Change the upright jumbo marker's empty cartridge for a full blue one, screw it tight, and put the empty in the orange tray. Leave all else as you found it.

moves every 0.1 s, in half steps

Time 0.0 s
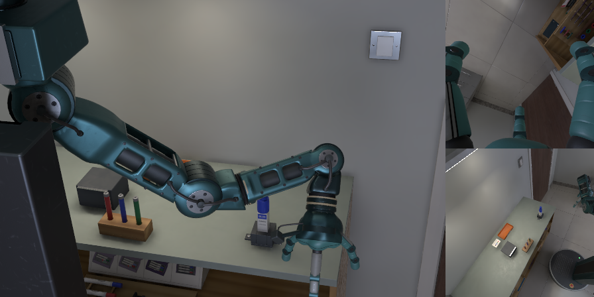C530 R538719499500600500524500597148t500416653i573542653m427542653e477665502

hold
R507500504501506493500t500506500i495497500m505497500
R520500510505516483500t500512500i490494500m510494500
R534498519508526470500t500511500i490494500m510494500
R545496524510534461500t500509500i491495500m509495500
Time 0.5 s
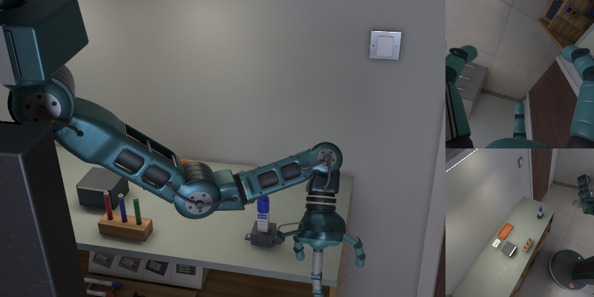C530 R543719502516599503536492593128t500428653i562536653m438536653e477666502

R548492527512542457500t500506500i491495500m509495500
R548486524514544457500t500505500i491495500m509495500
R545482521516544458500t500505500i491495500m509495500
R541480517516546461500t500507500i491495500m509495500
R535478515519548463500t500508500i491495500m509495500
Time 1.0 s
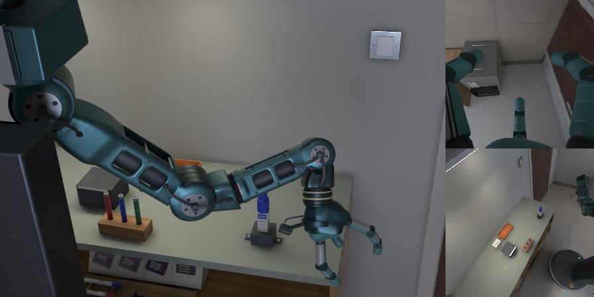C530 R556714507552586500561463570101t500438653i549528653m451528653e474668504

R532476512521548465500t500508500i490494500m510494500
R527474508522548466500t500508500i490494500m510494500
R523474507524550467500t500508500i490494500m510494500
R514476505524550470500t500508500i489494500m511494500
R510478504525550472500t500509500i489494500m511494500
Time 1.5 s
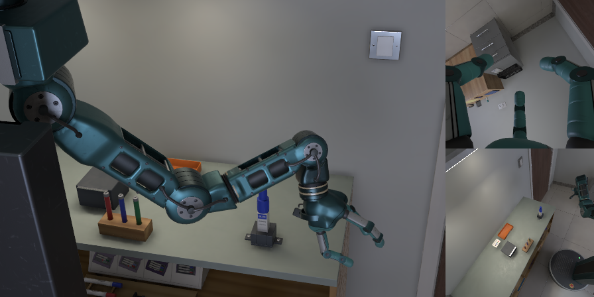C530 R563708509571570489569436534073t500449653i536521653m464521653e472670504

R504478501528552474500t500512500i495497500m505497500
R500478500530556476500t500512500i495497500m505497500
R494482500533558478500t500513500
R489486501533556481500t500504499i492496498m508496498
R485490502533552484500t500512496i483490493m517490493
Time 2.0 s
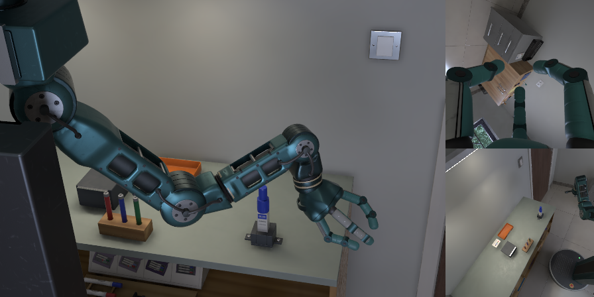C530 R562702509573560468555420476045t500466652i525514652m475514652e469672505

R480492504533552487500t500504499i497498499m503498499
R475496507533552490500t500501501i505503502m495503502
R471500509535552494500
R468504512535550496500
R465504515537550498500
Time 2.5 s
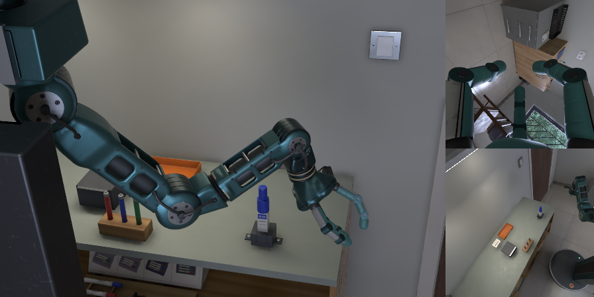C530 R554702511560567456527431433045t500468653i526515653m474515653e466674505

R460506521538550499500
R459508525538550502500
R454508531540552506500
R450508538543554509500
R447508544543552512500
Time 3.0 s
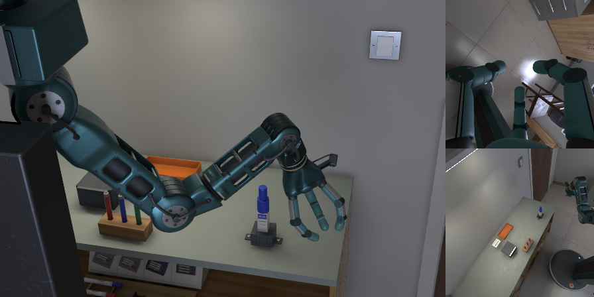C530 R542705519536584461491461408045t500468653i527515653m473515653e463676506

R448506547542548513500
R448504550541546517500
R447500554541544520500
R448496558541544520500
R447492563541542523500
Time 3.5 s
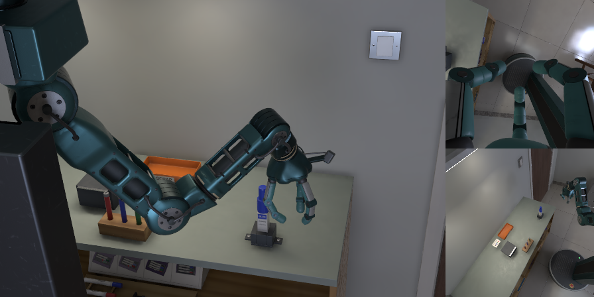C530 R528705535510598486456491410045t500468653i527515653m473515653e460678506

R455492551535534521500
R469492534522522514500
R485496516512510508500
R495498506
hold
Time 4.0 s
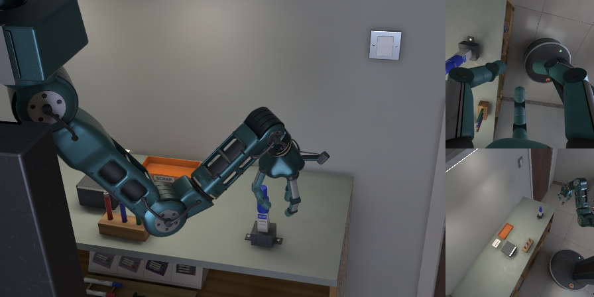C530 R522704542500600500445500417045t500468653i527515653m473515653e459679506

R500500500
hold
B505500504
B518500514
B534501527
B547502537
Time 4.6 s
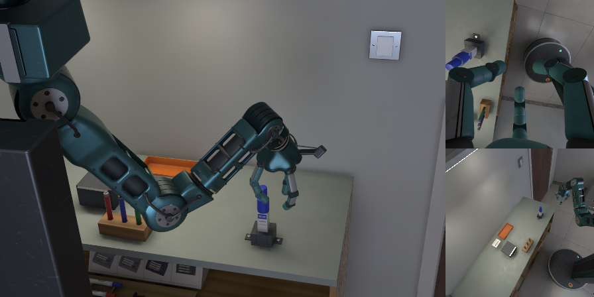C530 R521703550500600501448501415045t500468653i527515653m473515653e459679514

R500506517 B553502541
B552502539
R497500503 B544501533
B529501523
B512500509
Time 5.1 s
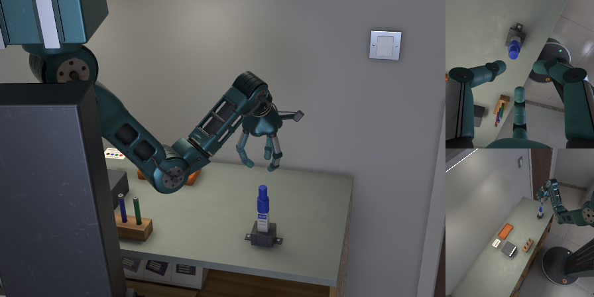C530 R513704591500600499459499409045t500468653i527515653m473515653e457679543

R502494483
hold
hold
hold
hold
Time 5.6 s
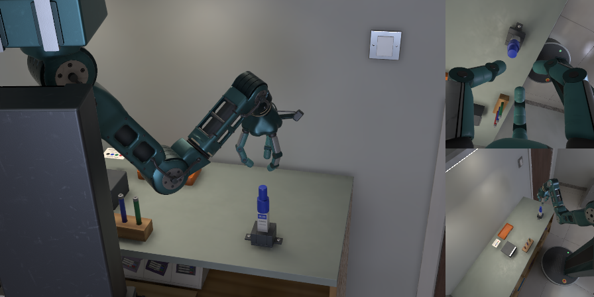C530 R514703588500600500459500409045t500468653i527515653m473515653e457679543

hold
hold
hold
hold
R500506503
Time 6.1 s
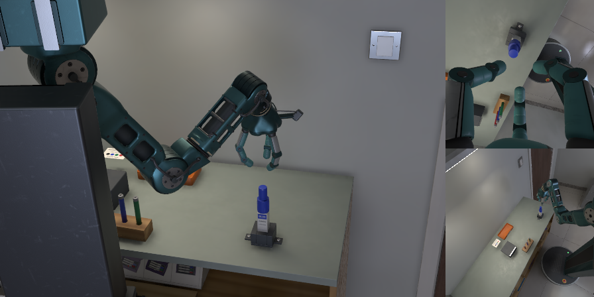C530 R514704589500600500460500409045t500468653i527515653m473515653e457679543

R500530510
R500558516500502500500
R500586516500508500500
R501600514500514500500
R501606507500520500500
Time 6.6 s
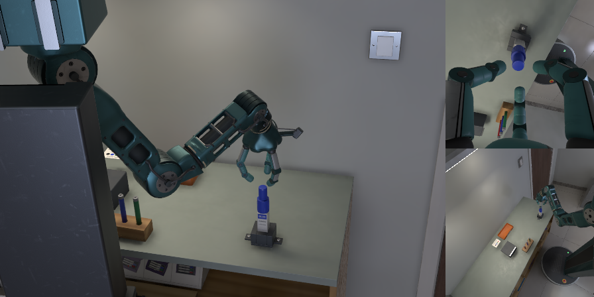C530 R514720592499600500455499411045t500468653i527515653m473515653e453681542

R500602503502524499500
R500588500500524497500
R500566500500518497500t500503500i497498500m503498500
R500536500t500505500i495497500m505497500
Rt500505500
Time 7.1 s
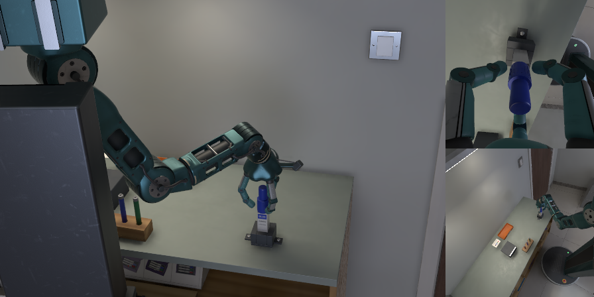C530 R514740593500600500441500419040t500471653i524514653m475514653e449683541

R500500500500502500500t500505500i495497500m505497500
Rt500505500i495497500m505497500
Rt500505500i495497500m505497500
Rt500505500i495497500m505497500
Rt500503499i496497498m504497498
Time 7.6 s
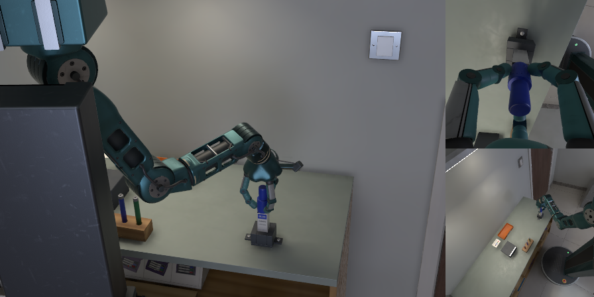C530 R514740593500600500440500420028t500478653i519511654m481511654e449683541

Rt500508496i488493494m512493494
R500500500500492500500t500514493i481489489m519489489
R500500500500456500500t500519490i476486485m524486485
R500498500500416500500i476486485m524486485
R500498500501394502500
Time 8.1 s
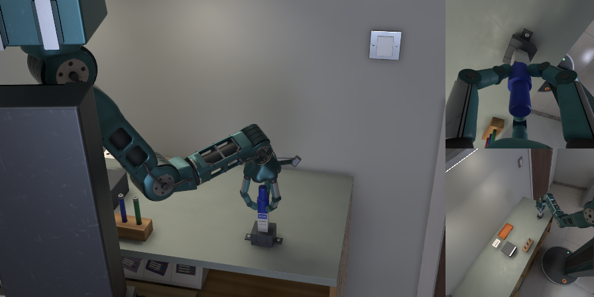C530 R514740592500600499476499403025t500479652i518510652m482510652e452682541

R502498499501388502500
R502498499500388500500
R501498502500388500500
R501498502500388500500
R500498500501396502500t500514494i482489490m518490490
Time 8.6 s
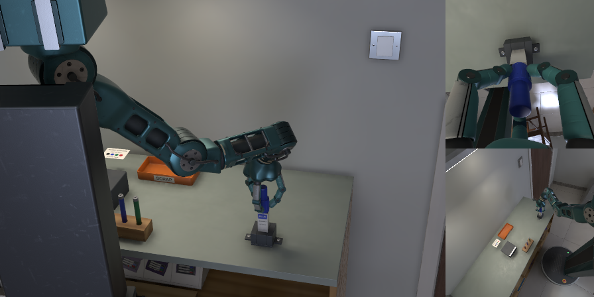C530 R514740593501600500569499427025t500479652i518510652m482510652e468671547

R500498500501432502500t500505498i493496497m507496497
Rt500499500i501500500m499500500
Rt500499500
R499498498500508500500t500499500i501501500m499501500
R500500500500546500500t500498500i502501500m499501500
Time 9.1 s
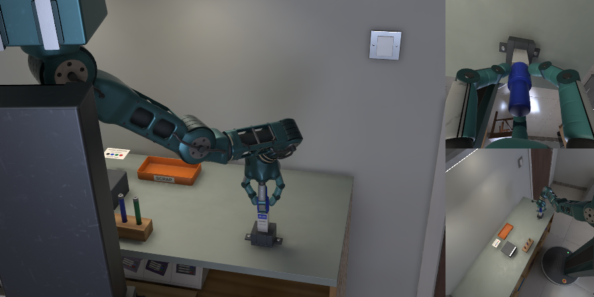C530 R514740592500600500579500439030t500476652i520512653m480512653e473665551

R500500500499586498500t500495500i505503500m495503500
R499500498500606500500t500495500
R497500500500610500500t500497500
R497500500500612500500m499501500
R498500501502612499500
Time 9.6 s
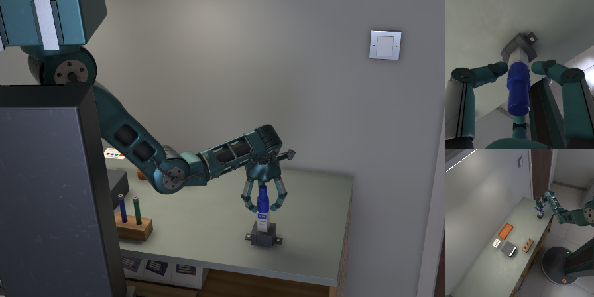C530 R514740592500600499505499400040t500472652i525514653m475514653e458679543

R498500501502610499500
R498500501500602500500t500503500i497498500m503498500
R498500501500566500500t500505500i495497500m505497500
hold
R500502500500504500500t500505500i495497500m505497500
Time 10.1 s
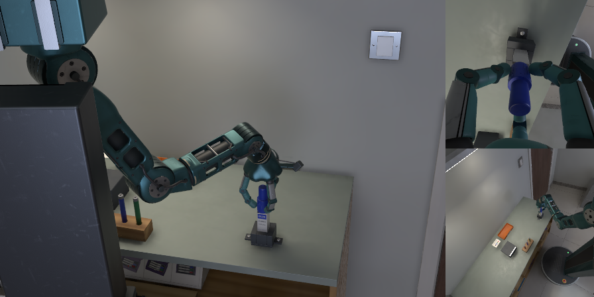C530 R514740593500600500440500420031t500476652i521512653m480512653e449683541

R500500500500494500500t500505500i495497499m505497499
R499500498500456500500t500505500i497498499m501499499
R499500498500416500500t500506497i491495495m510494495
R500500500500394500500t500513493i482489490m519489490
R501500502500388500500t500519490i475486485m526485485
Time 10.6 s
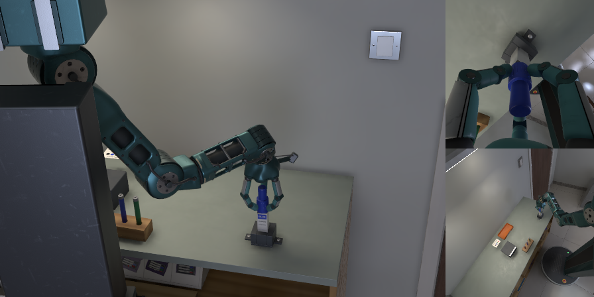C530 R514740592500600500496500400025t500479652i518511652m482510652e454681541

R503500500500388500500m524486485
R503498500500388500500t500518491
R500498500500388500500
R500498500501396502500t500514494i482490490m518490490
R500498500501434502500t500505498i493496497m507496497
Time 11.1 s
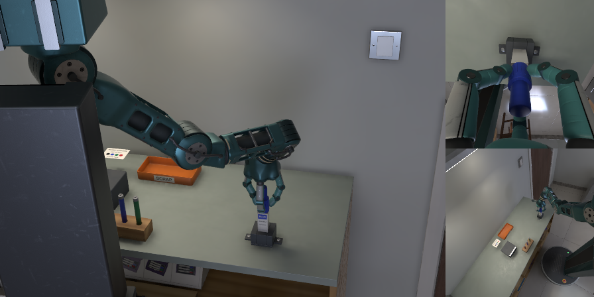C530 R514740592500600500575500434025t500479652i518510652m482510652e470668549

R500498500500474500500t500499500i501500500m499500500
Rt500499500
R500500500500508500500t500498500i501501500m499501500
R500500500500546500500t500498500i501501500m499501500
R500500500500586500500t500495500i504502500m496503500
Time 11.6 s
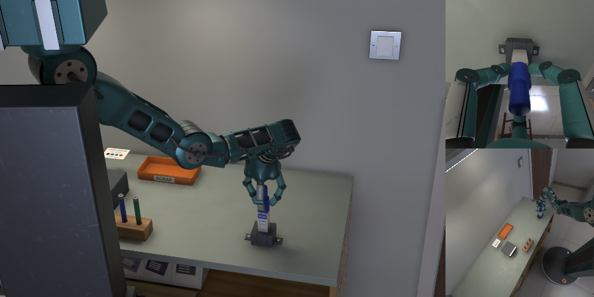C530 R514740593500600500568500427031t500476652i521512653m480512653e471667549

R499500498500606500500i504502500
R499500498500610500500
R497500500500612500500
R498500501500612500500
R498500501502610499500
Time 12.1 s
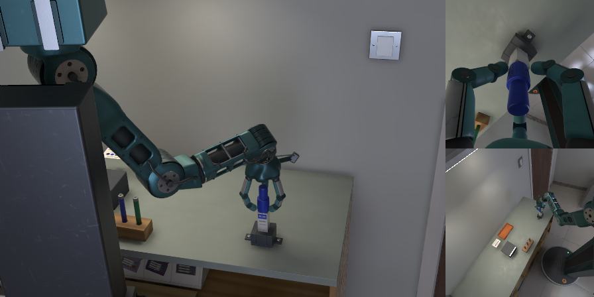C530 R514740592499600499485499401039t500472652i524514653m476514653e455680542

R498500501502602499500t500502500i497498500m503498500
R498500501502566499500t500505500i495497500m505497500
hold
Rt500505500i495497500m505497500
Rt500505500i495497500m505497500
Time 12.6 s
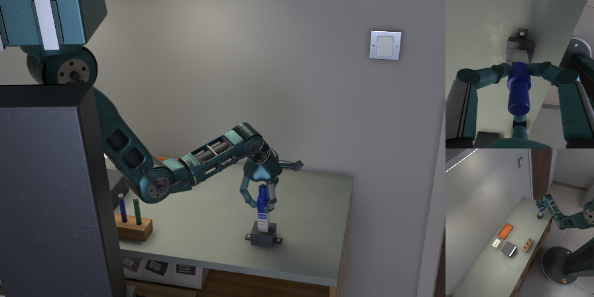C530 R514740592500600500441500420028t500477653i519511653m480511653e449683541

Rt500501500i499499499m502499499
Rt500507497i490494495m511494495
R498502501500494500500t500514493i481489489m519489489
R500500500498456501500t500518491i478487486m523487486
R500500500498414501500t500516492i479488488m521488487
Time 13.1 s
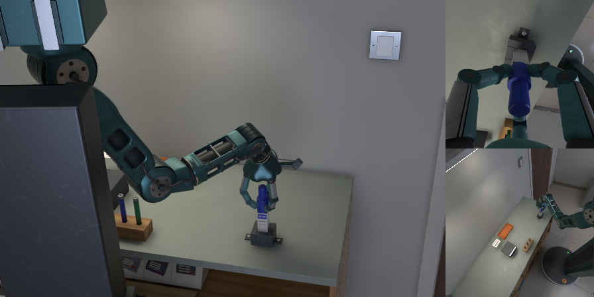C530 R514740592500600499458499409025t500479652i518510652m482510652e450683541

R502500499500392500500t500515493i480489489m520488488
R503498500500390500500
R501498502500390500500t500514493i481489489m519489489
R501498502501388502500
R500498500501388502500
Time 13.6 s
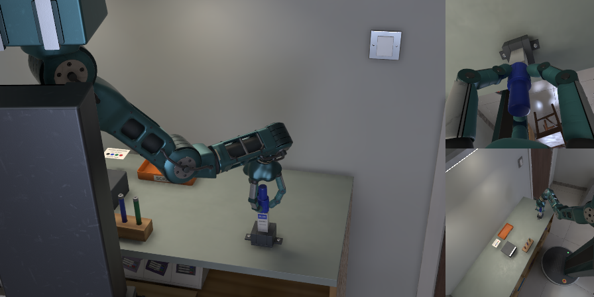C530 R514740592500600500554500416025t500478652i518510652m482510652e464674545

R500498500501396502500t500511496i486492493m514492493
R500498500500434500500t500504499i495497498m505497498
Rt500499500i501500500m499500500
R499500498500496500500
R500500500500506500500t500498500i501501500m499501500
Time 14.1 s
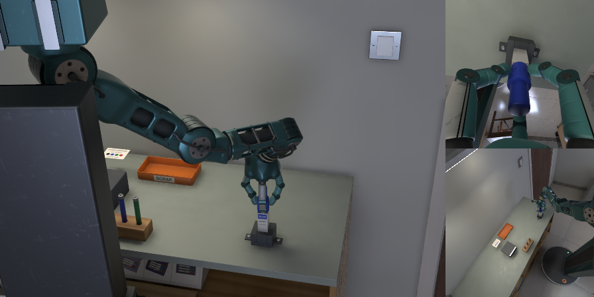C530 R514739592500600500582500443029t500476652i519511652m480511653e473665551

R500500500500544500500t500498500i502501500m498501500
R500500500500586500500t500496500i503502500m497502500
R499502498500608500500
R497500500500610500500i502501500
R497500500500610500500i502501500m498501500
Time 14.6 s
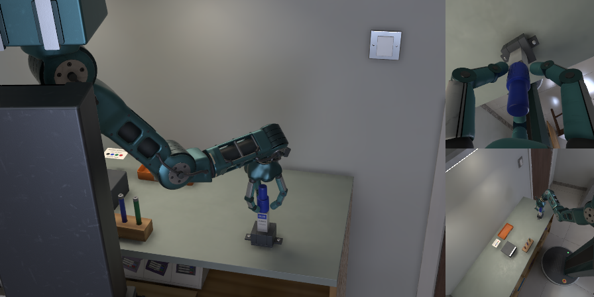C530 R514739592500600499516500401037t500472652i522513653m477513653e461676544

R497500500500610500500i502501500
R498500501502612499500
R500500503500604497500t500502500i497498500m503498500
R500500503502566499500t500504500i496497500m505497500
R498500501500526500500t500504500
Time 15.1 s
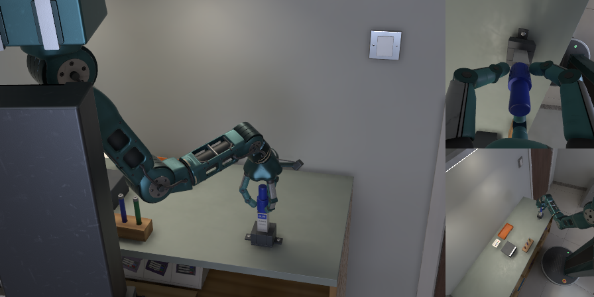C530 R514739593500600500442500418034t500474652i522512653m478512653e449683541

Rt500504500i495497500m505497500
R500500500500492500500t500504500i495497500m505497500
R500500500500454500500t500501500i499499499m502499499
R499500498500414500500t500505498i492495496m509495496
R500500500500394500500t500511495i485491492m516491491
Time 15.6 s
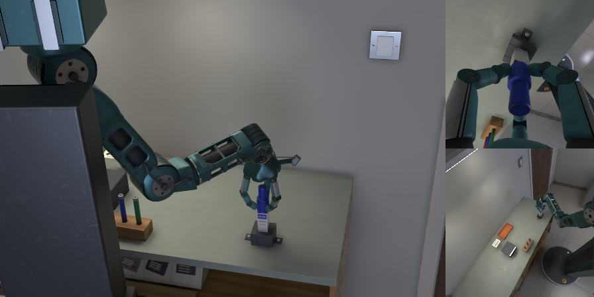C530 R514739592500600500477500403027t500477652i519511652m482511653e452682541

R503500500500390500500t500515493i481489489m520489488
R503498500500388500500m519489489
R501498502501388502500
R501498502501388502500
R501498502500396500500t500510496i486492493m514492493
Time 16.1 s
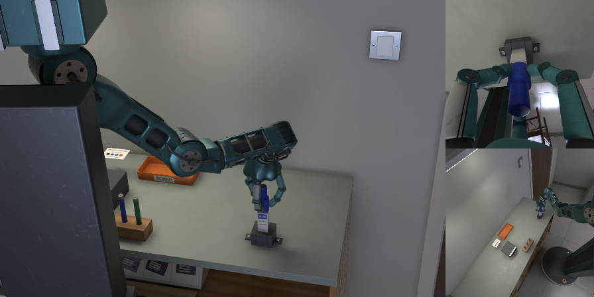C530 R514740592500600500569500428025t500478652i518510652m483510652e468671547

R500498500500434500500t500504499i495497498m505497498
R500498500t500499500i501500500m499500500
R499498498500496500500t500499500i501501500
R500498500500506500500t500498500i501501500m499501500
R500500500500544500500t500498500i502501500m498501500
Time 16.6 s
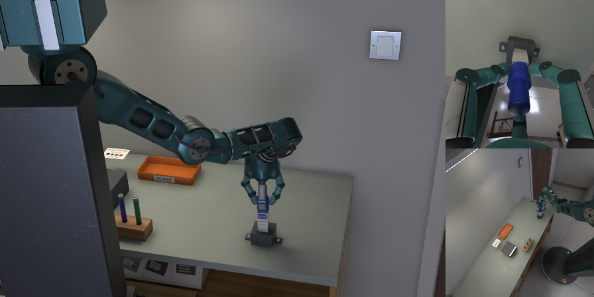C530 R514739593500600500579500439030t500475652i520512653m480511653e472665551

R500500500500586500500t500496499i503502499m497502499
R499502498500606500500
R497500500500610500500t500499500i502501500m498501500
R497500500500612500500i502501500m497501500
R498500501500612500500t500500501
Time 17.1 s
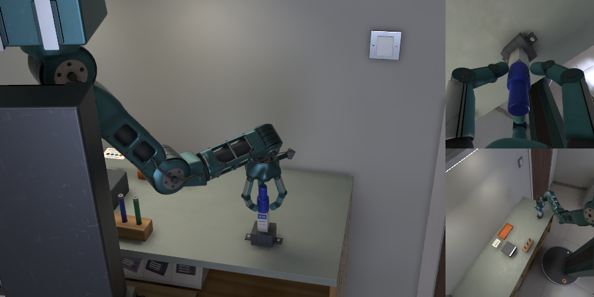C530 R514739592500600500496500400037t500473652i523513652m477513652e458679543

R498500501500610500500i501501500m498501500
R498500501502604499500t500502500i499499500m502499500
R498500501502568499500t500505500i497498501m504498501
Rt500505500m504498500
R500500500499504498500t500505500i496498500m504498500
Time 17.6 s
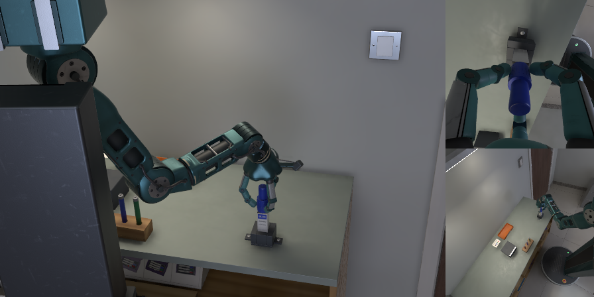C530 R514739593500600500440500420031t500477652i521512653m479512653e449683541

Rt500505500i495497500m505497500
Rt500505500i495497500
Rt500503498i496498498m504498498
R500502500498492501500t500508496i489494494m511494494
R500502500498456501500t500514493i483490490m518490490
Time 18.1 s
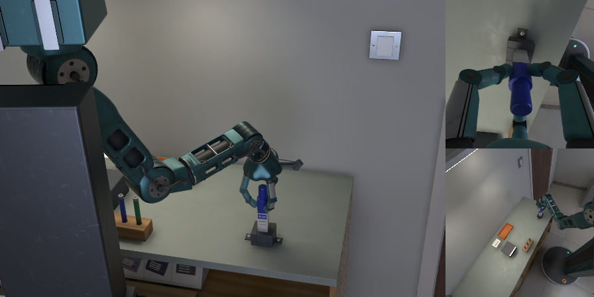C530 R514739593500600499444499417026t500479652i519511652m481511652e449683541

R500500500501416502500t500515493i481489489m519489489
R500500500501394502500i482490490
R502498499500388500500
R502498499500388500500
R500498500500388500500
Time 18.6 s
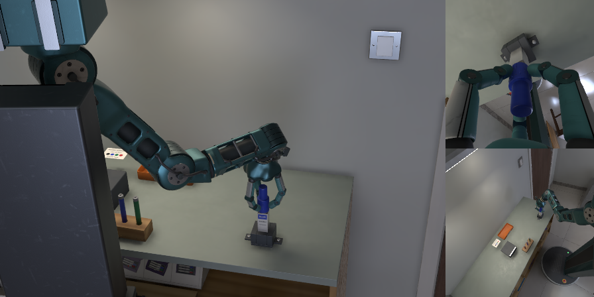C530 R514739592500600499536499407025t500480652i519511652m482511652e461677544

R501500502501388502500
R501498502501396502500t500511495i486492493m514492493
R500498500500434500500t500504499i495497498m505497498
R500498500500474500500t500499500i501500500m499500500
Rt500499500
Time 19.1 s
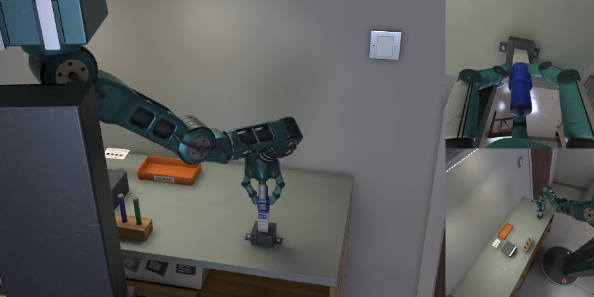C530 R514739593500600500582500443028t500478652i520511652m480511652e472665551

R500500500500508500500t500498500i501501500m499501500
R500500500500546500500t500498500i502501500m498501500
R502500499500586500500t500495500i504502500m496502500
R499502498500606500500
R499500498500610500500
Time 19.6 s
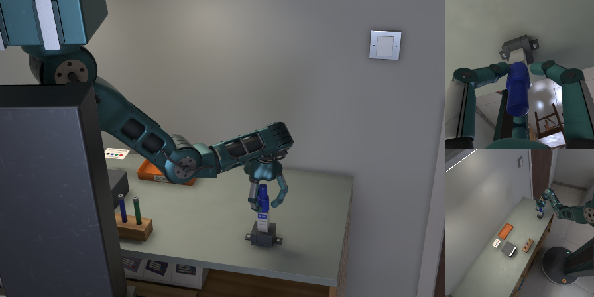C530 R514739592500600500535500406038t500473652i524514652m476514652e464674545

R497500500500612500500t500498500
R497500500500612500500
R498500501500610500500
R500500503500604497500t500503500i498499500m503499500
R500500503500566497500t500505500i496498500m504497500
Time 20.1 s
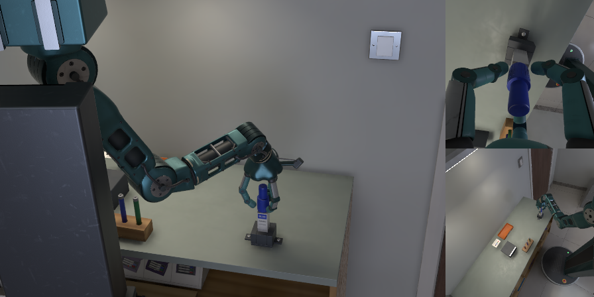C530 R514739592500600500444500417037t500473652i523514652m477513653e450683541

Rt500505500
R499500498500504500500t500505500i496498500m504497500
R499500498500494500500t500505500i496498500m505497500
R499500498498456501500t500501500i496498500m502499500
R500500500498414501500t500503499i496498499m504498498
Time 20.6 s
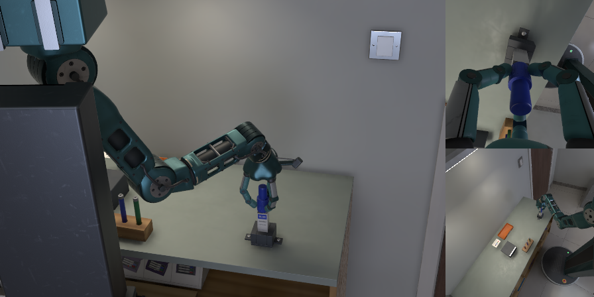C530 R514739592500600499458499409028t500478653i519511653m480511653e450683541

R500502500500392500500t500509496i490494495m511493494
R501500502501390502500t500515493i483490490m518490490
R503500500501390502500t500516492i481489489m519489489
R503498500501388502500t500515493
R500498500500388500500i482490490
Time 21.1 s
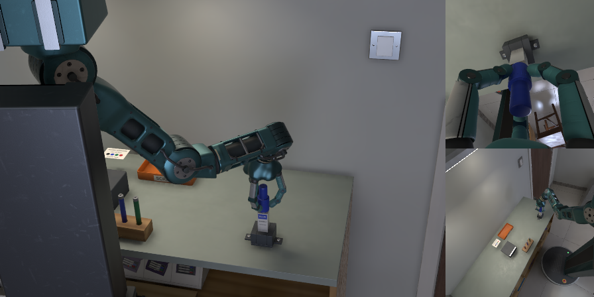C530 R514739592500600500554500416025t500479652i518510652m482511652e464674545

R500498500500396500500t500511495i487492493m514492493
R500498500501434502500t500504499i495497498m505497498
R500498500501474502500t500499500i501500500m499500500
Rt500499500
R500498500499508498500t500498500i501501500m499501500
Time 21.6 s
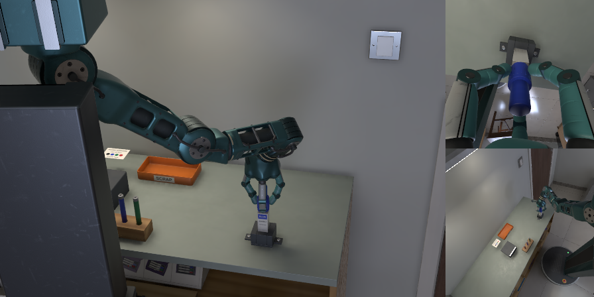C530 R514739592500600500582500443029t500477653i520512652m480512652e473665551

R500500500499546498500i502501500m498501500
R500502500500586500500t500496500i504502500m496502500
R499502498500606500500t500496500
R499498498500610500500
R497498500500612500500
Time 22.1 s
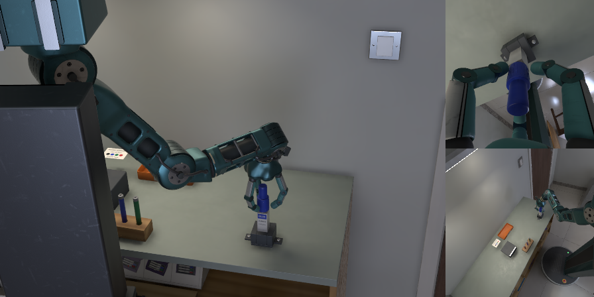C530 R514739592500600499516499401038t500472653i524514652m476514652e461677544

R498500501502612499500t500499500
R498502501502610499500
R498500501500602500500t500503500i498499500m502499500
R500500503500566500500t500505500i496498500m504497500
R500500503t500505500i496498500
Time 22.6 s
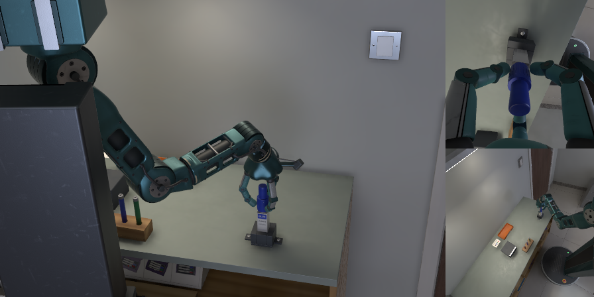C530 R514739593500600500441500420033t500476653i522512653m478512653e449683541

Rt500505500i496497500m504497500
Rt500505500i496497500m505497500
Rt500501500i495497500m501500500
Rt500506498i493496497m507496497
R499500498500492500500t500511494i487492492m514492492
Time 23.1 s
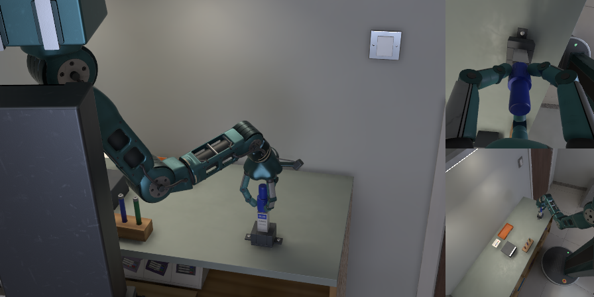C530 R514739593500600500441500419027t500478653i519511653m480511653e449683541

R499502498500456500500t500514493i484491490m518490490
R500500500500416500500t500511495i487493493m514492493
R501498502500394500500i487492493m514492493
R503498500500388500500t500512495i485491492m516491492
R503498500500388500500t500514494i483490491m518490491
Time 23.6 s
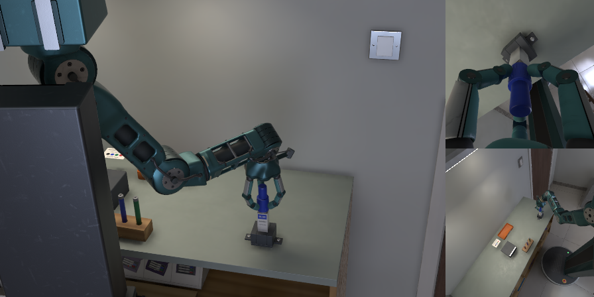C530 R514739592500600499517499401026t500479652i518510652m481511652e457679543

R500498500501388502500t500515493i482490490m519489490
R500498500501388502500
R500498500501398502500t500511495i486492493m514492493
R500498500500434500500t500504499i495497498m505497498
Rt500499500i501500500m499500500
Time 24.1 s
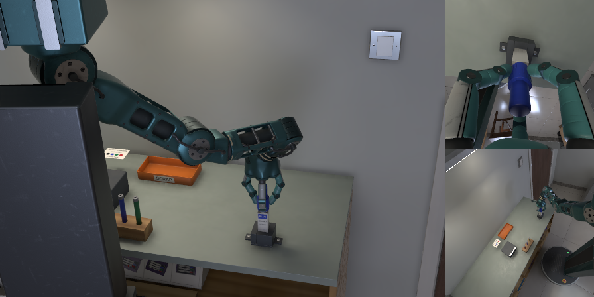C530 R514739592500600500582500443027t500479652i519511652m481511652e472666550

Rt500499500i501501500m499501500
R500500500500508500500t500498500i501501500m499501500
R500500500500544500500t500498500i502501500m498501500
R500500500500584500500t500495500i504502500m496502500
R499500498500606500500
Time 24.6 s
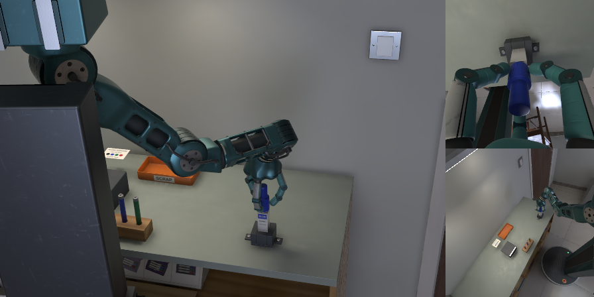C530 R514739592500600500554500416035t500474653i522513652m477513652e468671547

R499500498500612500500
R497500500500612500500
R498500501502612499500
R498500501500610497500
R498500501500602500500t500503500i498499500m503498500
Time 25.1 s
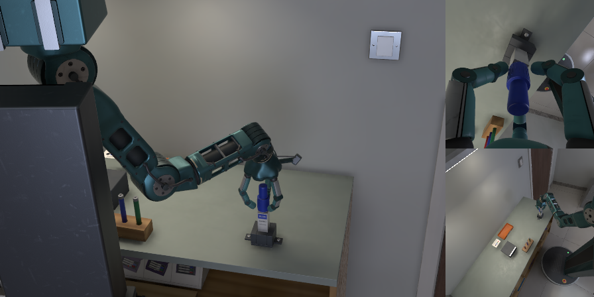C530 R514739592500600500458500409039t500472653i524514652m476514653e452682541

R500500503502566499500t500505500i496498500m505497500
R500500503502528499500t500505500
Rt500505500i496498500m505497500
R500500500498492501500t500505500i496498500m505497500
R499500498498454501500t500501500i496497500m501500500
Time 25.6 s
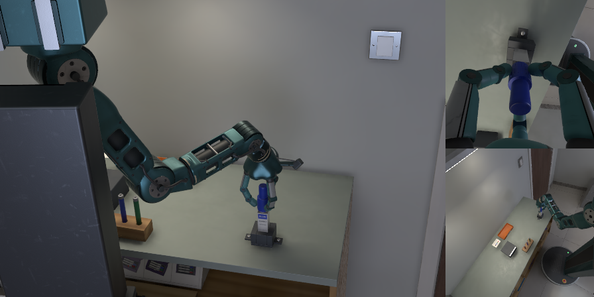C530 R514738593500600500442500419028t500478653i520512653m481511653e449683541

R499502498498414501500t500506497i493496497m507496496
R500502500500392500500t500511495i487492493m515492492
R502500499501388502500t500516492i481489489m520488489
R502500499501388502500
R501498502500390500500i482490490m519489490
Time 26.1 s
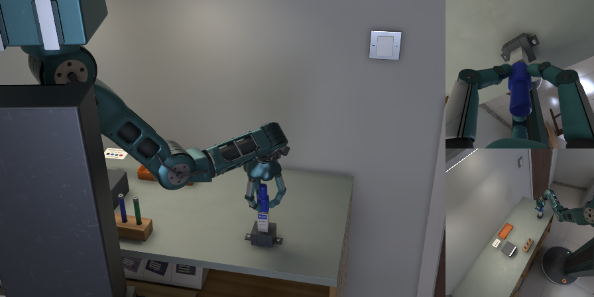C530 R514739592500600500536500407025t500479652i518511652m482510652e461677544

R501498502500390500500
R500498500501396502500t500511495i486492493m514492493
R500498500501434502500t500504499i495497498m505497498
R500498500500474500500t500499500i501500500m499500500
Rt500499500
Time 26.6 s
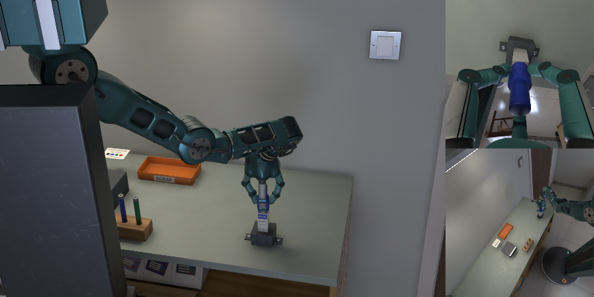C530 R514738593500600500582500443029t500477653i520511652m481511653e472665551

R500500500500508500500t500499500i501501500m499501500
R500500500500544500500t500498500i502501500m498501500
R500500500500584500500t500495500i504502500m496503500
R499500498500608500500
R499500498500612500500
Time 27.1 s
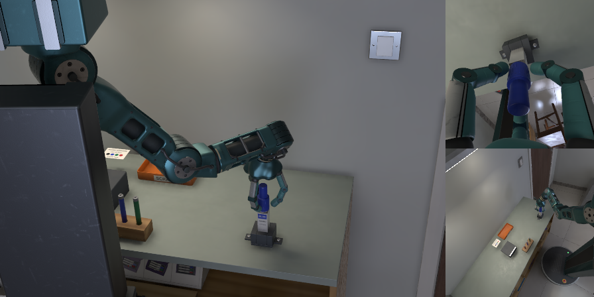C530 R514738592500600499535500406038t500472653i523513653m477514653e464674545

R497500500502610499500
R498500501502610499500
R498500501500612500500
R500500503500604500500t500503500i497498500m503498500
R500500503502566499500t500505500i495497500m505497500
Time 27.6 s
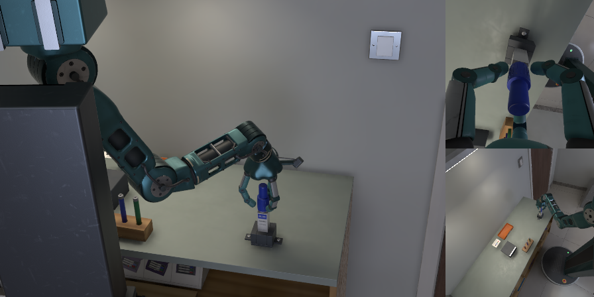C530 R514738593500600500444500417036t500473653i523513653m477513653e450683541

R498500501502526499500t500505500
Rt500505500i495497500m505497500
Rt500505500i495497500m505497500
Rt500503499i496498498m504498498
Rt500508496i489494494m511494494
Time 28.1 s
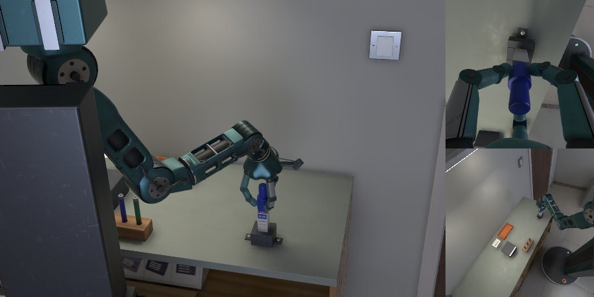C530 R514738593500600501440500420028t500478653i519511653m481511653e449683541

R500502500498494501500t500513493i482490490m518490490
R500500500498464501500t500515493i481489489m520489489
R500500500500430500500
R500500500502412499500
R502500499500408500500
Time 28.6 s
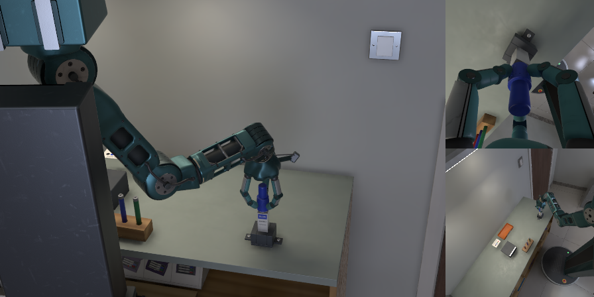C530 R514739592500600500486500401025t500479652i518510652m482511652e453681541

R500500500500408500500
R501500502500408500500
R501498502500408500500
R502498499500412500500
R500496500501430502500
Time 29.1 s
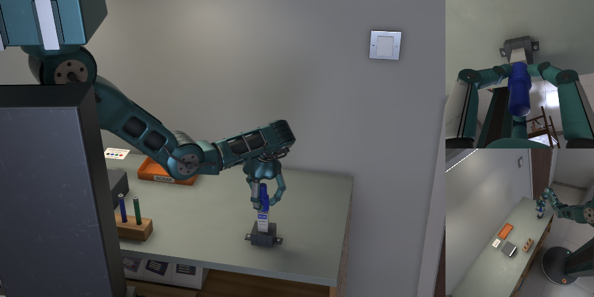C530 R514738592500600500562500421025t500479652i518510652m482511652e466672546

R500496500501450502500
R500492500500460500500
R500490500500464500500
R500484500498478501500
R500482500498494501500
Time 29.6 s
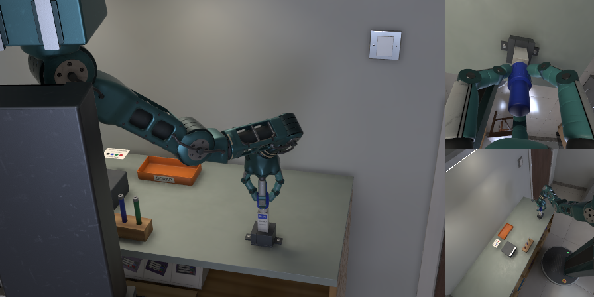C530 R514736593500600500582500443025t500479652i518510652m482511652e472666550

R500478500499512498500
R499480498500522500500
R499486498500516500500
hold
hold
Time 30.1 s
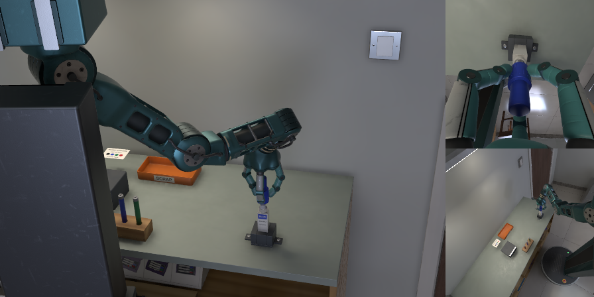C530 R514732592500600500576500435025t500479652i518510652m482511652e470668549

hold
hold
R494476505500512500500t500513494i483490491m518490490
R483460511500522500500t500512495i485491492m516491492
R457488527500524500500t500510496i486492493m514492493
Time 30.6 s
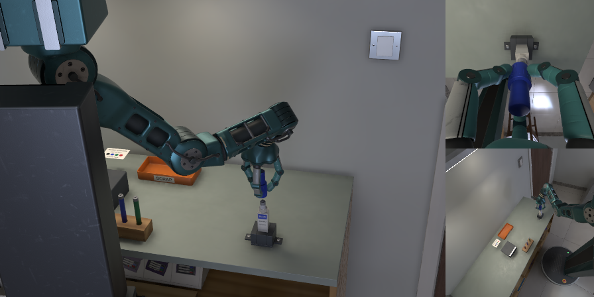C530 R512727594500600500569500428025t500479652i518510652m482511652e467670548

R431532542500522500500i487493494
R422562550500518500500t500509496m513493494
R424572549500512500500i488493494m512493494
R427578546500508500500
R430578544500508500500t500509497i489494495
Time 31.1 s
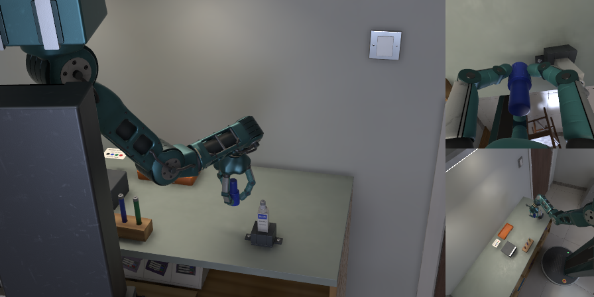C530 R494742606500600499560499420026t500479652i518511652m482511652e454678550

R440582538502508499500t500508497
R456584528502506499500m511494495
R477572516
R495554507
R501538502503500500500
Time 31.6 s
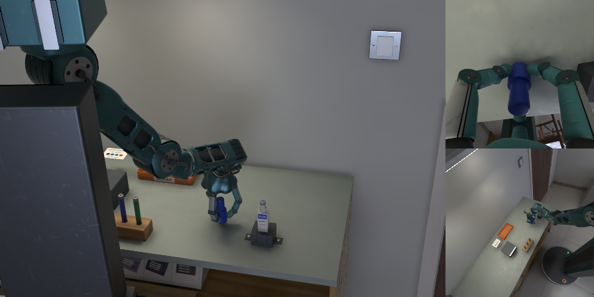C530 R485763612500600499556499417026t500478652i518511652m482511652e452676555

R502526499t500506497i492495496m508495496
R500512497t500502499i497498499m503498499
Rt500499500i501500500m499500500
R500500500500498500500t500499500
R500500500t500498500i501501500m499501500
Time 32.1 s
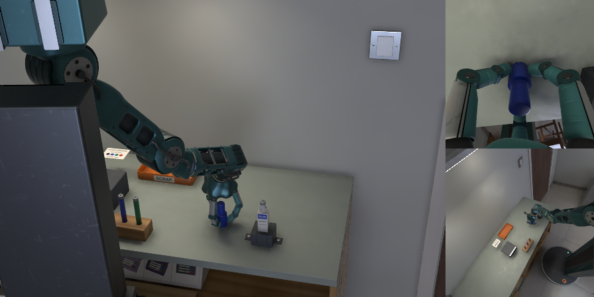C530 R485765612500600500557500418030t500477652i520511653m480512653e454675557

Rt500498500i502501500m498501500
Rt500495500i505503500m495503500
Rt500493500i507504500m493504500
R499496498500502500500m495503500
R498476501500508500500
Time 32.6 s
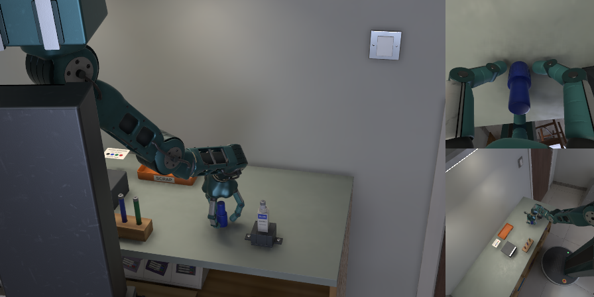C530 R485765612500600500556500417045t500469652i527515653m474515653e454675556

R498450501500514500500
R500422500500520500500
R500406497500524500500
R506398495500528500500
R515400490500530500500t500502500i498499500m503499500
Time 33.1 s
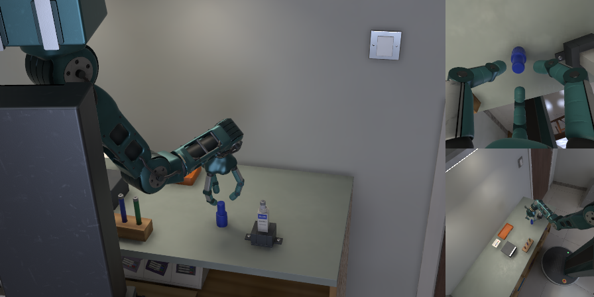C530 R485742611500600501538501407046t500469652i527516653m473515653e446682548

R533412481498532501500t500505500i495497500m505497500
R552424469498532501500
R569444458498530501500t500505500i495497500m505497500
R579462449500528500500t500505500i495497500m504498500
R584478445499526498500t500501500i498499499m502499499
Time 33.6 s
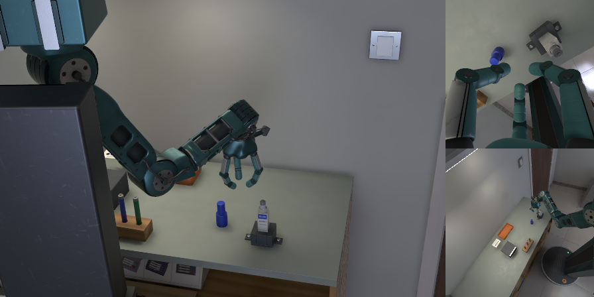C530 R501727601500600501511501401030t500476652i520512653m480512653e450682545

R583492446499524498500t500505498i493496497m507496497
R567524459500520500500t500501500i498499500m502499500
R544554472500514500500t500504499i495497499m505497499
R520562486t500505498i493496497m507496497
R507552497t500502501i500500501m500500501
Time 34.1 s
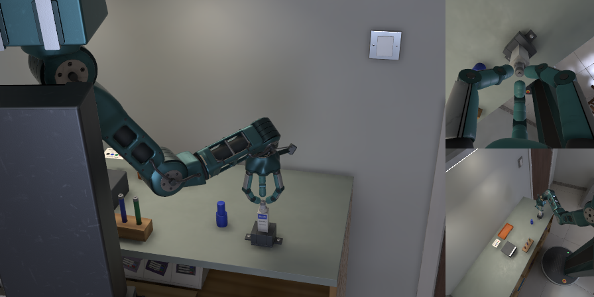C530 R514736592499600500498500400016t500482650i513508650m487507650e456680542

R500532500t500502502i499499502m501499502
Rt500501502
Rt500504501i497498501m503498501
Rt500506500i495497500m505497500
Rt500506500i495497500m505497500
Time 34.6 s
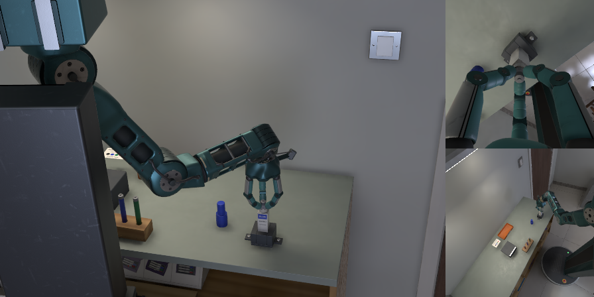C530 R514739592500600500499500400012t500485653i512507653m488507653e456680542

Rt500502499i498499499m502499499
Rt500505497i494496496m506496496
Rt500508495i490494493m511494493
R501498502t500510495i488493493m512493493
R500474500
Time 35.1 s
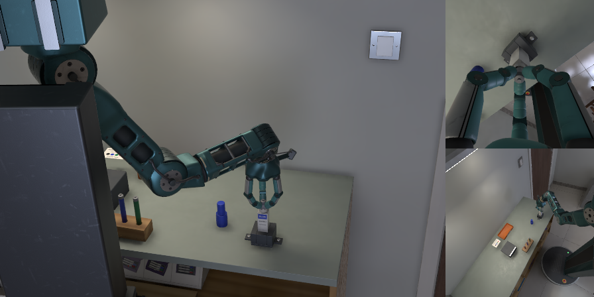C530 R514738592500600500499500400010t500486652i511507652m489506653e456680542

R500446500500502500500i489494494
R500426500t500509496
R500416500500502500500
R500410500
R500410503498502501500
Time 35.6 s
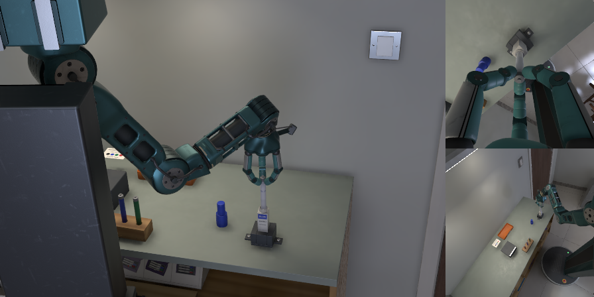C530 R514720592501600501497501400010t500486653i511507652m489506653e458679543

R501420520498504501500
R503432542
R502464570500504500500
R504498591
R504536591500502500500
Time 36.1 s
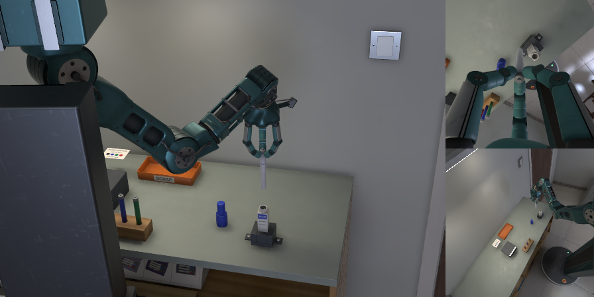C530 R515708608500600500494500400010t500486653i511507652m489506653e463672552

R504560579500502500500
R502582557
R502594537502502499500
R501598520
R499594508
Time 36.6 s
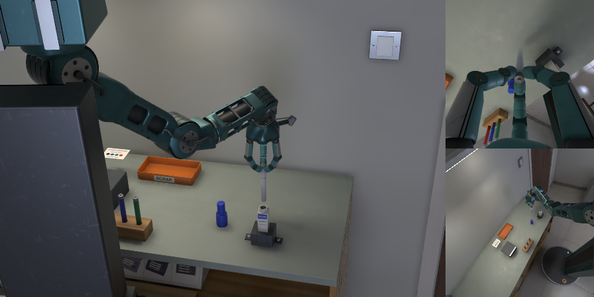C530 R515730620499600499493499400010t500486653i511507652m489506653e464667560

R500576503
R500554500
R502534499
R502522499t500507497i491495496m509495495
R500512500t500503499i497498498m504498498
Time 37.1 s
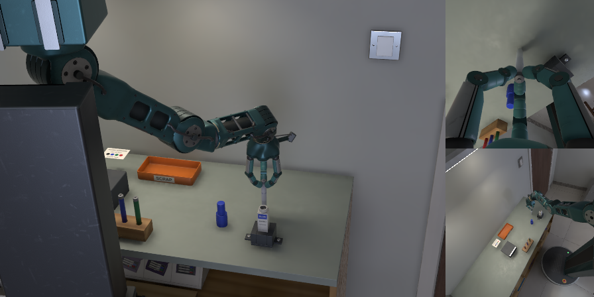C530 R516741620500600500493500400010t500486653i511507652m489506653e466664561

Rt500499500i501500500m499500500
Rt500499500m499501500
Rt500498500i501501500m498501500
Rt500498500i502501500m498501500
Rt500495500i505503500m495503500
Rt500495500i506503500m494503500
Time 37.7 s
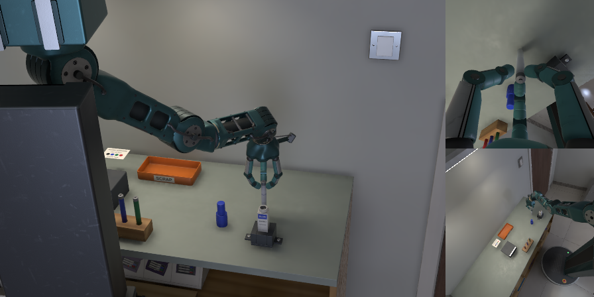C530 R516741620500600500493500400020t500481653i516509653m485509653e466664561

hold
hold
R500474500500488500500
R496450498500478500500
R476434496500470500500
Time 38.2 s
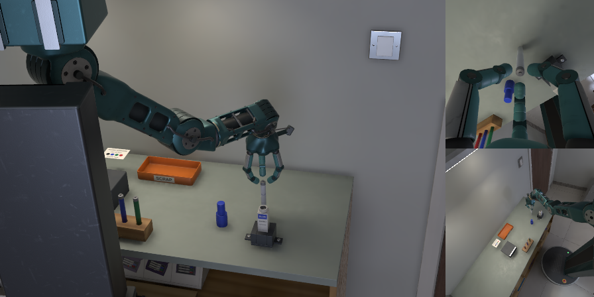C530 R515735620500600500503500400027t500478653i519511653m481511653e466665560

R448434493500466500500
R418450491498468501500
R397470488498474501500
R386484486498480501500
R383488486498482501500
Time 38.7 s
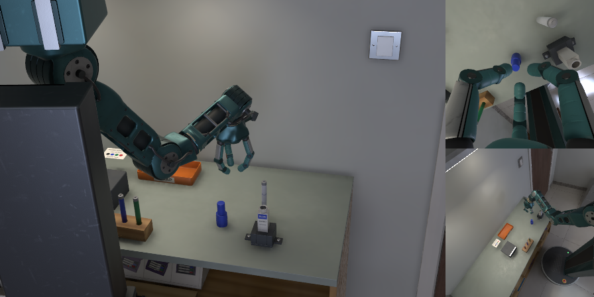C530 R491725617501600500527500404027t500478653i519511653m481511653e452677554

R386490486498484501500
R388492485500484503500
R388492485500484503500
R386490486498482501500
R388490488500482500500
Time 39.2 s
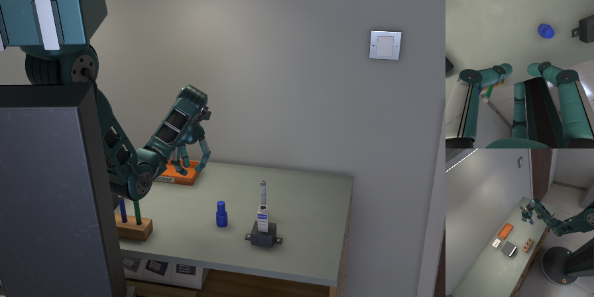C530 R462722614501600500542499409027t500478653i519511653m481511653e436685546

R388490488501484502500
R388490485500484503500
R388490485498484501500
R388492485498482501500
R389496487500482503500
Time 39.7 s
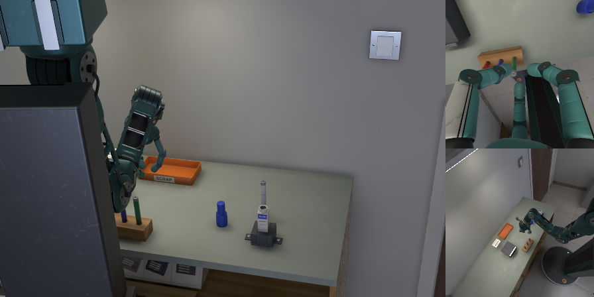C530 R432720611501600500555500417027t500478653i519511653m481511653e425689539

R396508489501484502500
R407526490500486500500
R440540492
R473546496500496503500
R494532499
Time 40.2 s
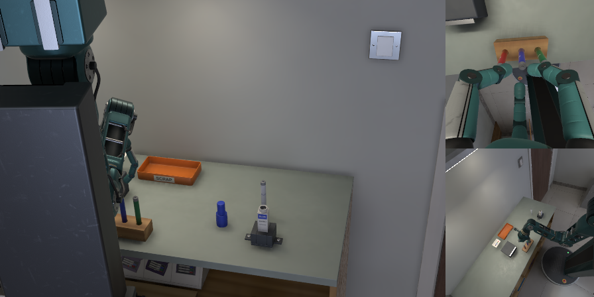C530 R415728609500600500562499422027t500478653i519511653m481511653e420690533

hold
hold
hold
R501522492
R505546483
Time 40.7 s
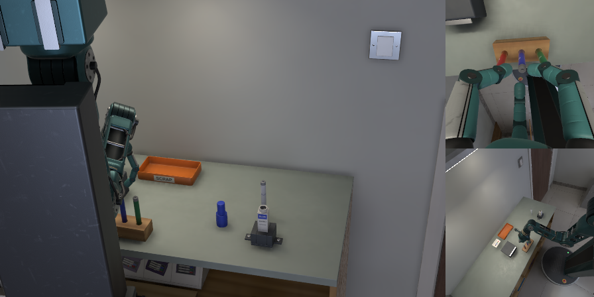C530 R415731608500600500562500422027t500478653i519511653m481511653e420691532

R503556485
R502548493t500504500i497498500m503498500
R500528500502502499500t500506500i495497500m505497500
Rt500506500
R498500501500500500500t500506500i495497500m505497500
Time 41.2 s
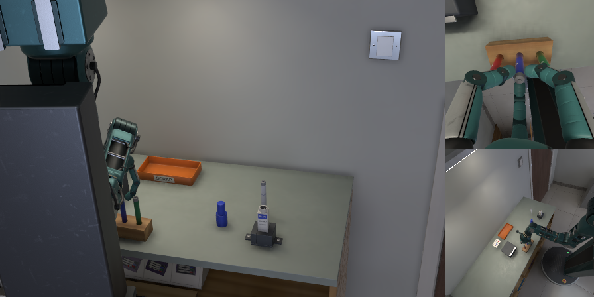C530 R416740607500600500561500421018t500484653i515509653m485509653e419691528

R500500500t500506500i495497500m505497500
Rt500506499i495497499m505497499
Rt500503498i497498498m503498498
Rt500506497i493496496m507496496
Rt500509495i489494493m511494493
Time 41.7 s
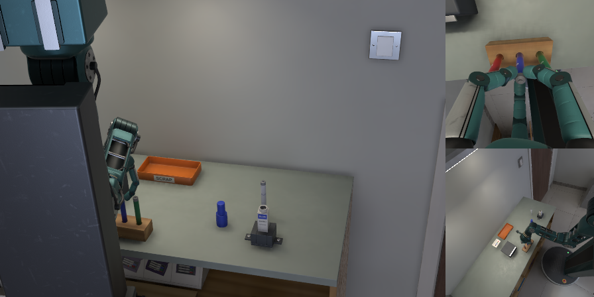C530 R416740607500600500562500421011t500487653i513507653m487507653e419691528

R500496500500502500500i488493493m512493493
R500474500500510500500
R500450500500522500500
R504432502500530500500
R514424504500534500500
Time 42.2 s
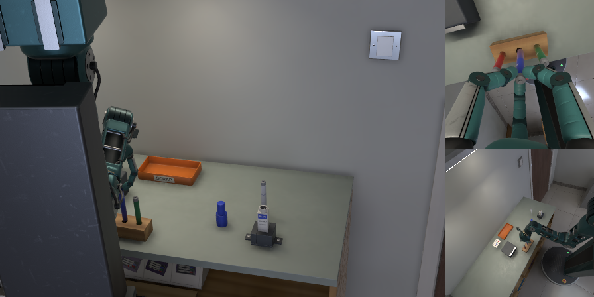C530 R416731607500600500550500414010t500488653i512507652m488507652e419691528

R540430514500534500500
R567444523500532500500
R589460531499528498500
R600470532499524498500
R608476529500522500500
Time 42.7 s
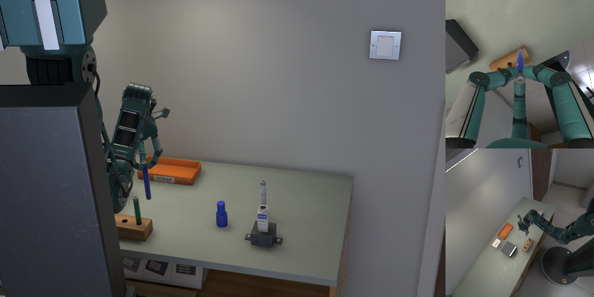C530 R437716613500600500523500403010t500488653i512507652m488507652e423689539

R610478522500522500500
R611478513499522498500
R610476506499520498500
R610478496502520499500
R610478486502520499500
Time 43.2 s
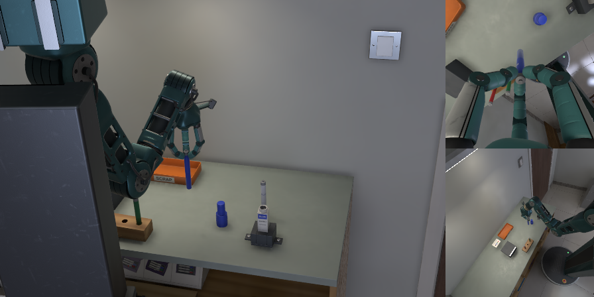C530 R466711615499600500504500400010t500488653i512507652m488507652e435685548

R608480477499520498500
R606478469499520498500
R603480458499520498500
R601482450500518500500
R599482448502518499500
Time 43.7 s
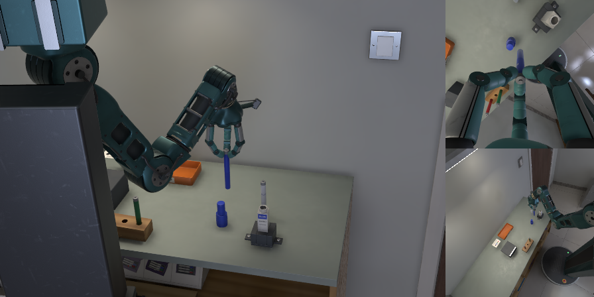C530 R493706604499600500487500401010t500488653i512507652m488507652e448681548

R598484446499516498500
R594496447499516498500
R583514453500516500500
R556532468
R529540485500504497500
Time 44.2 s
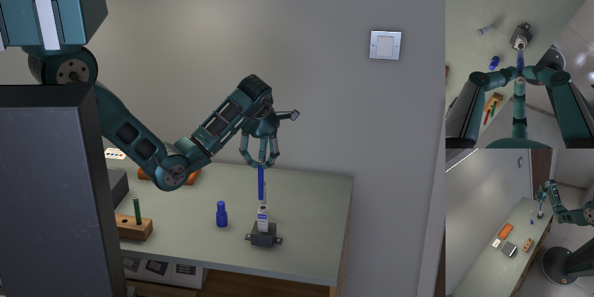C530 R513709593499600500475500403010t500488653i512507652m488507652e458678545

R507530497
R500512500
hold
hold
R501504502
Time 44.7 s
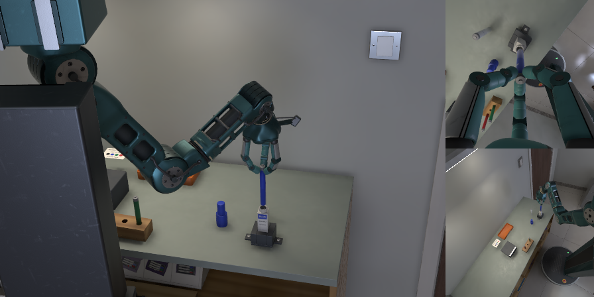C530 R514711592500600500475500403010t500488653i512507652m488507652e457679544

R500510503
R500516503
R498522501
R498528501
R500536500
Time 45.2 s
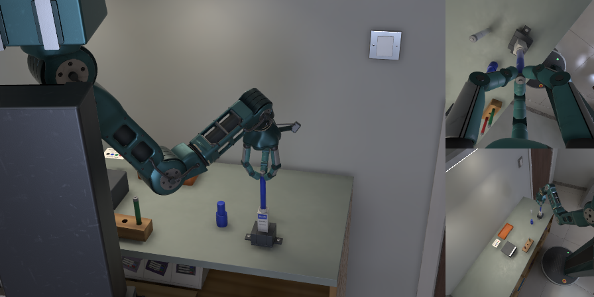C530 R514717593500600500475500403010t500488653i512507652m488507652e456680543

R500550500
R500564500
R499570498
R499570498
R500562500
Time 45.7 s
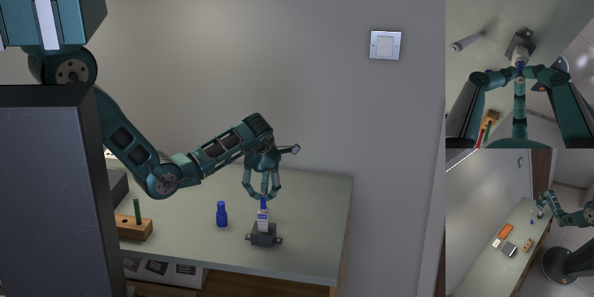C530 R514734593500600500475500403010t500488653i512507652m488507652e453681541

R500548500t500507497i491496496m509496496
R500526500500502500500t500502499i497498499m503498499
Rt500499500i501500500m499500500
R500500500t500499500
Rt500498499i501501499m499501499
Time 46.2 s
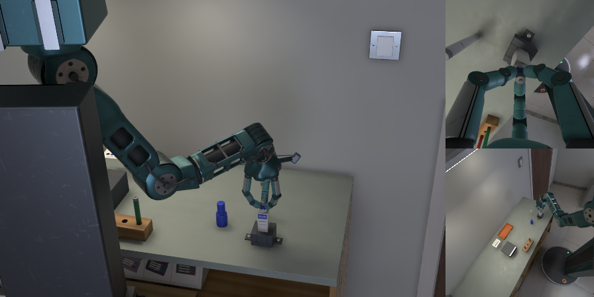C530 R514739593500600500474500404013t500486653i513508653m487508653e453681541

Rt500498499i502501499m498501499
Rt500494500i505503500m495503500
Rt500493500i506503500m494503500
Ri504502500m496502500
R500498500t500498500i501500500m499500500
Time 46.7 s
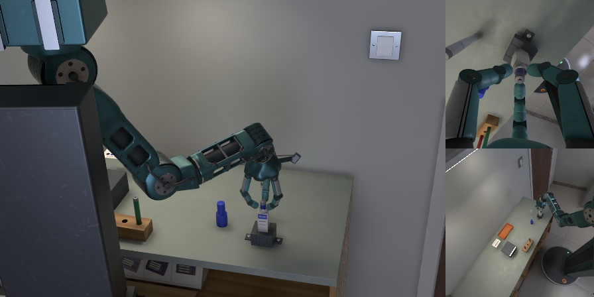C530 R514739593500600500474500404026t500479652i519511652m481511652e453681541

R500480500500490500500t500494500i504503500m496503500
R498456501500480500500t500490500i508505500m492505500
R492446506500470500500
R482456512500464500500
R466476522500460500500
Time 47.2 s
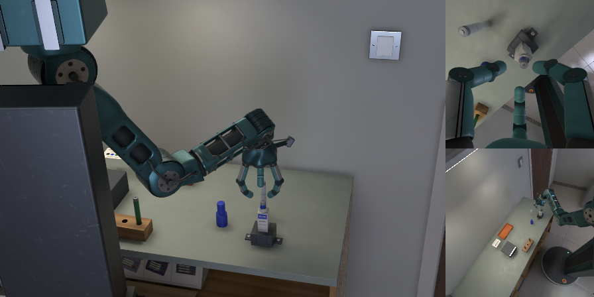C530 R511729594501600500497500400045t500469652i526515652m474515652e455680542

R456496528498460501500
R445514534498460501500
R441524538501460502500
R436532539501460502500
R436534539500462500500
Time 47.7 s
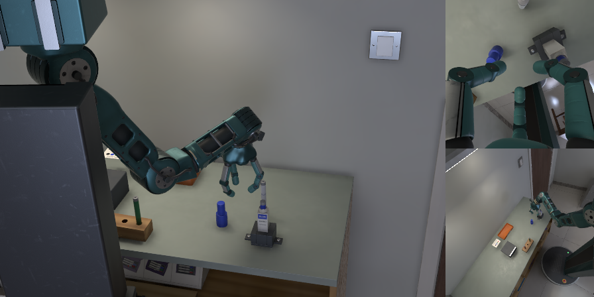C530 R498733603500600500530500404045t500469652i527515652m473515652e451681546

R438536537500462500500
R441538538500464500500
R454540529501470502500
R469540519501480502500
R486528508
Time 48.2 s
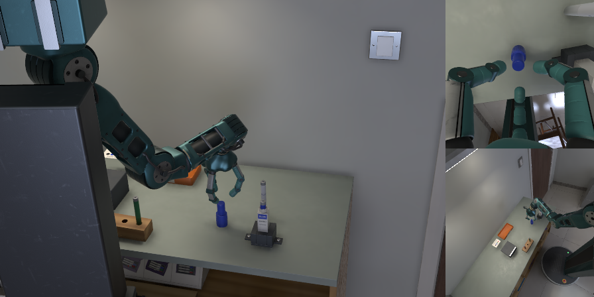C530 R485743611500600500555500417046t500469652i527515652m473515652e448680550

R497512503500498500500
hold
hold
R500524500
R498552501
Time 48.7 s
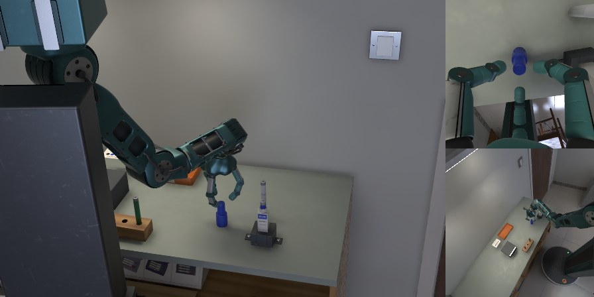C530 R485746612500600500556500417046t500469652i527515652m473515652e449680551

R498572501
R501576502
R500568500
R500550500t500502500i498499500m502499500
R500526500t500505500i496498500m504498500
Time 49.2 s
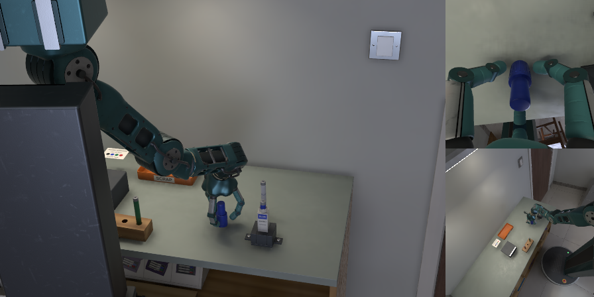C530 R485765612500600500556500417044t500470652i526515652m474515652e453676556

hold
R500500500t500505500i496498500m504498500
Rt500505500i496498500m504498500
Rt500505500i496498500m504498500
Rt500505500i496498500m504498500
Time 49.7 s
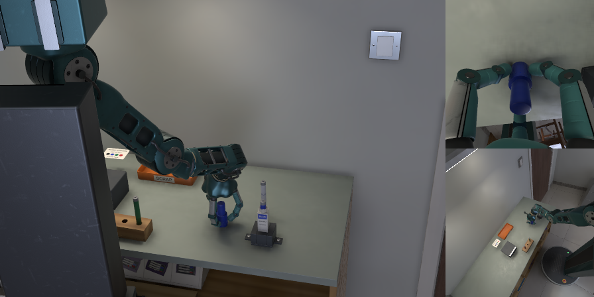C530 R485765612500600500556500417030t500478652i521512652m480512652e454675556

Rt500505500i496498500m504498500
Rt500501499i498499499m502499499
R500496500500498500500t500505497i493496496m507496496
R500476500500488500500t500509496i488493494m512493494
R503448497500478500500t500511495i487492493m513492493
R517424489500470500500t500510496i487493494m513493494
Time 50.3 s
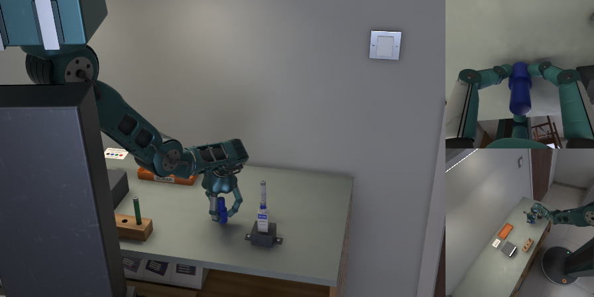C530 R485760612500600500563500422026t500480652i519511652m481511652e453676555

R532410476500468500500
R552408466500472500500
R566416457498478501500
R574422455498480501500
R575426453498482501500
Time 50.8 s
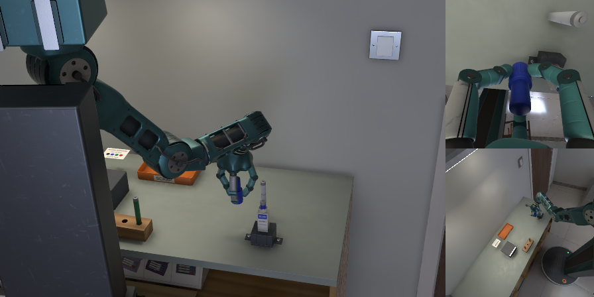C530 R498737603500600501579500439026t500480652i519511652m481511652e460674552

R575434453498484501500
R570446453497486500500
R552484466499488498500
R532518479
R514524492
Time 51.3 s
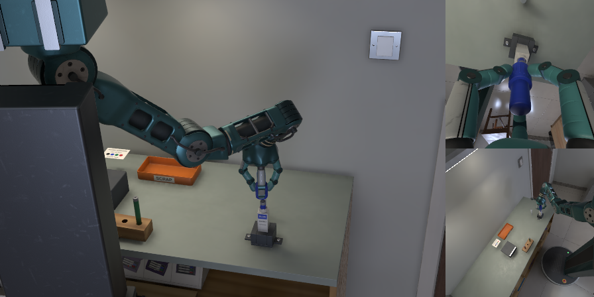C530 R513729593500600500586500448026t500480652i519511652m481511652e471666551

hold
R498502501500498500500
R497500500
R497500500500500500500
hold
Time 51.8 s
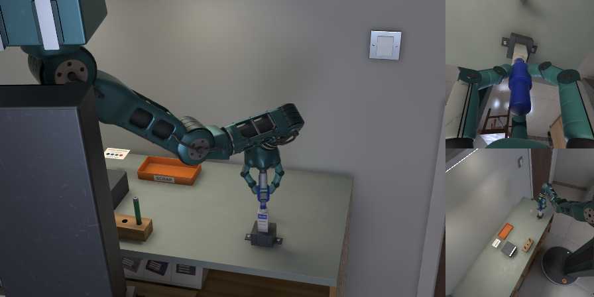C530 R514730592500600500586500449026t500480652i519511652m481511652e472666551

hold
R500516500
R500532500
R498534501
R500524500
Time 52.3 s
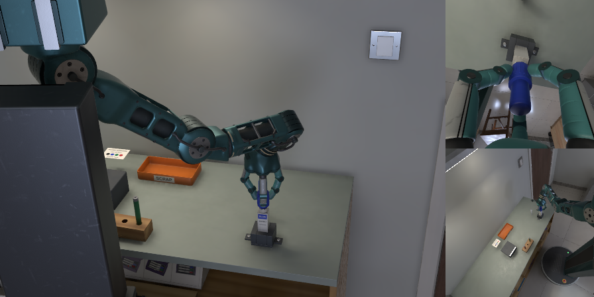C530 R514735592500600500586500449026t500480652i519511652m481511652e472665551

R500518500
R500512500500506500500
R501508502500540500500
R500504500500576500500
R499502498500594500500
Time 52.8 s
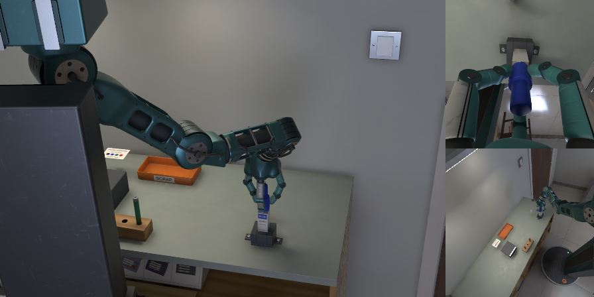C530 R514738593500600500575500434026t500480652i519511652m481511652e469669548

R499502498500598500500
R500502500500600500500
R500502500500600500500
R500502500500600497500
R500502500500600497500
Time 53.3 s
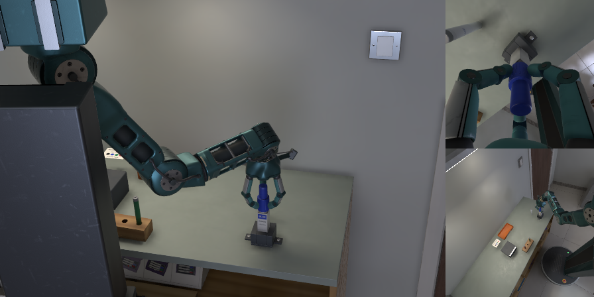C530 R514738593500600500487500401026t500480652i519511652m481511652e455680542

R500502500500598500500
R500502500500592500500
R501500502500560497500
R500500503
hold
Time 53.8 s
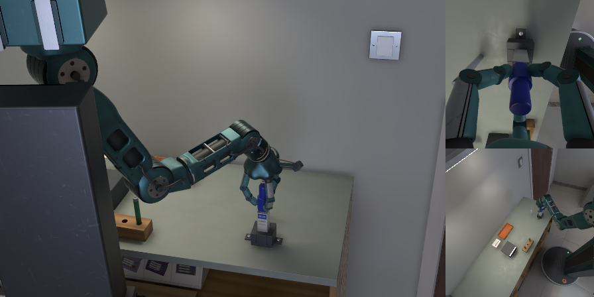C530 R514738593501600500432500427026t500480652i519511652m481511652e448683541

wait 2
Rt500507497i491494496m509494496
Rt500503499i497498499m503498499
Rt500499500i501500500m499500500
R500502500501494502500t500499500m499501500
R499502498500456503500t500498500i501501500m499501500
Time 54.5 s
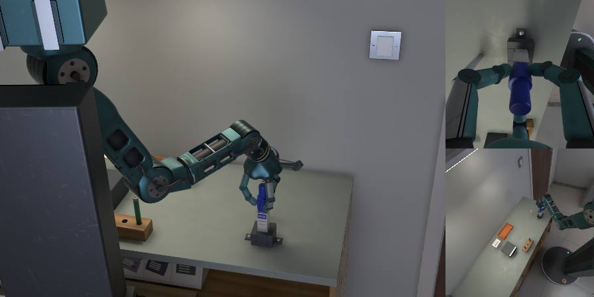C530 R514739593500600500436500424029t500478652i520512652m480512652e448683541

R499502498498416501500t500498500i502501500m498501500
R502500499500394500500t500496500i503502500m497502500
R503500500500390500500
R503500500502390499500i501501500m499501500
R502500499501390502500t500498500m499501500
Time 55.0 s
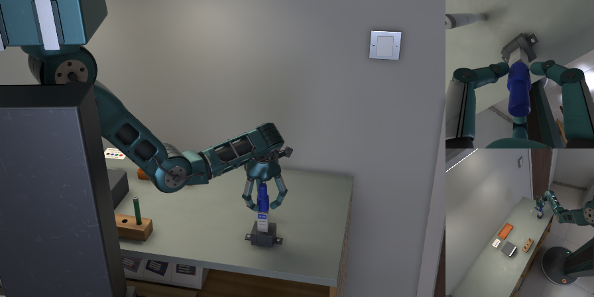C530 R514739592500600500524499403037t500474652i523513652m477513652e459678543

R500498500501388502500i501501500
R501498502500390500500
R501500502500396500500t500499500
R503500500500402500500t500501500
R500498500500430500500t500504500i497498500m504498500
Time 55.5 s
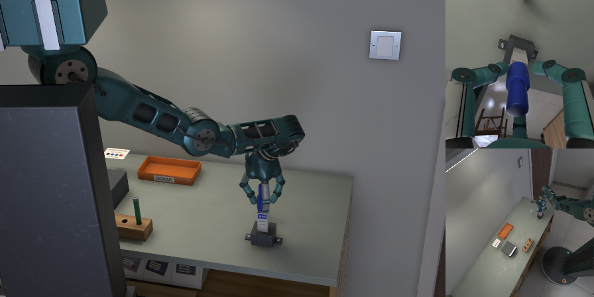C530 R514739593501600500592499462038t500473652i524514652m476514652e475661553

R497498500500468503500
Rt500504500i497498500
R499500498500502500500t500504500i496498500m504498500
R499500498499530498500t500504500
R500500500499566498500t500499500i496498500m501499500
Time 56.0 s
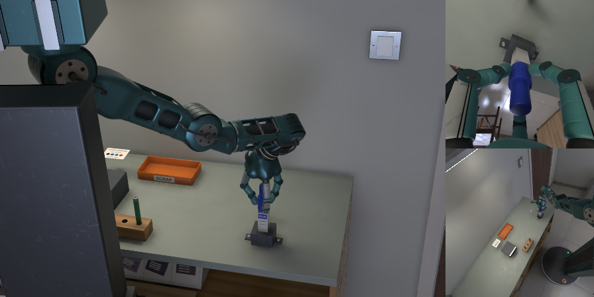C530 R514739593500600499589500455029t500478653i520512652m480511653e476659554

R499502498500592500500t500503499i497498499m504498499
R499502498502604499500t500509496i490494495m511494495
R499502498502608499500t500515493i484491491m517490490
R497500500500610500500t500515493i483490490m518489489
R498500501500610500500m518490490
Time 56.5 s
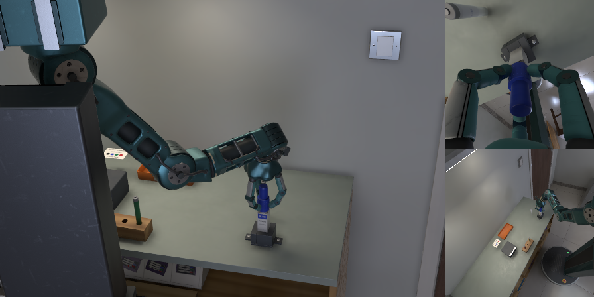C530 R514739592500600499516499401025t500479652i518511651m482510652e461677544

R498500501502610499500
R498500501502610499500
R498500501500610500500
R501500502500590500500t500508497i491494496m510494496
R501500502502548499500t500501500i499499500m501499500
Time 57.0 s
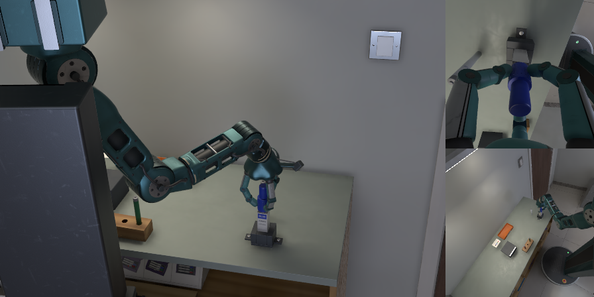C530 R514739592499600500437499422026t500479652i518511652m482511652e449683541

Rt500499500i501500500m499500500
Rt500499500i501501500m499501500
R497500500498480501500t500498499i501501499m499501499
R497500500498440501500t500498499i502501499m498501499
R500500500500406500500t500497500i503502500m497502500
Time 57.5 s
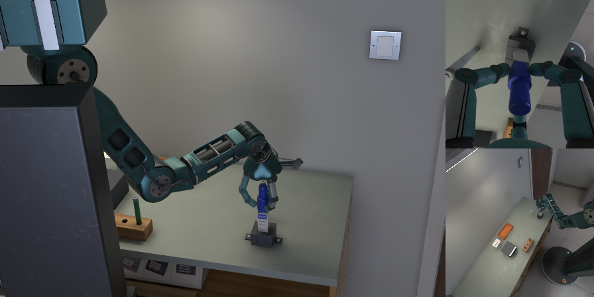C530 R514739592500600499455499411032t500475652i521512651m479512651e450683541

R502500499500392500500t500498500i502501500
R503500500500388500500t500498501i502501501
R503500500501388502500
R503500500501390502500t500498501i502501501m499501501
R500498500500390500500t500499500
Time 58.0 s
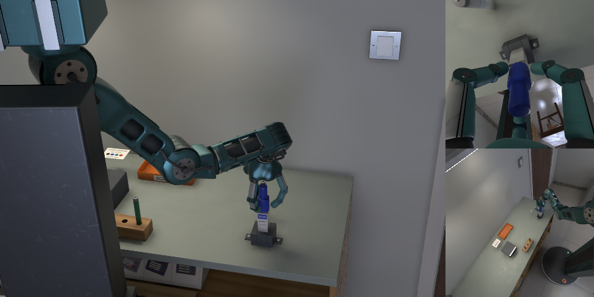C530 R514739592500600499542499409038t500473653i523514652m477513652e464674545

R500498500500394500500m499501500
R501498502501400502500
R501500502501412502500t500503500i497499500m503498500
R498500501500444500500t500505500i496497500m504498500
R497500500500478500500t500505500m504498500
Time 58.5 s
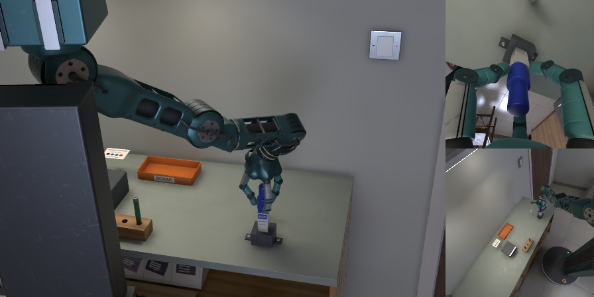C530 R514739593500600500595500468033t500475652i522512653m479512653e477658555

Rt500505500i495497500m505497500
R499498498500500500500t500501500i495497500m502499500
Rt500499500i495497500m500500499
Rt500505498i495497497m506497497
Rt500511496i490494494m513492494
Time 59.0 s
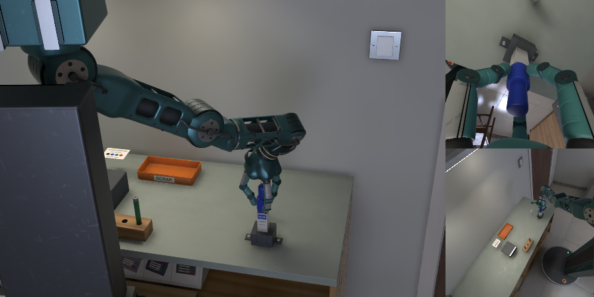C530 R514739593500600500595500468028t500477653i518510653m480512652e477657555

R500502500500506500500t500514495i488493493m515491493
R500500500500536500500t500512495
R499500498500570500500m514491493
R499500498500594500500
R499500498500604500500t500513494i487492493m516490492
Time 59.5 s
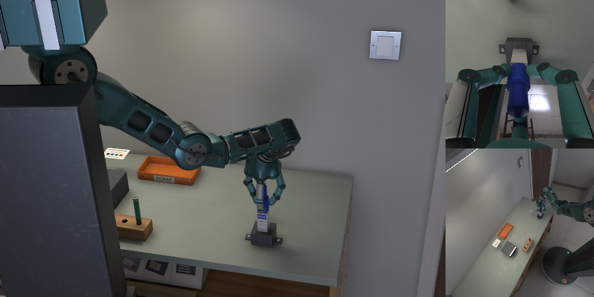C530 R514739593500600500566500425026t500478652i517510652m480511652e470668549

R499500498500608500500t500515494i485491492m518489491
R500500500500610500500t500516493i483490491m519488490
R498500501500610500500m519488490
R497500500499610498500i484491491m519487490
R497500500500610497500m519487490
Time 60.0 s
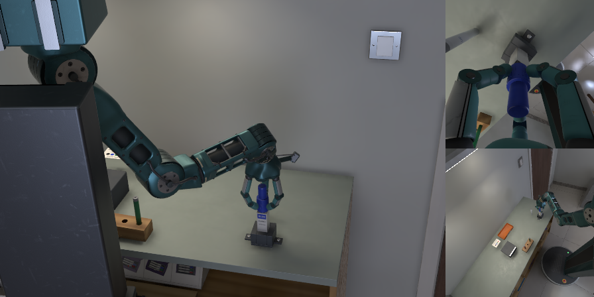C530 R514739592499600499483499401026t500478652i517510652m480511652e455681542

R498500501502610499500t500515493m518488490
R500500503502582499500t500507497i492496496m509494496
R500500503500542500500t500499500i500500501m500500501
Ri501500500m499500500
R500500500500500500500t500499500i501501500m499501500
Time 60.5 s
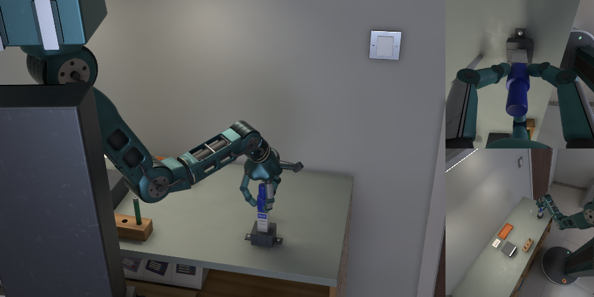C530 R514739593500600500432500427029t500476653i518510653m479512653e448683541

R500500500500470500500t500499499i502501499m498501499
R499502498500428500500t500497499i503502499m497502499
R499500498500400500500t500496500i505503500m496502500
R500500500500392500500m498501500
R503498500500390500500i503502501
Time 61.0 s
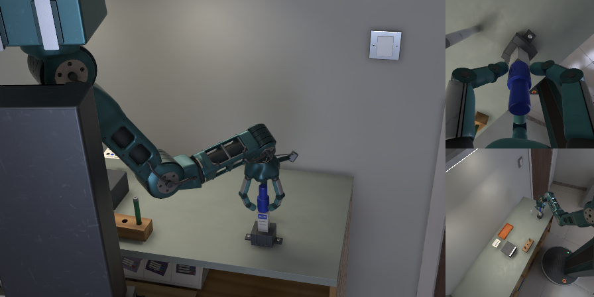C530 R514739592500600499497499400038t500472652i523513652m476514652e455681542

R503500500500388500500
R501500502501388502500
R501500502501390502500
R501498502500396500500
R501498502500404500500
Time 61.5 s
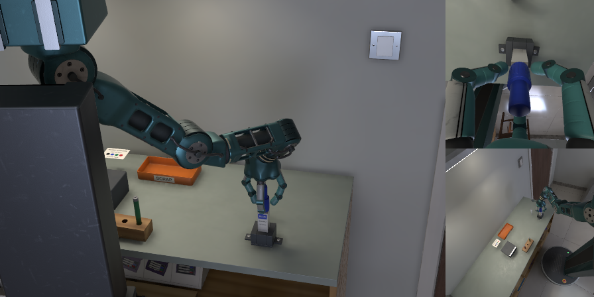C530 R514739593501600500581499441039t500472652i524514653m476514652e471667550

R500498500500418500500t500503500i497498500m502499500
R498498501500452500500t500505500i495497500m504498500
R497500500t500505500
R499500498498498501500t500505500i495497500m504498500
R500500497498508501500t500505500i495497500m504498500
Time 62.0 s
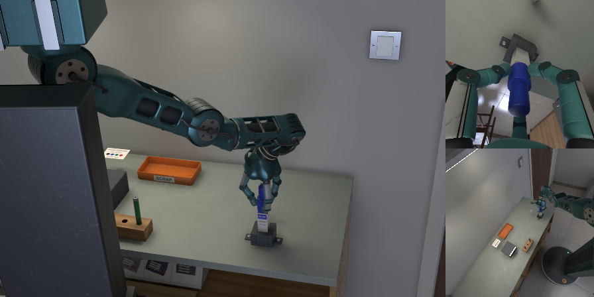C530 R514739593500600500595500468030t500477653i519511653m479512652e478657556

R502500499500538500500t500501500i499500500m501499500
R500502500500570500500t500506497i492496496m507496497
R497502500500592500500t500511495i485491492m514492493
R497502500502604499500t500516492i480489488m519489489
R499500498502608499500t500515493i481489489m518490490
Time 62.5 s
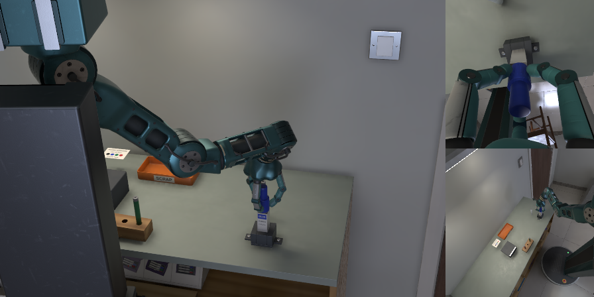C530 R514739593500600499558499419026t500479652i518510652m481511652e467671547

R499500498500610500500
R500500500500610500500
R498500501500610500500
R497500500502610499500
R497500500500610497500t500513494i483490490m517490491
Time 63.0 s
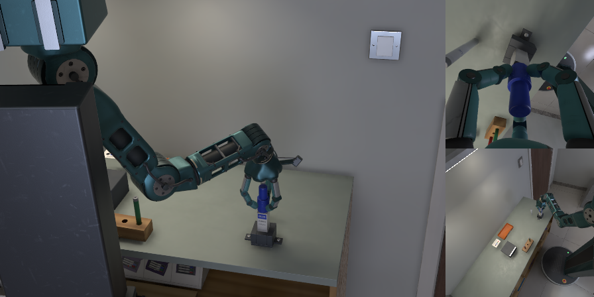C530 R514739592500600500455500411025t500479652i517510652m481511652e452682541

R498500501502582499500t500507497i491495496m508495496
R500500503502540499500t500499500i500500501m500500501
R500500500500512500500i501500500m499500500
Rt500499500i501501500m499501500
Rt500498500i501501499m499501499
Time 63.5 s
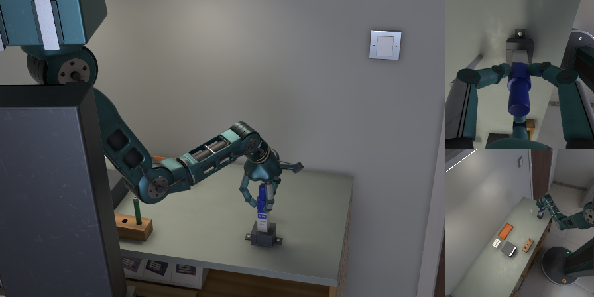C530 R514739592500600500432500427030t500477652i519511653m479512652e448684541

Rt500497499i503501499m498501499
R498500501t500496500i505503500m496503500
hold
R500500500498480501500t500498501m498501501
R500500500498438501500
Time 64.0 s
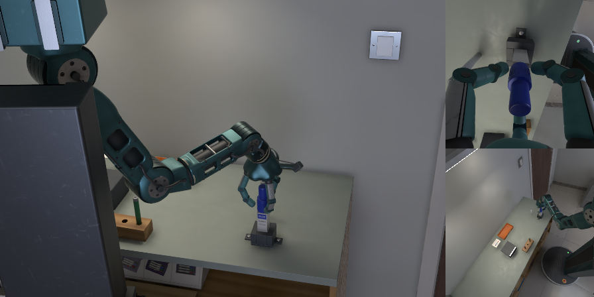C530 R514739593500600500436500424039t500473652i524514652m475514652e448683541

R502500499500404500500t500499500
R502500499500392500500
R503500500500390500500
R501500502501390502500
R501498502501390502500
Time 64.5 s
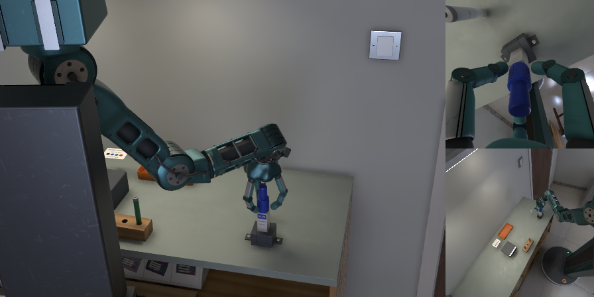C530 R514740593500600499532499405040t500472652i524514652m475514653e460677544

R503498500500390500500
R502498499500394500500
R500500500501404502500
R500500500501414502500t500501500i498499500m502499500
R498498501500442500500t500505500i496497500m504497500
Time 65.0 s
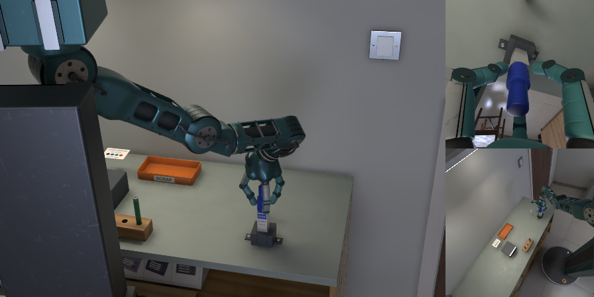C530 R514740592500600500591500457039t500472652i524514653m476514653e476660554

R497498500500474500500
Rt500505500i495497500m504497500
R500500500500504500500t500505500i495497500m504497500
R500500500500530500500t500505500m504497500
R500502500500560500500t500502499i497498498m503498498
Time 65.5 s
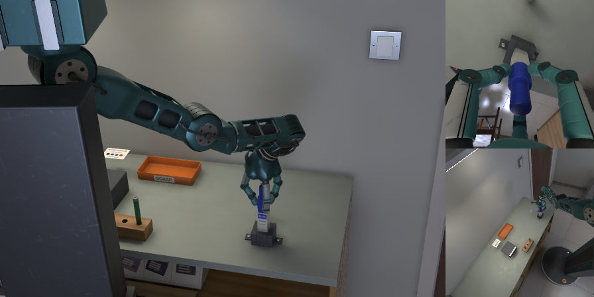C530 R514739593500600500590500456028t500478653i519511653m480511653e476659554

R499502498500582500500t500508496i490494494m510494494
R499502498500598500500t500513493i483490490m517490490
R500502500500608500500t500515493i481489490m519489490
R500500500500610500500
R497500500500610500500
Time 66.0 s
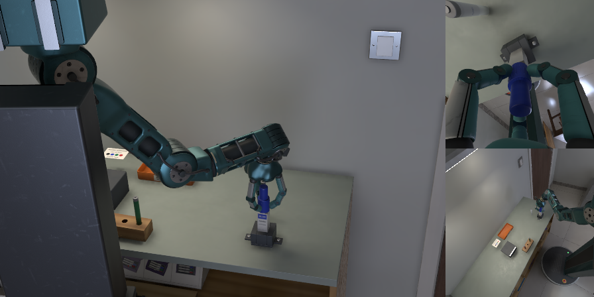C530 R514740592500600499520499402025t500479652i518510652m482511652e462676544

R497500500502610499500
R497500500502610499500
R498500501500610500500
R500500503500596500500t500509496i488493494m512493494
R500500503502556499500t500502499i497498499m503498499
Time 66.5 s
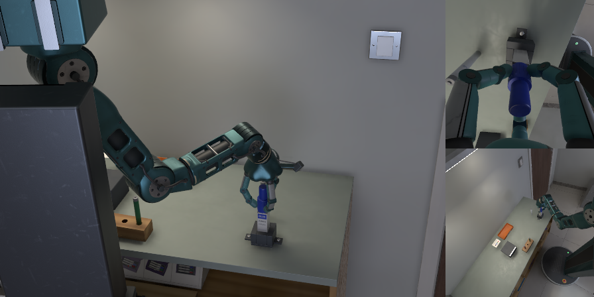C530 R514740593500600500435500424026t500479652i518510652m481511652e449683541

Rt500499500i501500500m499500500
R500500500500504500500t500499500i501501500m499501500
R500500500498488501500t500498500i501501500m499501500
R499500498498448501500t500498500i502501500m498501500
R499500498500410500500t500496500i505503500m496502500
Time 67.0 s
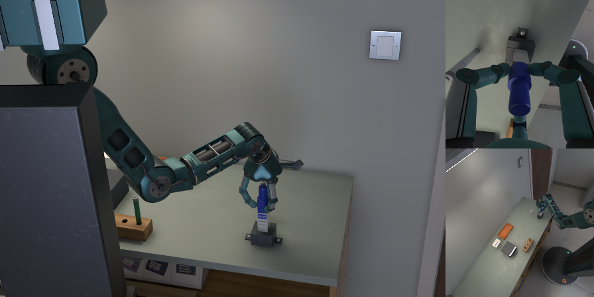C530 R514740592499600499444499417031t500476652i520512652m479512652e449683541

R500500500500392500500
R503500500500390500500t500497500i503502500
R503500500500388500500
R503500500501388502500
R501498502501390502500
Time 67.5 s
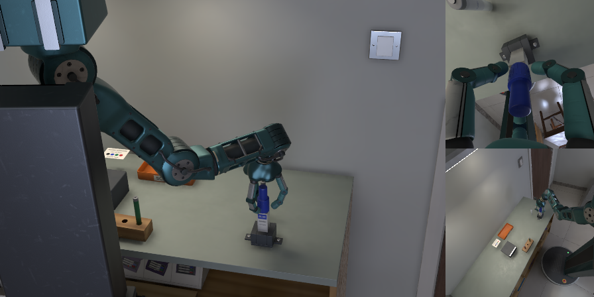C530 R514740592500600499538499408039t500472652i524514652m476514652e463675545

R500498500501394502500
R500498500500404500500
R501500502500414500500
R500500500500436500500t500505500i496498500m504498500
R497498500500466500500
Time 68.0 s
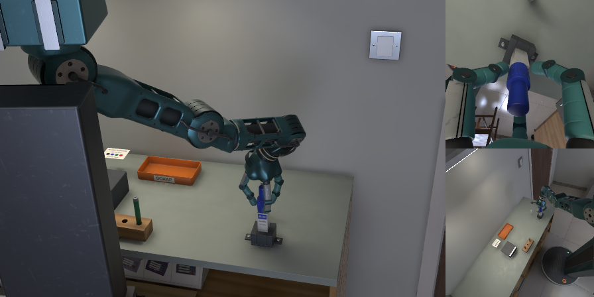C530 R514740593500600500594500466036t500474652i523513652m477513652e477658555

Rt500505500i496498500m504498500
Rt500505500i496497500m504498500
Rt500505500i496498500m504498500
Rt500499500i496497500m500500499
Rt500505498i493496497m507496497
R503502500500516500500t500512494i486492492m515491492
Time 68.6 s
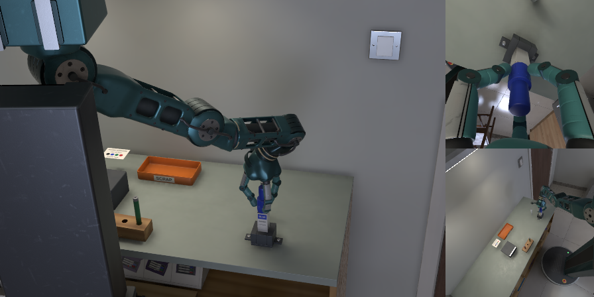C530 R514740593500600500595500468029t500477653i519511653m480512652e478657556

R500502500500546500500t500515493i484491491m518490491
R499500498500570500500
R499500498500588500500t500515493i483490490m519489490
R500500500500600500500t500516493i482490490
R498500501502608499500t500515493i483490490m518489490
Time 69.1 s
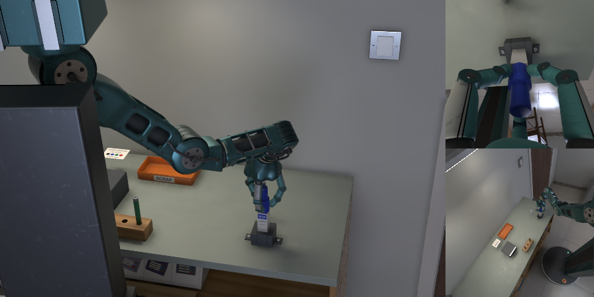C530 R514740592500600499557499418026t500479652i518510652m481511652e467671547

R497500500502610499500t500517492i481489488m521488488
R497500500500610500500t500519491i478487487m523486487
R500500500500610500500
R500500500500610500500
R498500501502610499500t500517492i480488488m521487488
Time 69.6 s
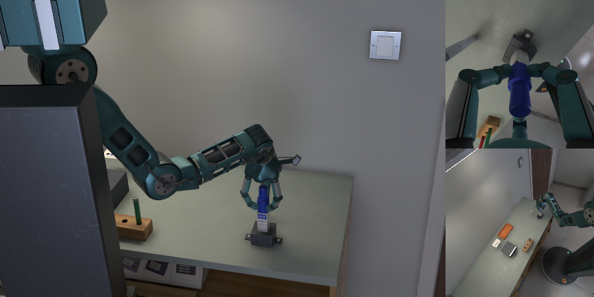C530 R514740592499600499462499407025t500479652i518510652m481511652e452682541

R498500501500580497500t500508497i491495496m510494496
R498500501500536497500t500499500i500500501m500500501
R500500500500508500500t500499500i501500500m499500500
Rt500499499i501501499m499501499
R500500500498468501500t500499499i501501499m499501499
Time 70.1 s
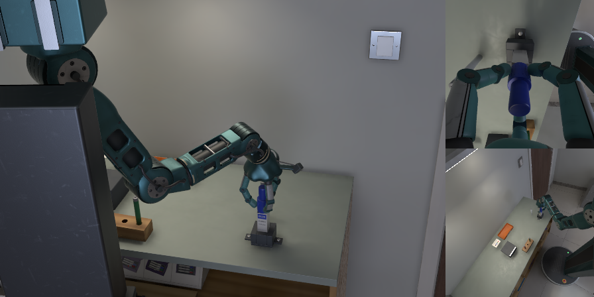C530 R514740592500600500432500427030t500477652i519511652m479512652e448683541

R500500500498424501500t500497500i503502500m497502500
R500500500500398500500t500496500i503502500m497502500
R500500500501390502500i503502500
R503500500501388502500t500498500
R503500500502390499500i502501500
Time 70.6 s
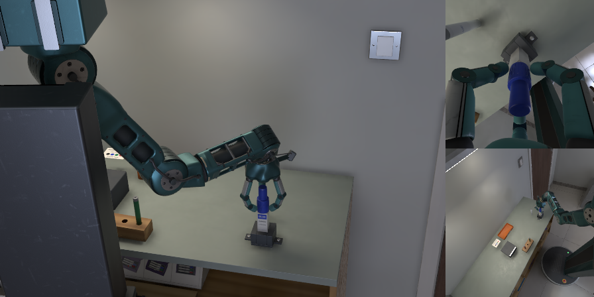C530 R514740592500600499510499400038t500472652i523513652m476514652e458678543

R501500502502390499500
R500498500500390500500
R500498500500400503500
R500500500500412503500
R501500502500424500500i499500500
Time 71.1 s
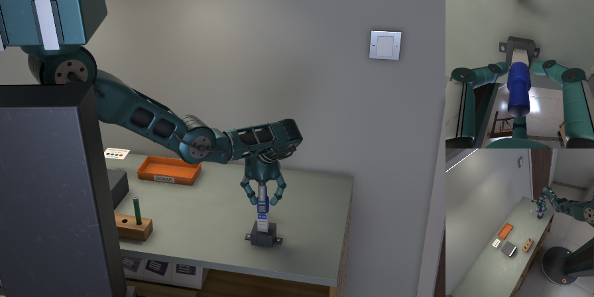C530 R514740592500600500585500447039t500472652i524514652m476514652e474663552

R500498500500450500500t500504500i496498500m503498500
R497498500500478500500
Ri496498500
R499500498500502500500t500504500i496498500m503498500
R502500499500526500500i496498500m503498500
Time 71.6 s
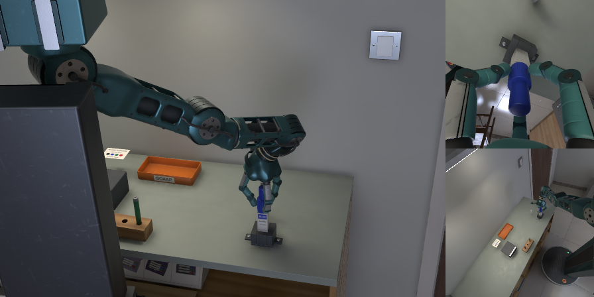C530 R514740593500600500595500468031t500476652i520512652m479512652e478656556

R500502500500554500500t500499500i496498500m503498500
R499502498500572500500t500504498i493496497m506496497
R499502498500588500500t500512495i485491492m515491493
R499502498500602500500t500520491i478487486m522487487
R498500501500610500500
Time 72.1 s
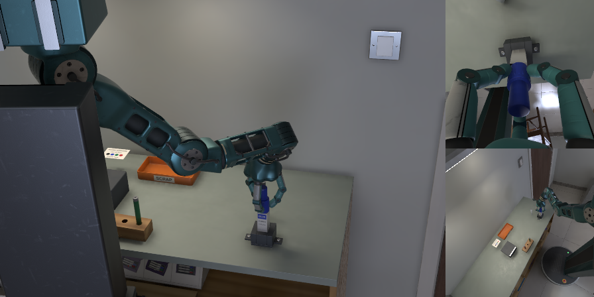C530 R514740592500600499554500416025t500478652i517510652m482511652e466672546

R498500501500610500500
R498500501502610499500
R500500500500610497500
R500500500499610498500
R500500500500606500500
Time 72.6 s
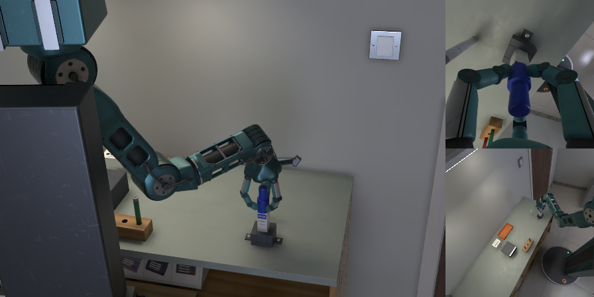C530 R514740592500600499459499409025t500478652i517510651m482511651e451682541

R498500501502572499500
R499500506502532499500i483489489m522487487
hold
hold
Rt500514493i484490491m518489490
R500500500500504500500t500505498i494496497m507495497
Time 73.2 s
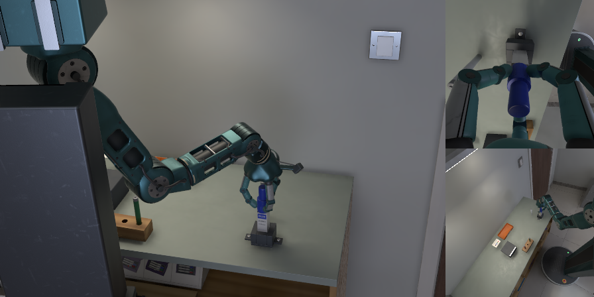C530 R514740592500600500433500425025t500479652i517510651m481511652e448683541

Rt500499500i500500501m499500500
Rt500499500i501500500
Rt500498500i501501500m499501500
Rt500498500i501501499m499501500
Rt500495500i505503500m496502500
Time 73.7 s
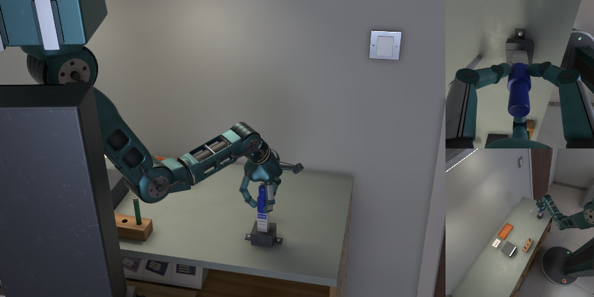C530 R514740592500600500432500427030t500476652i519511652m479512652e448683541

Rt500493500i508505500m494504500
Ri507504501m495503500
hold
hold
R500474500500492500500
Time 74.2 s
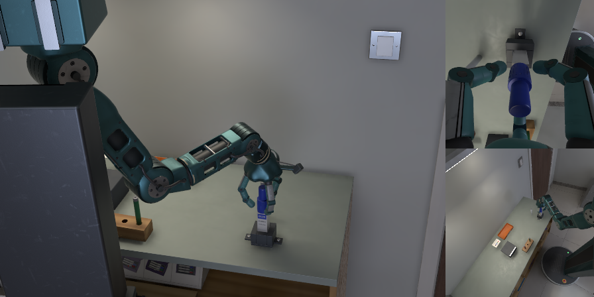C530 R514740592500600500432500427045t500469652i527515652m473516652e448683541

R500448500500482500500
R500424500500472500500
R498416501500468500500
R500418510500464500500
R502434524498464501500t500502500i498499500m502499500
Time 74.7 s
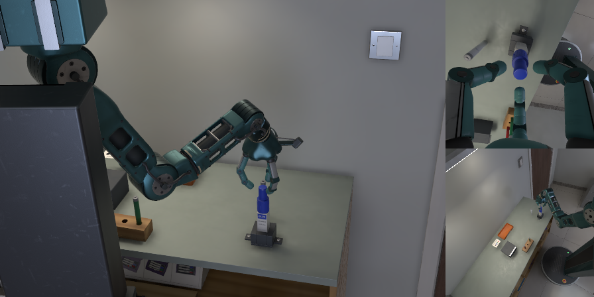C530 R514722593501600500452500412045t500469652i527515652m473516652e452682542

R504458546498466501500t500507500i496498500m507496500
R504484566500466503500t500504500m504498500
R504506582501466502500t500504500i496498500m504498500
R503524590500466500500t500504500i496498500m504498500
R504542582500470500500i496498500
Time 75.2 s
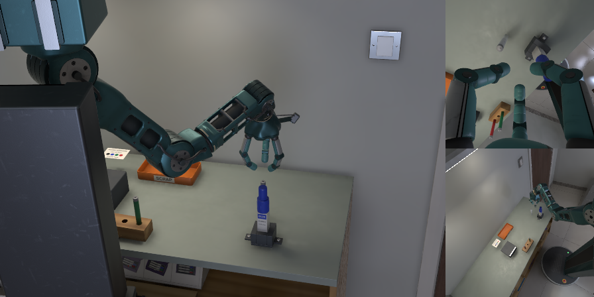C530 R515719611500600499481499402033t500476652i522513652m479512652e461673553

R503552564502478499500t500501500i497498499m503498499
R500554538502488499500t500507498i490494496m510494496
R500546516502494499500t500501500i499499500m502499500
R500528503t500506498i494496497m507496497
Rt500497501i504502502m495503502
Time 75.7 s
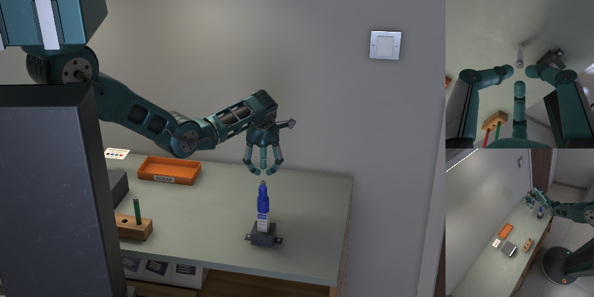C530 R516730620500600499493499400019t500481651i516509651m485508651e464667560

hold
hold
R500524500m498501501
R500548500
R499556498501500502500
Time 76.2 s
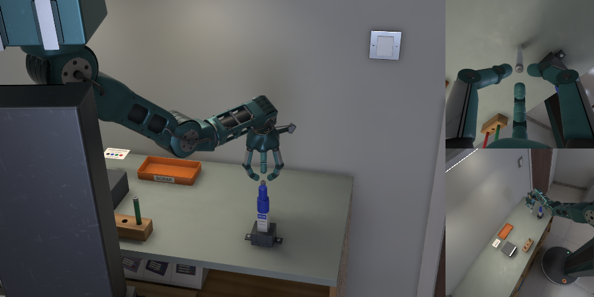C530 R516735620500600500493500400027t500478652i519511652m481511652e465666560

R499546498t500502500i498499500m502499500
R499526498t500504500i496498500m504498500
R500508500m504498500
Rt500504500i496498500m504498500
Rt500504500i496498500m504498500
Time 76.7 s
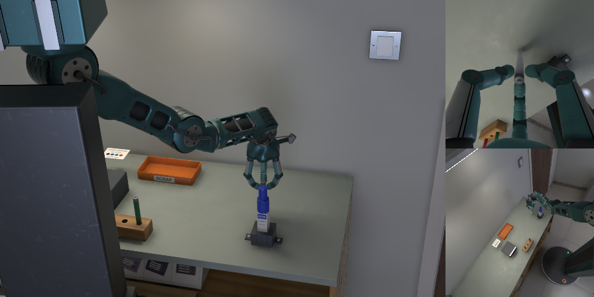C530 R516742620500600500493500400018t500482652i515509652m485509652e466664561

Rt500504500i496498500m504498500
Rt500504500i496498500m504497500
Rt500499500i500500501m502499500
Rt500502499i496498498m504498498
R498496501t500506497i492495495m508495495
R497470503t500509496i489493493m511494493
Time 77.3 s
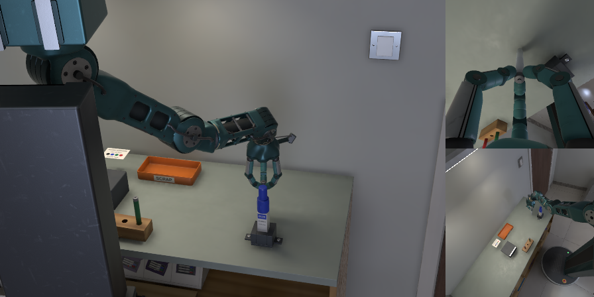C530 R515741620500600500493500400011t500485652i512507652m488507652e466664561

R492440506m510494494
R474422521505500503500
R450422540508498507500i491494495
R433434554509496511500
R425448563510496512500
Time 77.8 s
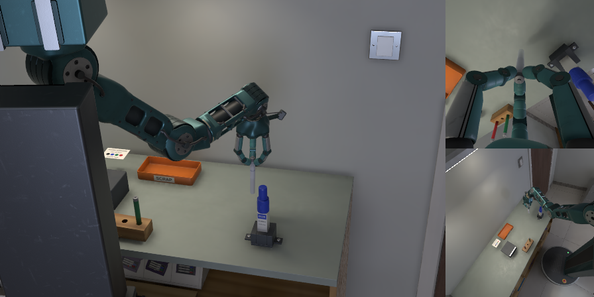C530 R506724627496600505494505400010t500486652i511507652m489506652e460669561

R422456568511496514500
R420458567513496513500
R420456567513496513500
R419458565513496513500
R420456567513496513500
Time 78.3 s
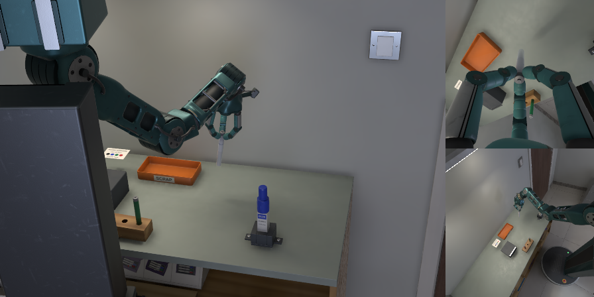C530 R485712646484598516496515401010t500486652i511507652m489506652e454668567

R420458567512496511500
R420458567512496511500
R420458567513496513500
R420458567513496513500
R420458567513496513500
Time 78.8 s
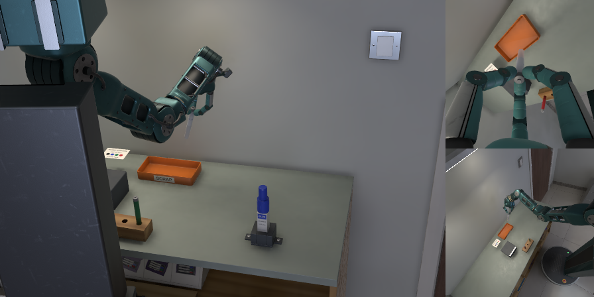C530 R464701664473593525498526403010t500486652i511507652m489506652e448665575

R419458565511496514500
R419460565511496514500i491493495m509494495
R422470566513496513500i491493495m509494495
R427486562512496511500i491493495m508494495
R447512543508498507500i491493495m508494495
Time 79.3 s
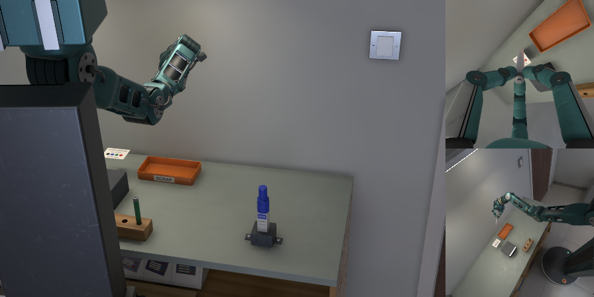C530 R444693681462586533498535406010t500486652i511507652m489506652e442658584

R472530523505500503500i491493495m508494495
R491528508i491493495m509494495
Ri491493495m509494495
R502500499i491493494m508494495
Ri491493494m508494495
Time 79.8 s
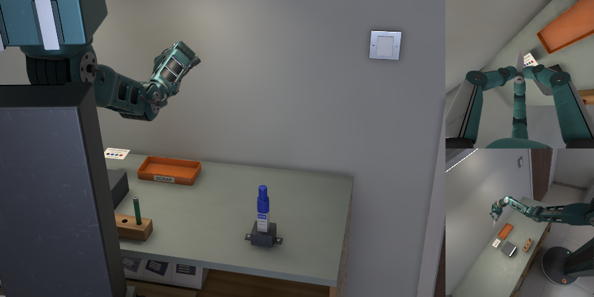C530 R440697685461585535498537407010t500486652i511507652m489506652e441657586

Ri491493494m508494495
R500506500i492493495m508494495e500508500
R500518500i492493495m508494495e500520500
R500532500t500508496i492493495m508494495e500532500
R500544500i492493495m508494495e500540500
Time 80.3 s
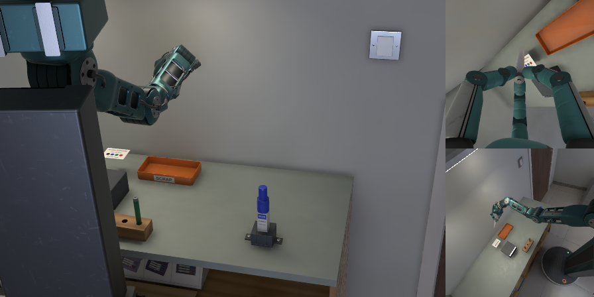C530 R440701685461585535498537407010t500486652i511507652m489507652e441661585

R500554500i492493495m508494495e500544500
R500554500i492493495m508494495e500544500
R500546500i492493495m508494495e500542500
R500540500i492493495m508494495e500542500
R500540500i492493495m508493495e500542500
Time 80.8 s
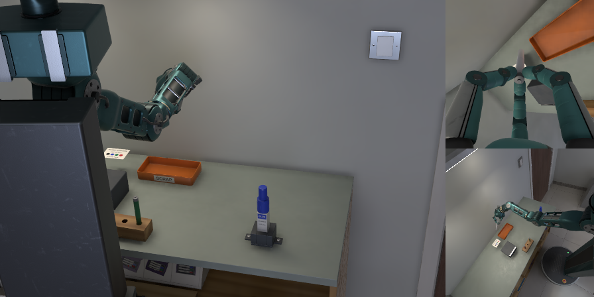C530 R440714685461585535498537407010t500486652i511507652m489507652e441672585

R500542500i492493495m508493495e500542500
R500538500i492493495m508493495e500542500
R500540500i492492495m508493495e500542500
R500540500i492492495m508493495e500542500
R500542500i492492495m508493495e500542500
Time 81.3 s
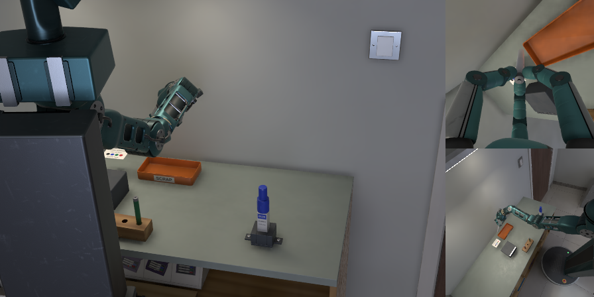C530 R440725685461585535498537407010t500486652i511507652m489507652e441683585

R500540500i492492495m508493495e500542500
R500542500i492492495m508493495e500542500
R500536500i492492495m508493495e500542500
R500526500i492492495m508493495e500538500
Ri492492495m508493495e500522500
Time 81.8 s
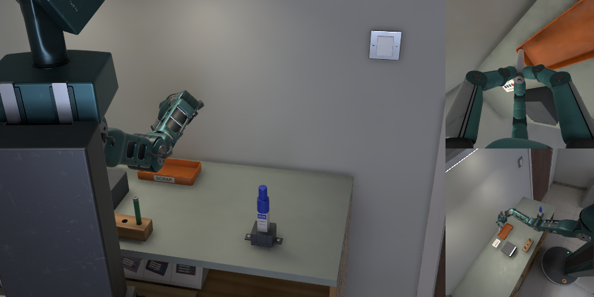C530 R440734685461585535498537407010t500486652i511507652m489507652e441694585

Ri492492495m508493496
Ri492492495m508493496
Ri492492495m508493495
Ri492492495m508493495
R499504498i492492495m508493495
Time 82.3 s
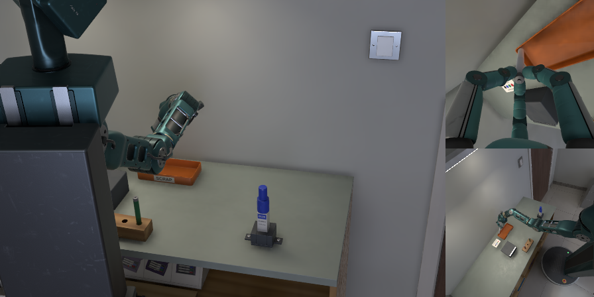C530 R440734685461585535498537407010t500486652i511507652m489506652e441695585

R497520490500498500500i492492495m508493495
R496538480501496502500i492492495m508493495
R501552479i492492495m508493495
R506552485i492492495m508493495
R514546486i492492495m508493495
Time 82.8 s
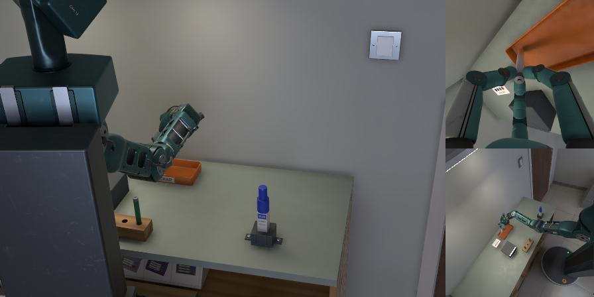C530 R440744681460585535499538407010t500486652i511507652m489506652e441698582

R522538482i492492495m508493495
R526536479i492492494m507493495
R525536480i491491494m507494496
R523538481i490491494m508494496
R520534484t500505498i491492495m506495497
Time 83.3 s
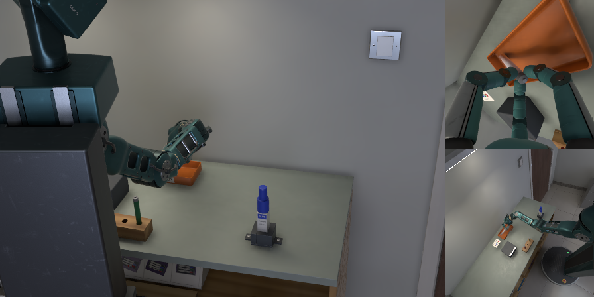C530 R446753676459584535499538407011t500488651i514508653m489507652e444700579

R511524488499498498500t500502500i496497498m502498499
Rt500499500i499500499m500500499
Rt500498500i500500499m499500499
Rt500497500i500500498m499500499
Rt500497501i501500499m499501500
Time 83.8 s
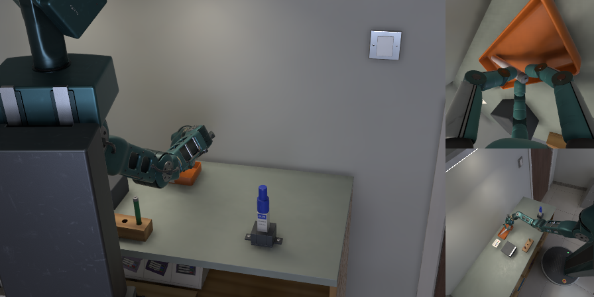C530 R447756674459585534500538407015t500486651i516509653m487508652e445700579

Rt500494501i504502499m495503500
Rt500493501i504503499m494503500
Rt500495501i503502500
hold
hold
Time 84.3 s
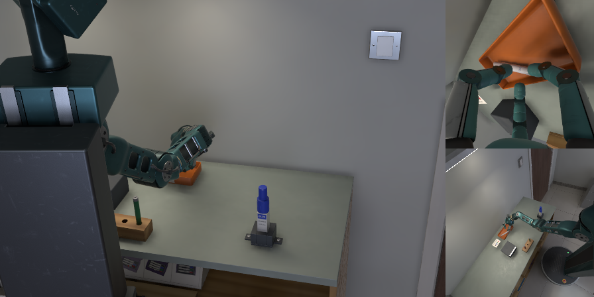C530 R447756674460585534500537407027t500479652i519511652m481511652e444700579

Ri499500500
R502496499t500497500i502501500m498501501
R500476497t500496500m497501501
R499452493
R497428484
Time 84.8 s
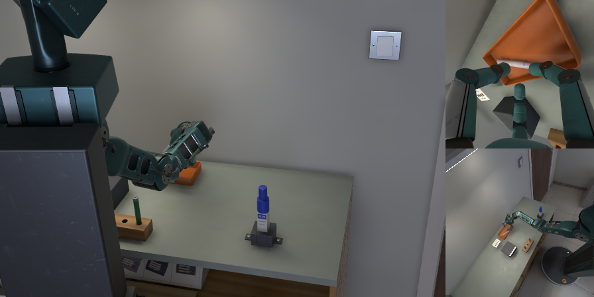C530 R447751674460585534500538407033t500475652i521512653m479512653e444702577

R496414475t500498500i502501500m498501500
R493412459t500493500i507504500m494504500
R490420446t500488500i511506500m489506500
R488434435t500484500i514508500m486508500
R488446430t500483500i515509500m484509500
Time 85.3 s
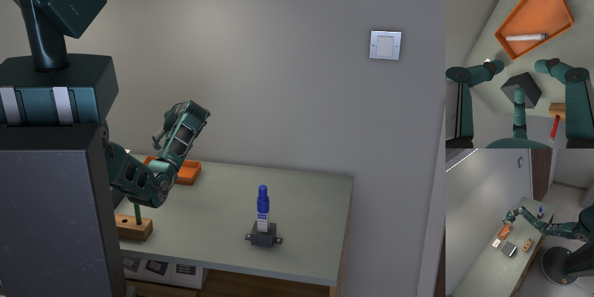C530 R445730662460585535500538407056t500463653i531518653m469518653e442710569

R489460439t500484500i515509500m485509500
R492470455
R496484475
R498494491
hold
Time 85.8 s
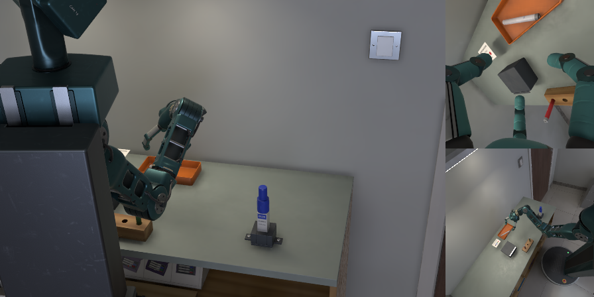C530 R443724652460585535500538407089t500447653i546526653m454526653e441714564

hold
hold
hold
hold
hold
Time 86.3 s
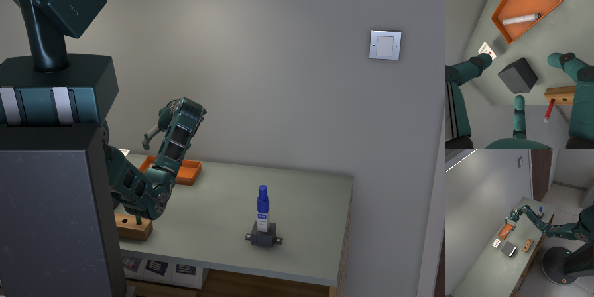C530 R443724652460585534500537407089t500447653i546527653m454527653e441713564

hold
hold
hold
hold
hold
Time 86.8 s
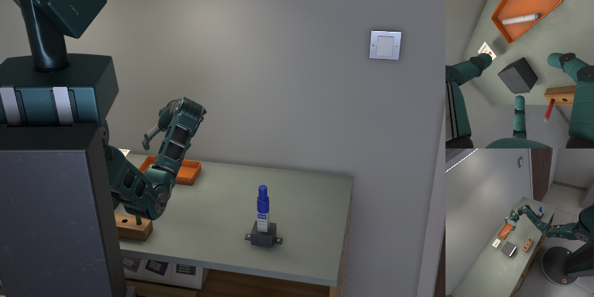C530 R443724652460585534500537407089t500447653i546527653m454527653e441713565

done
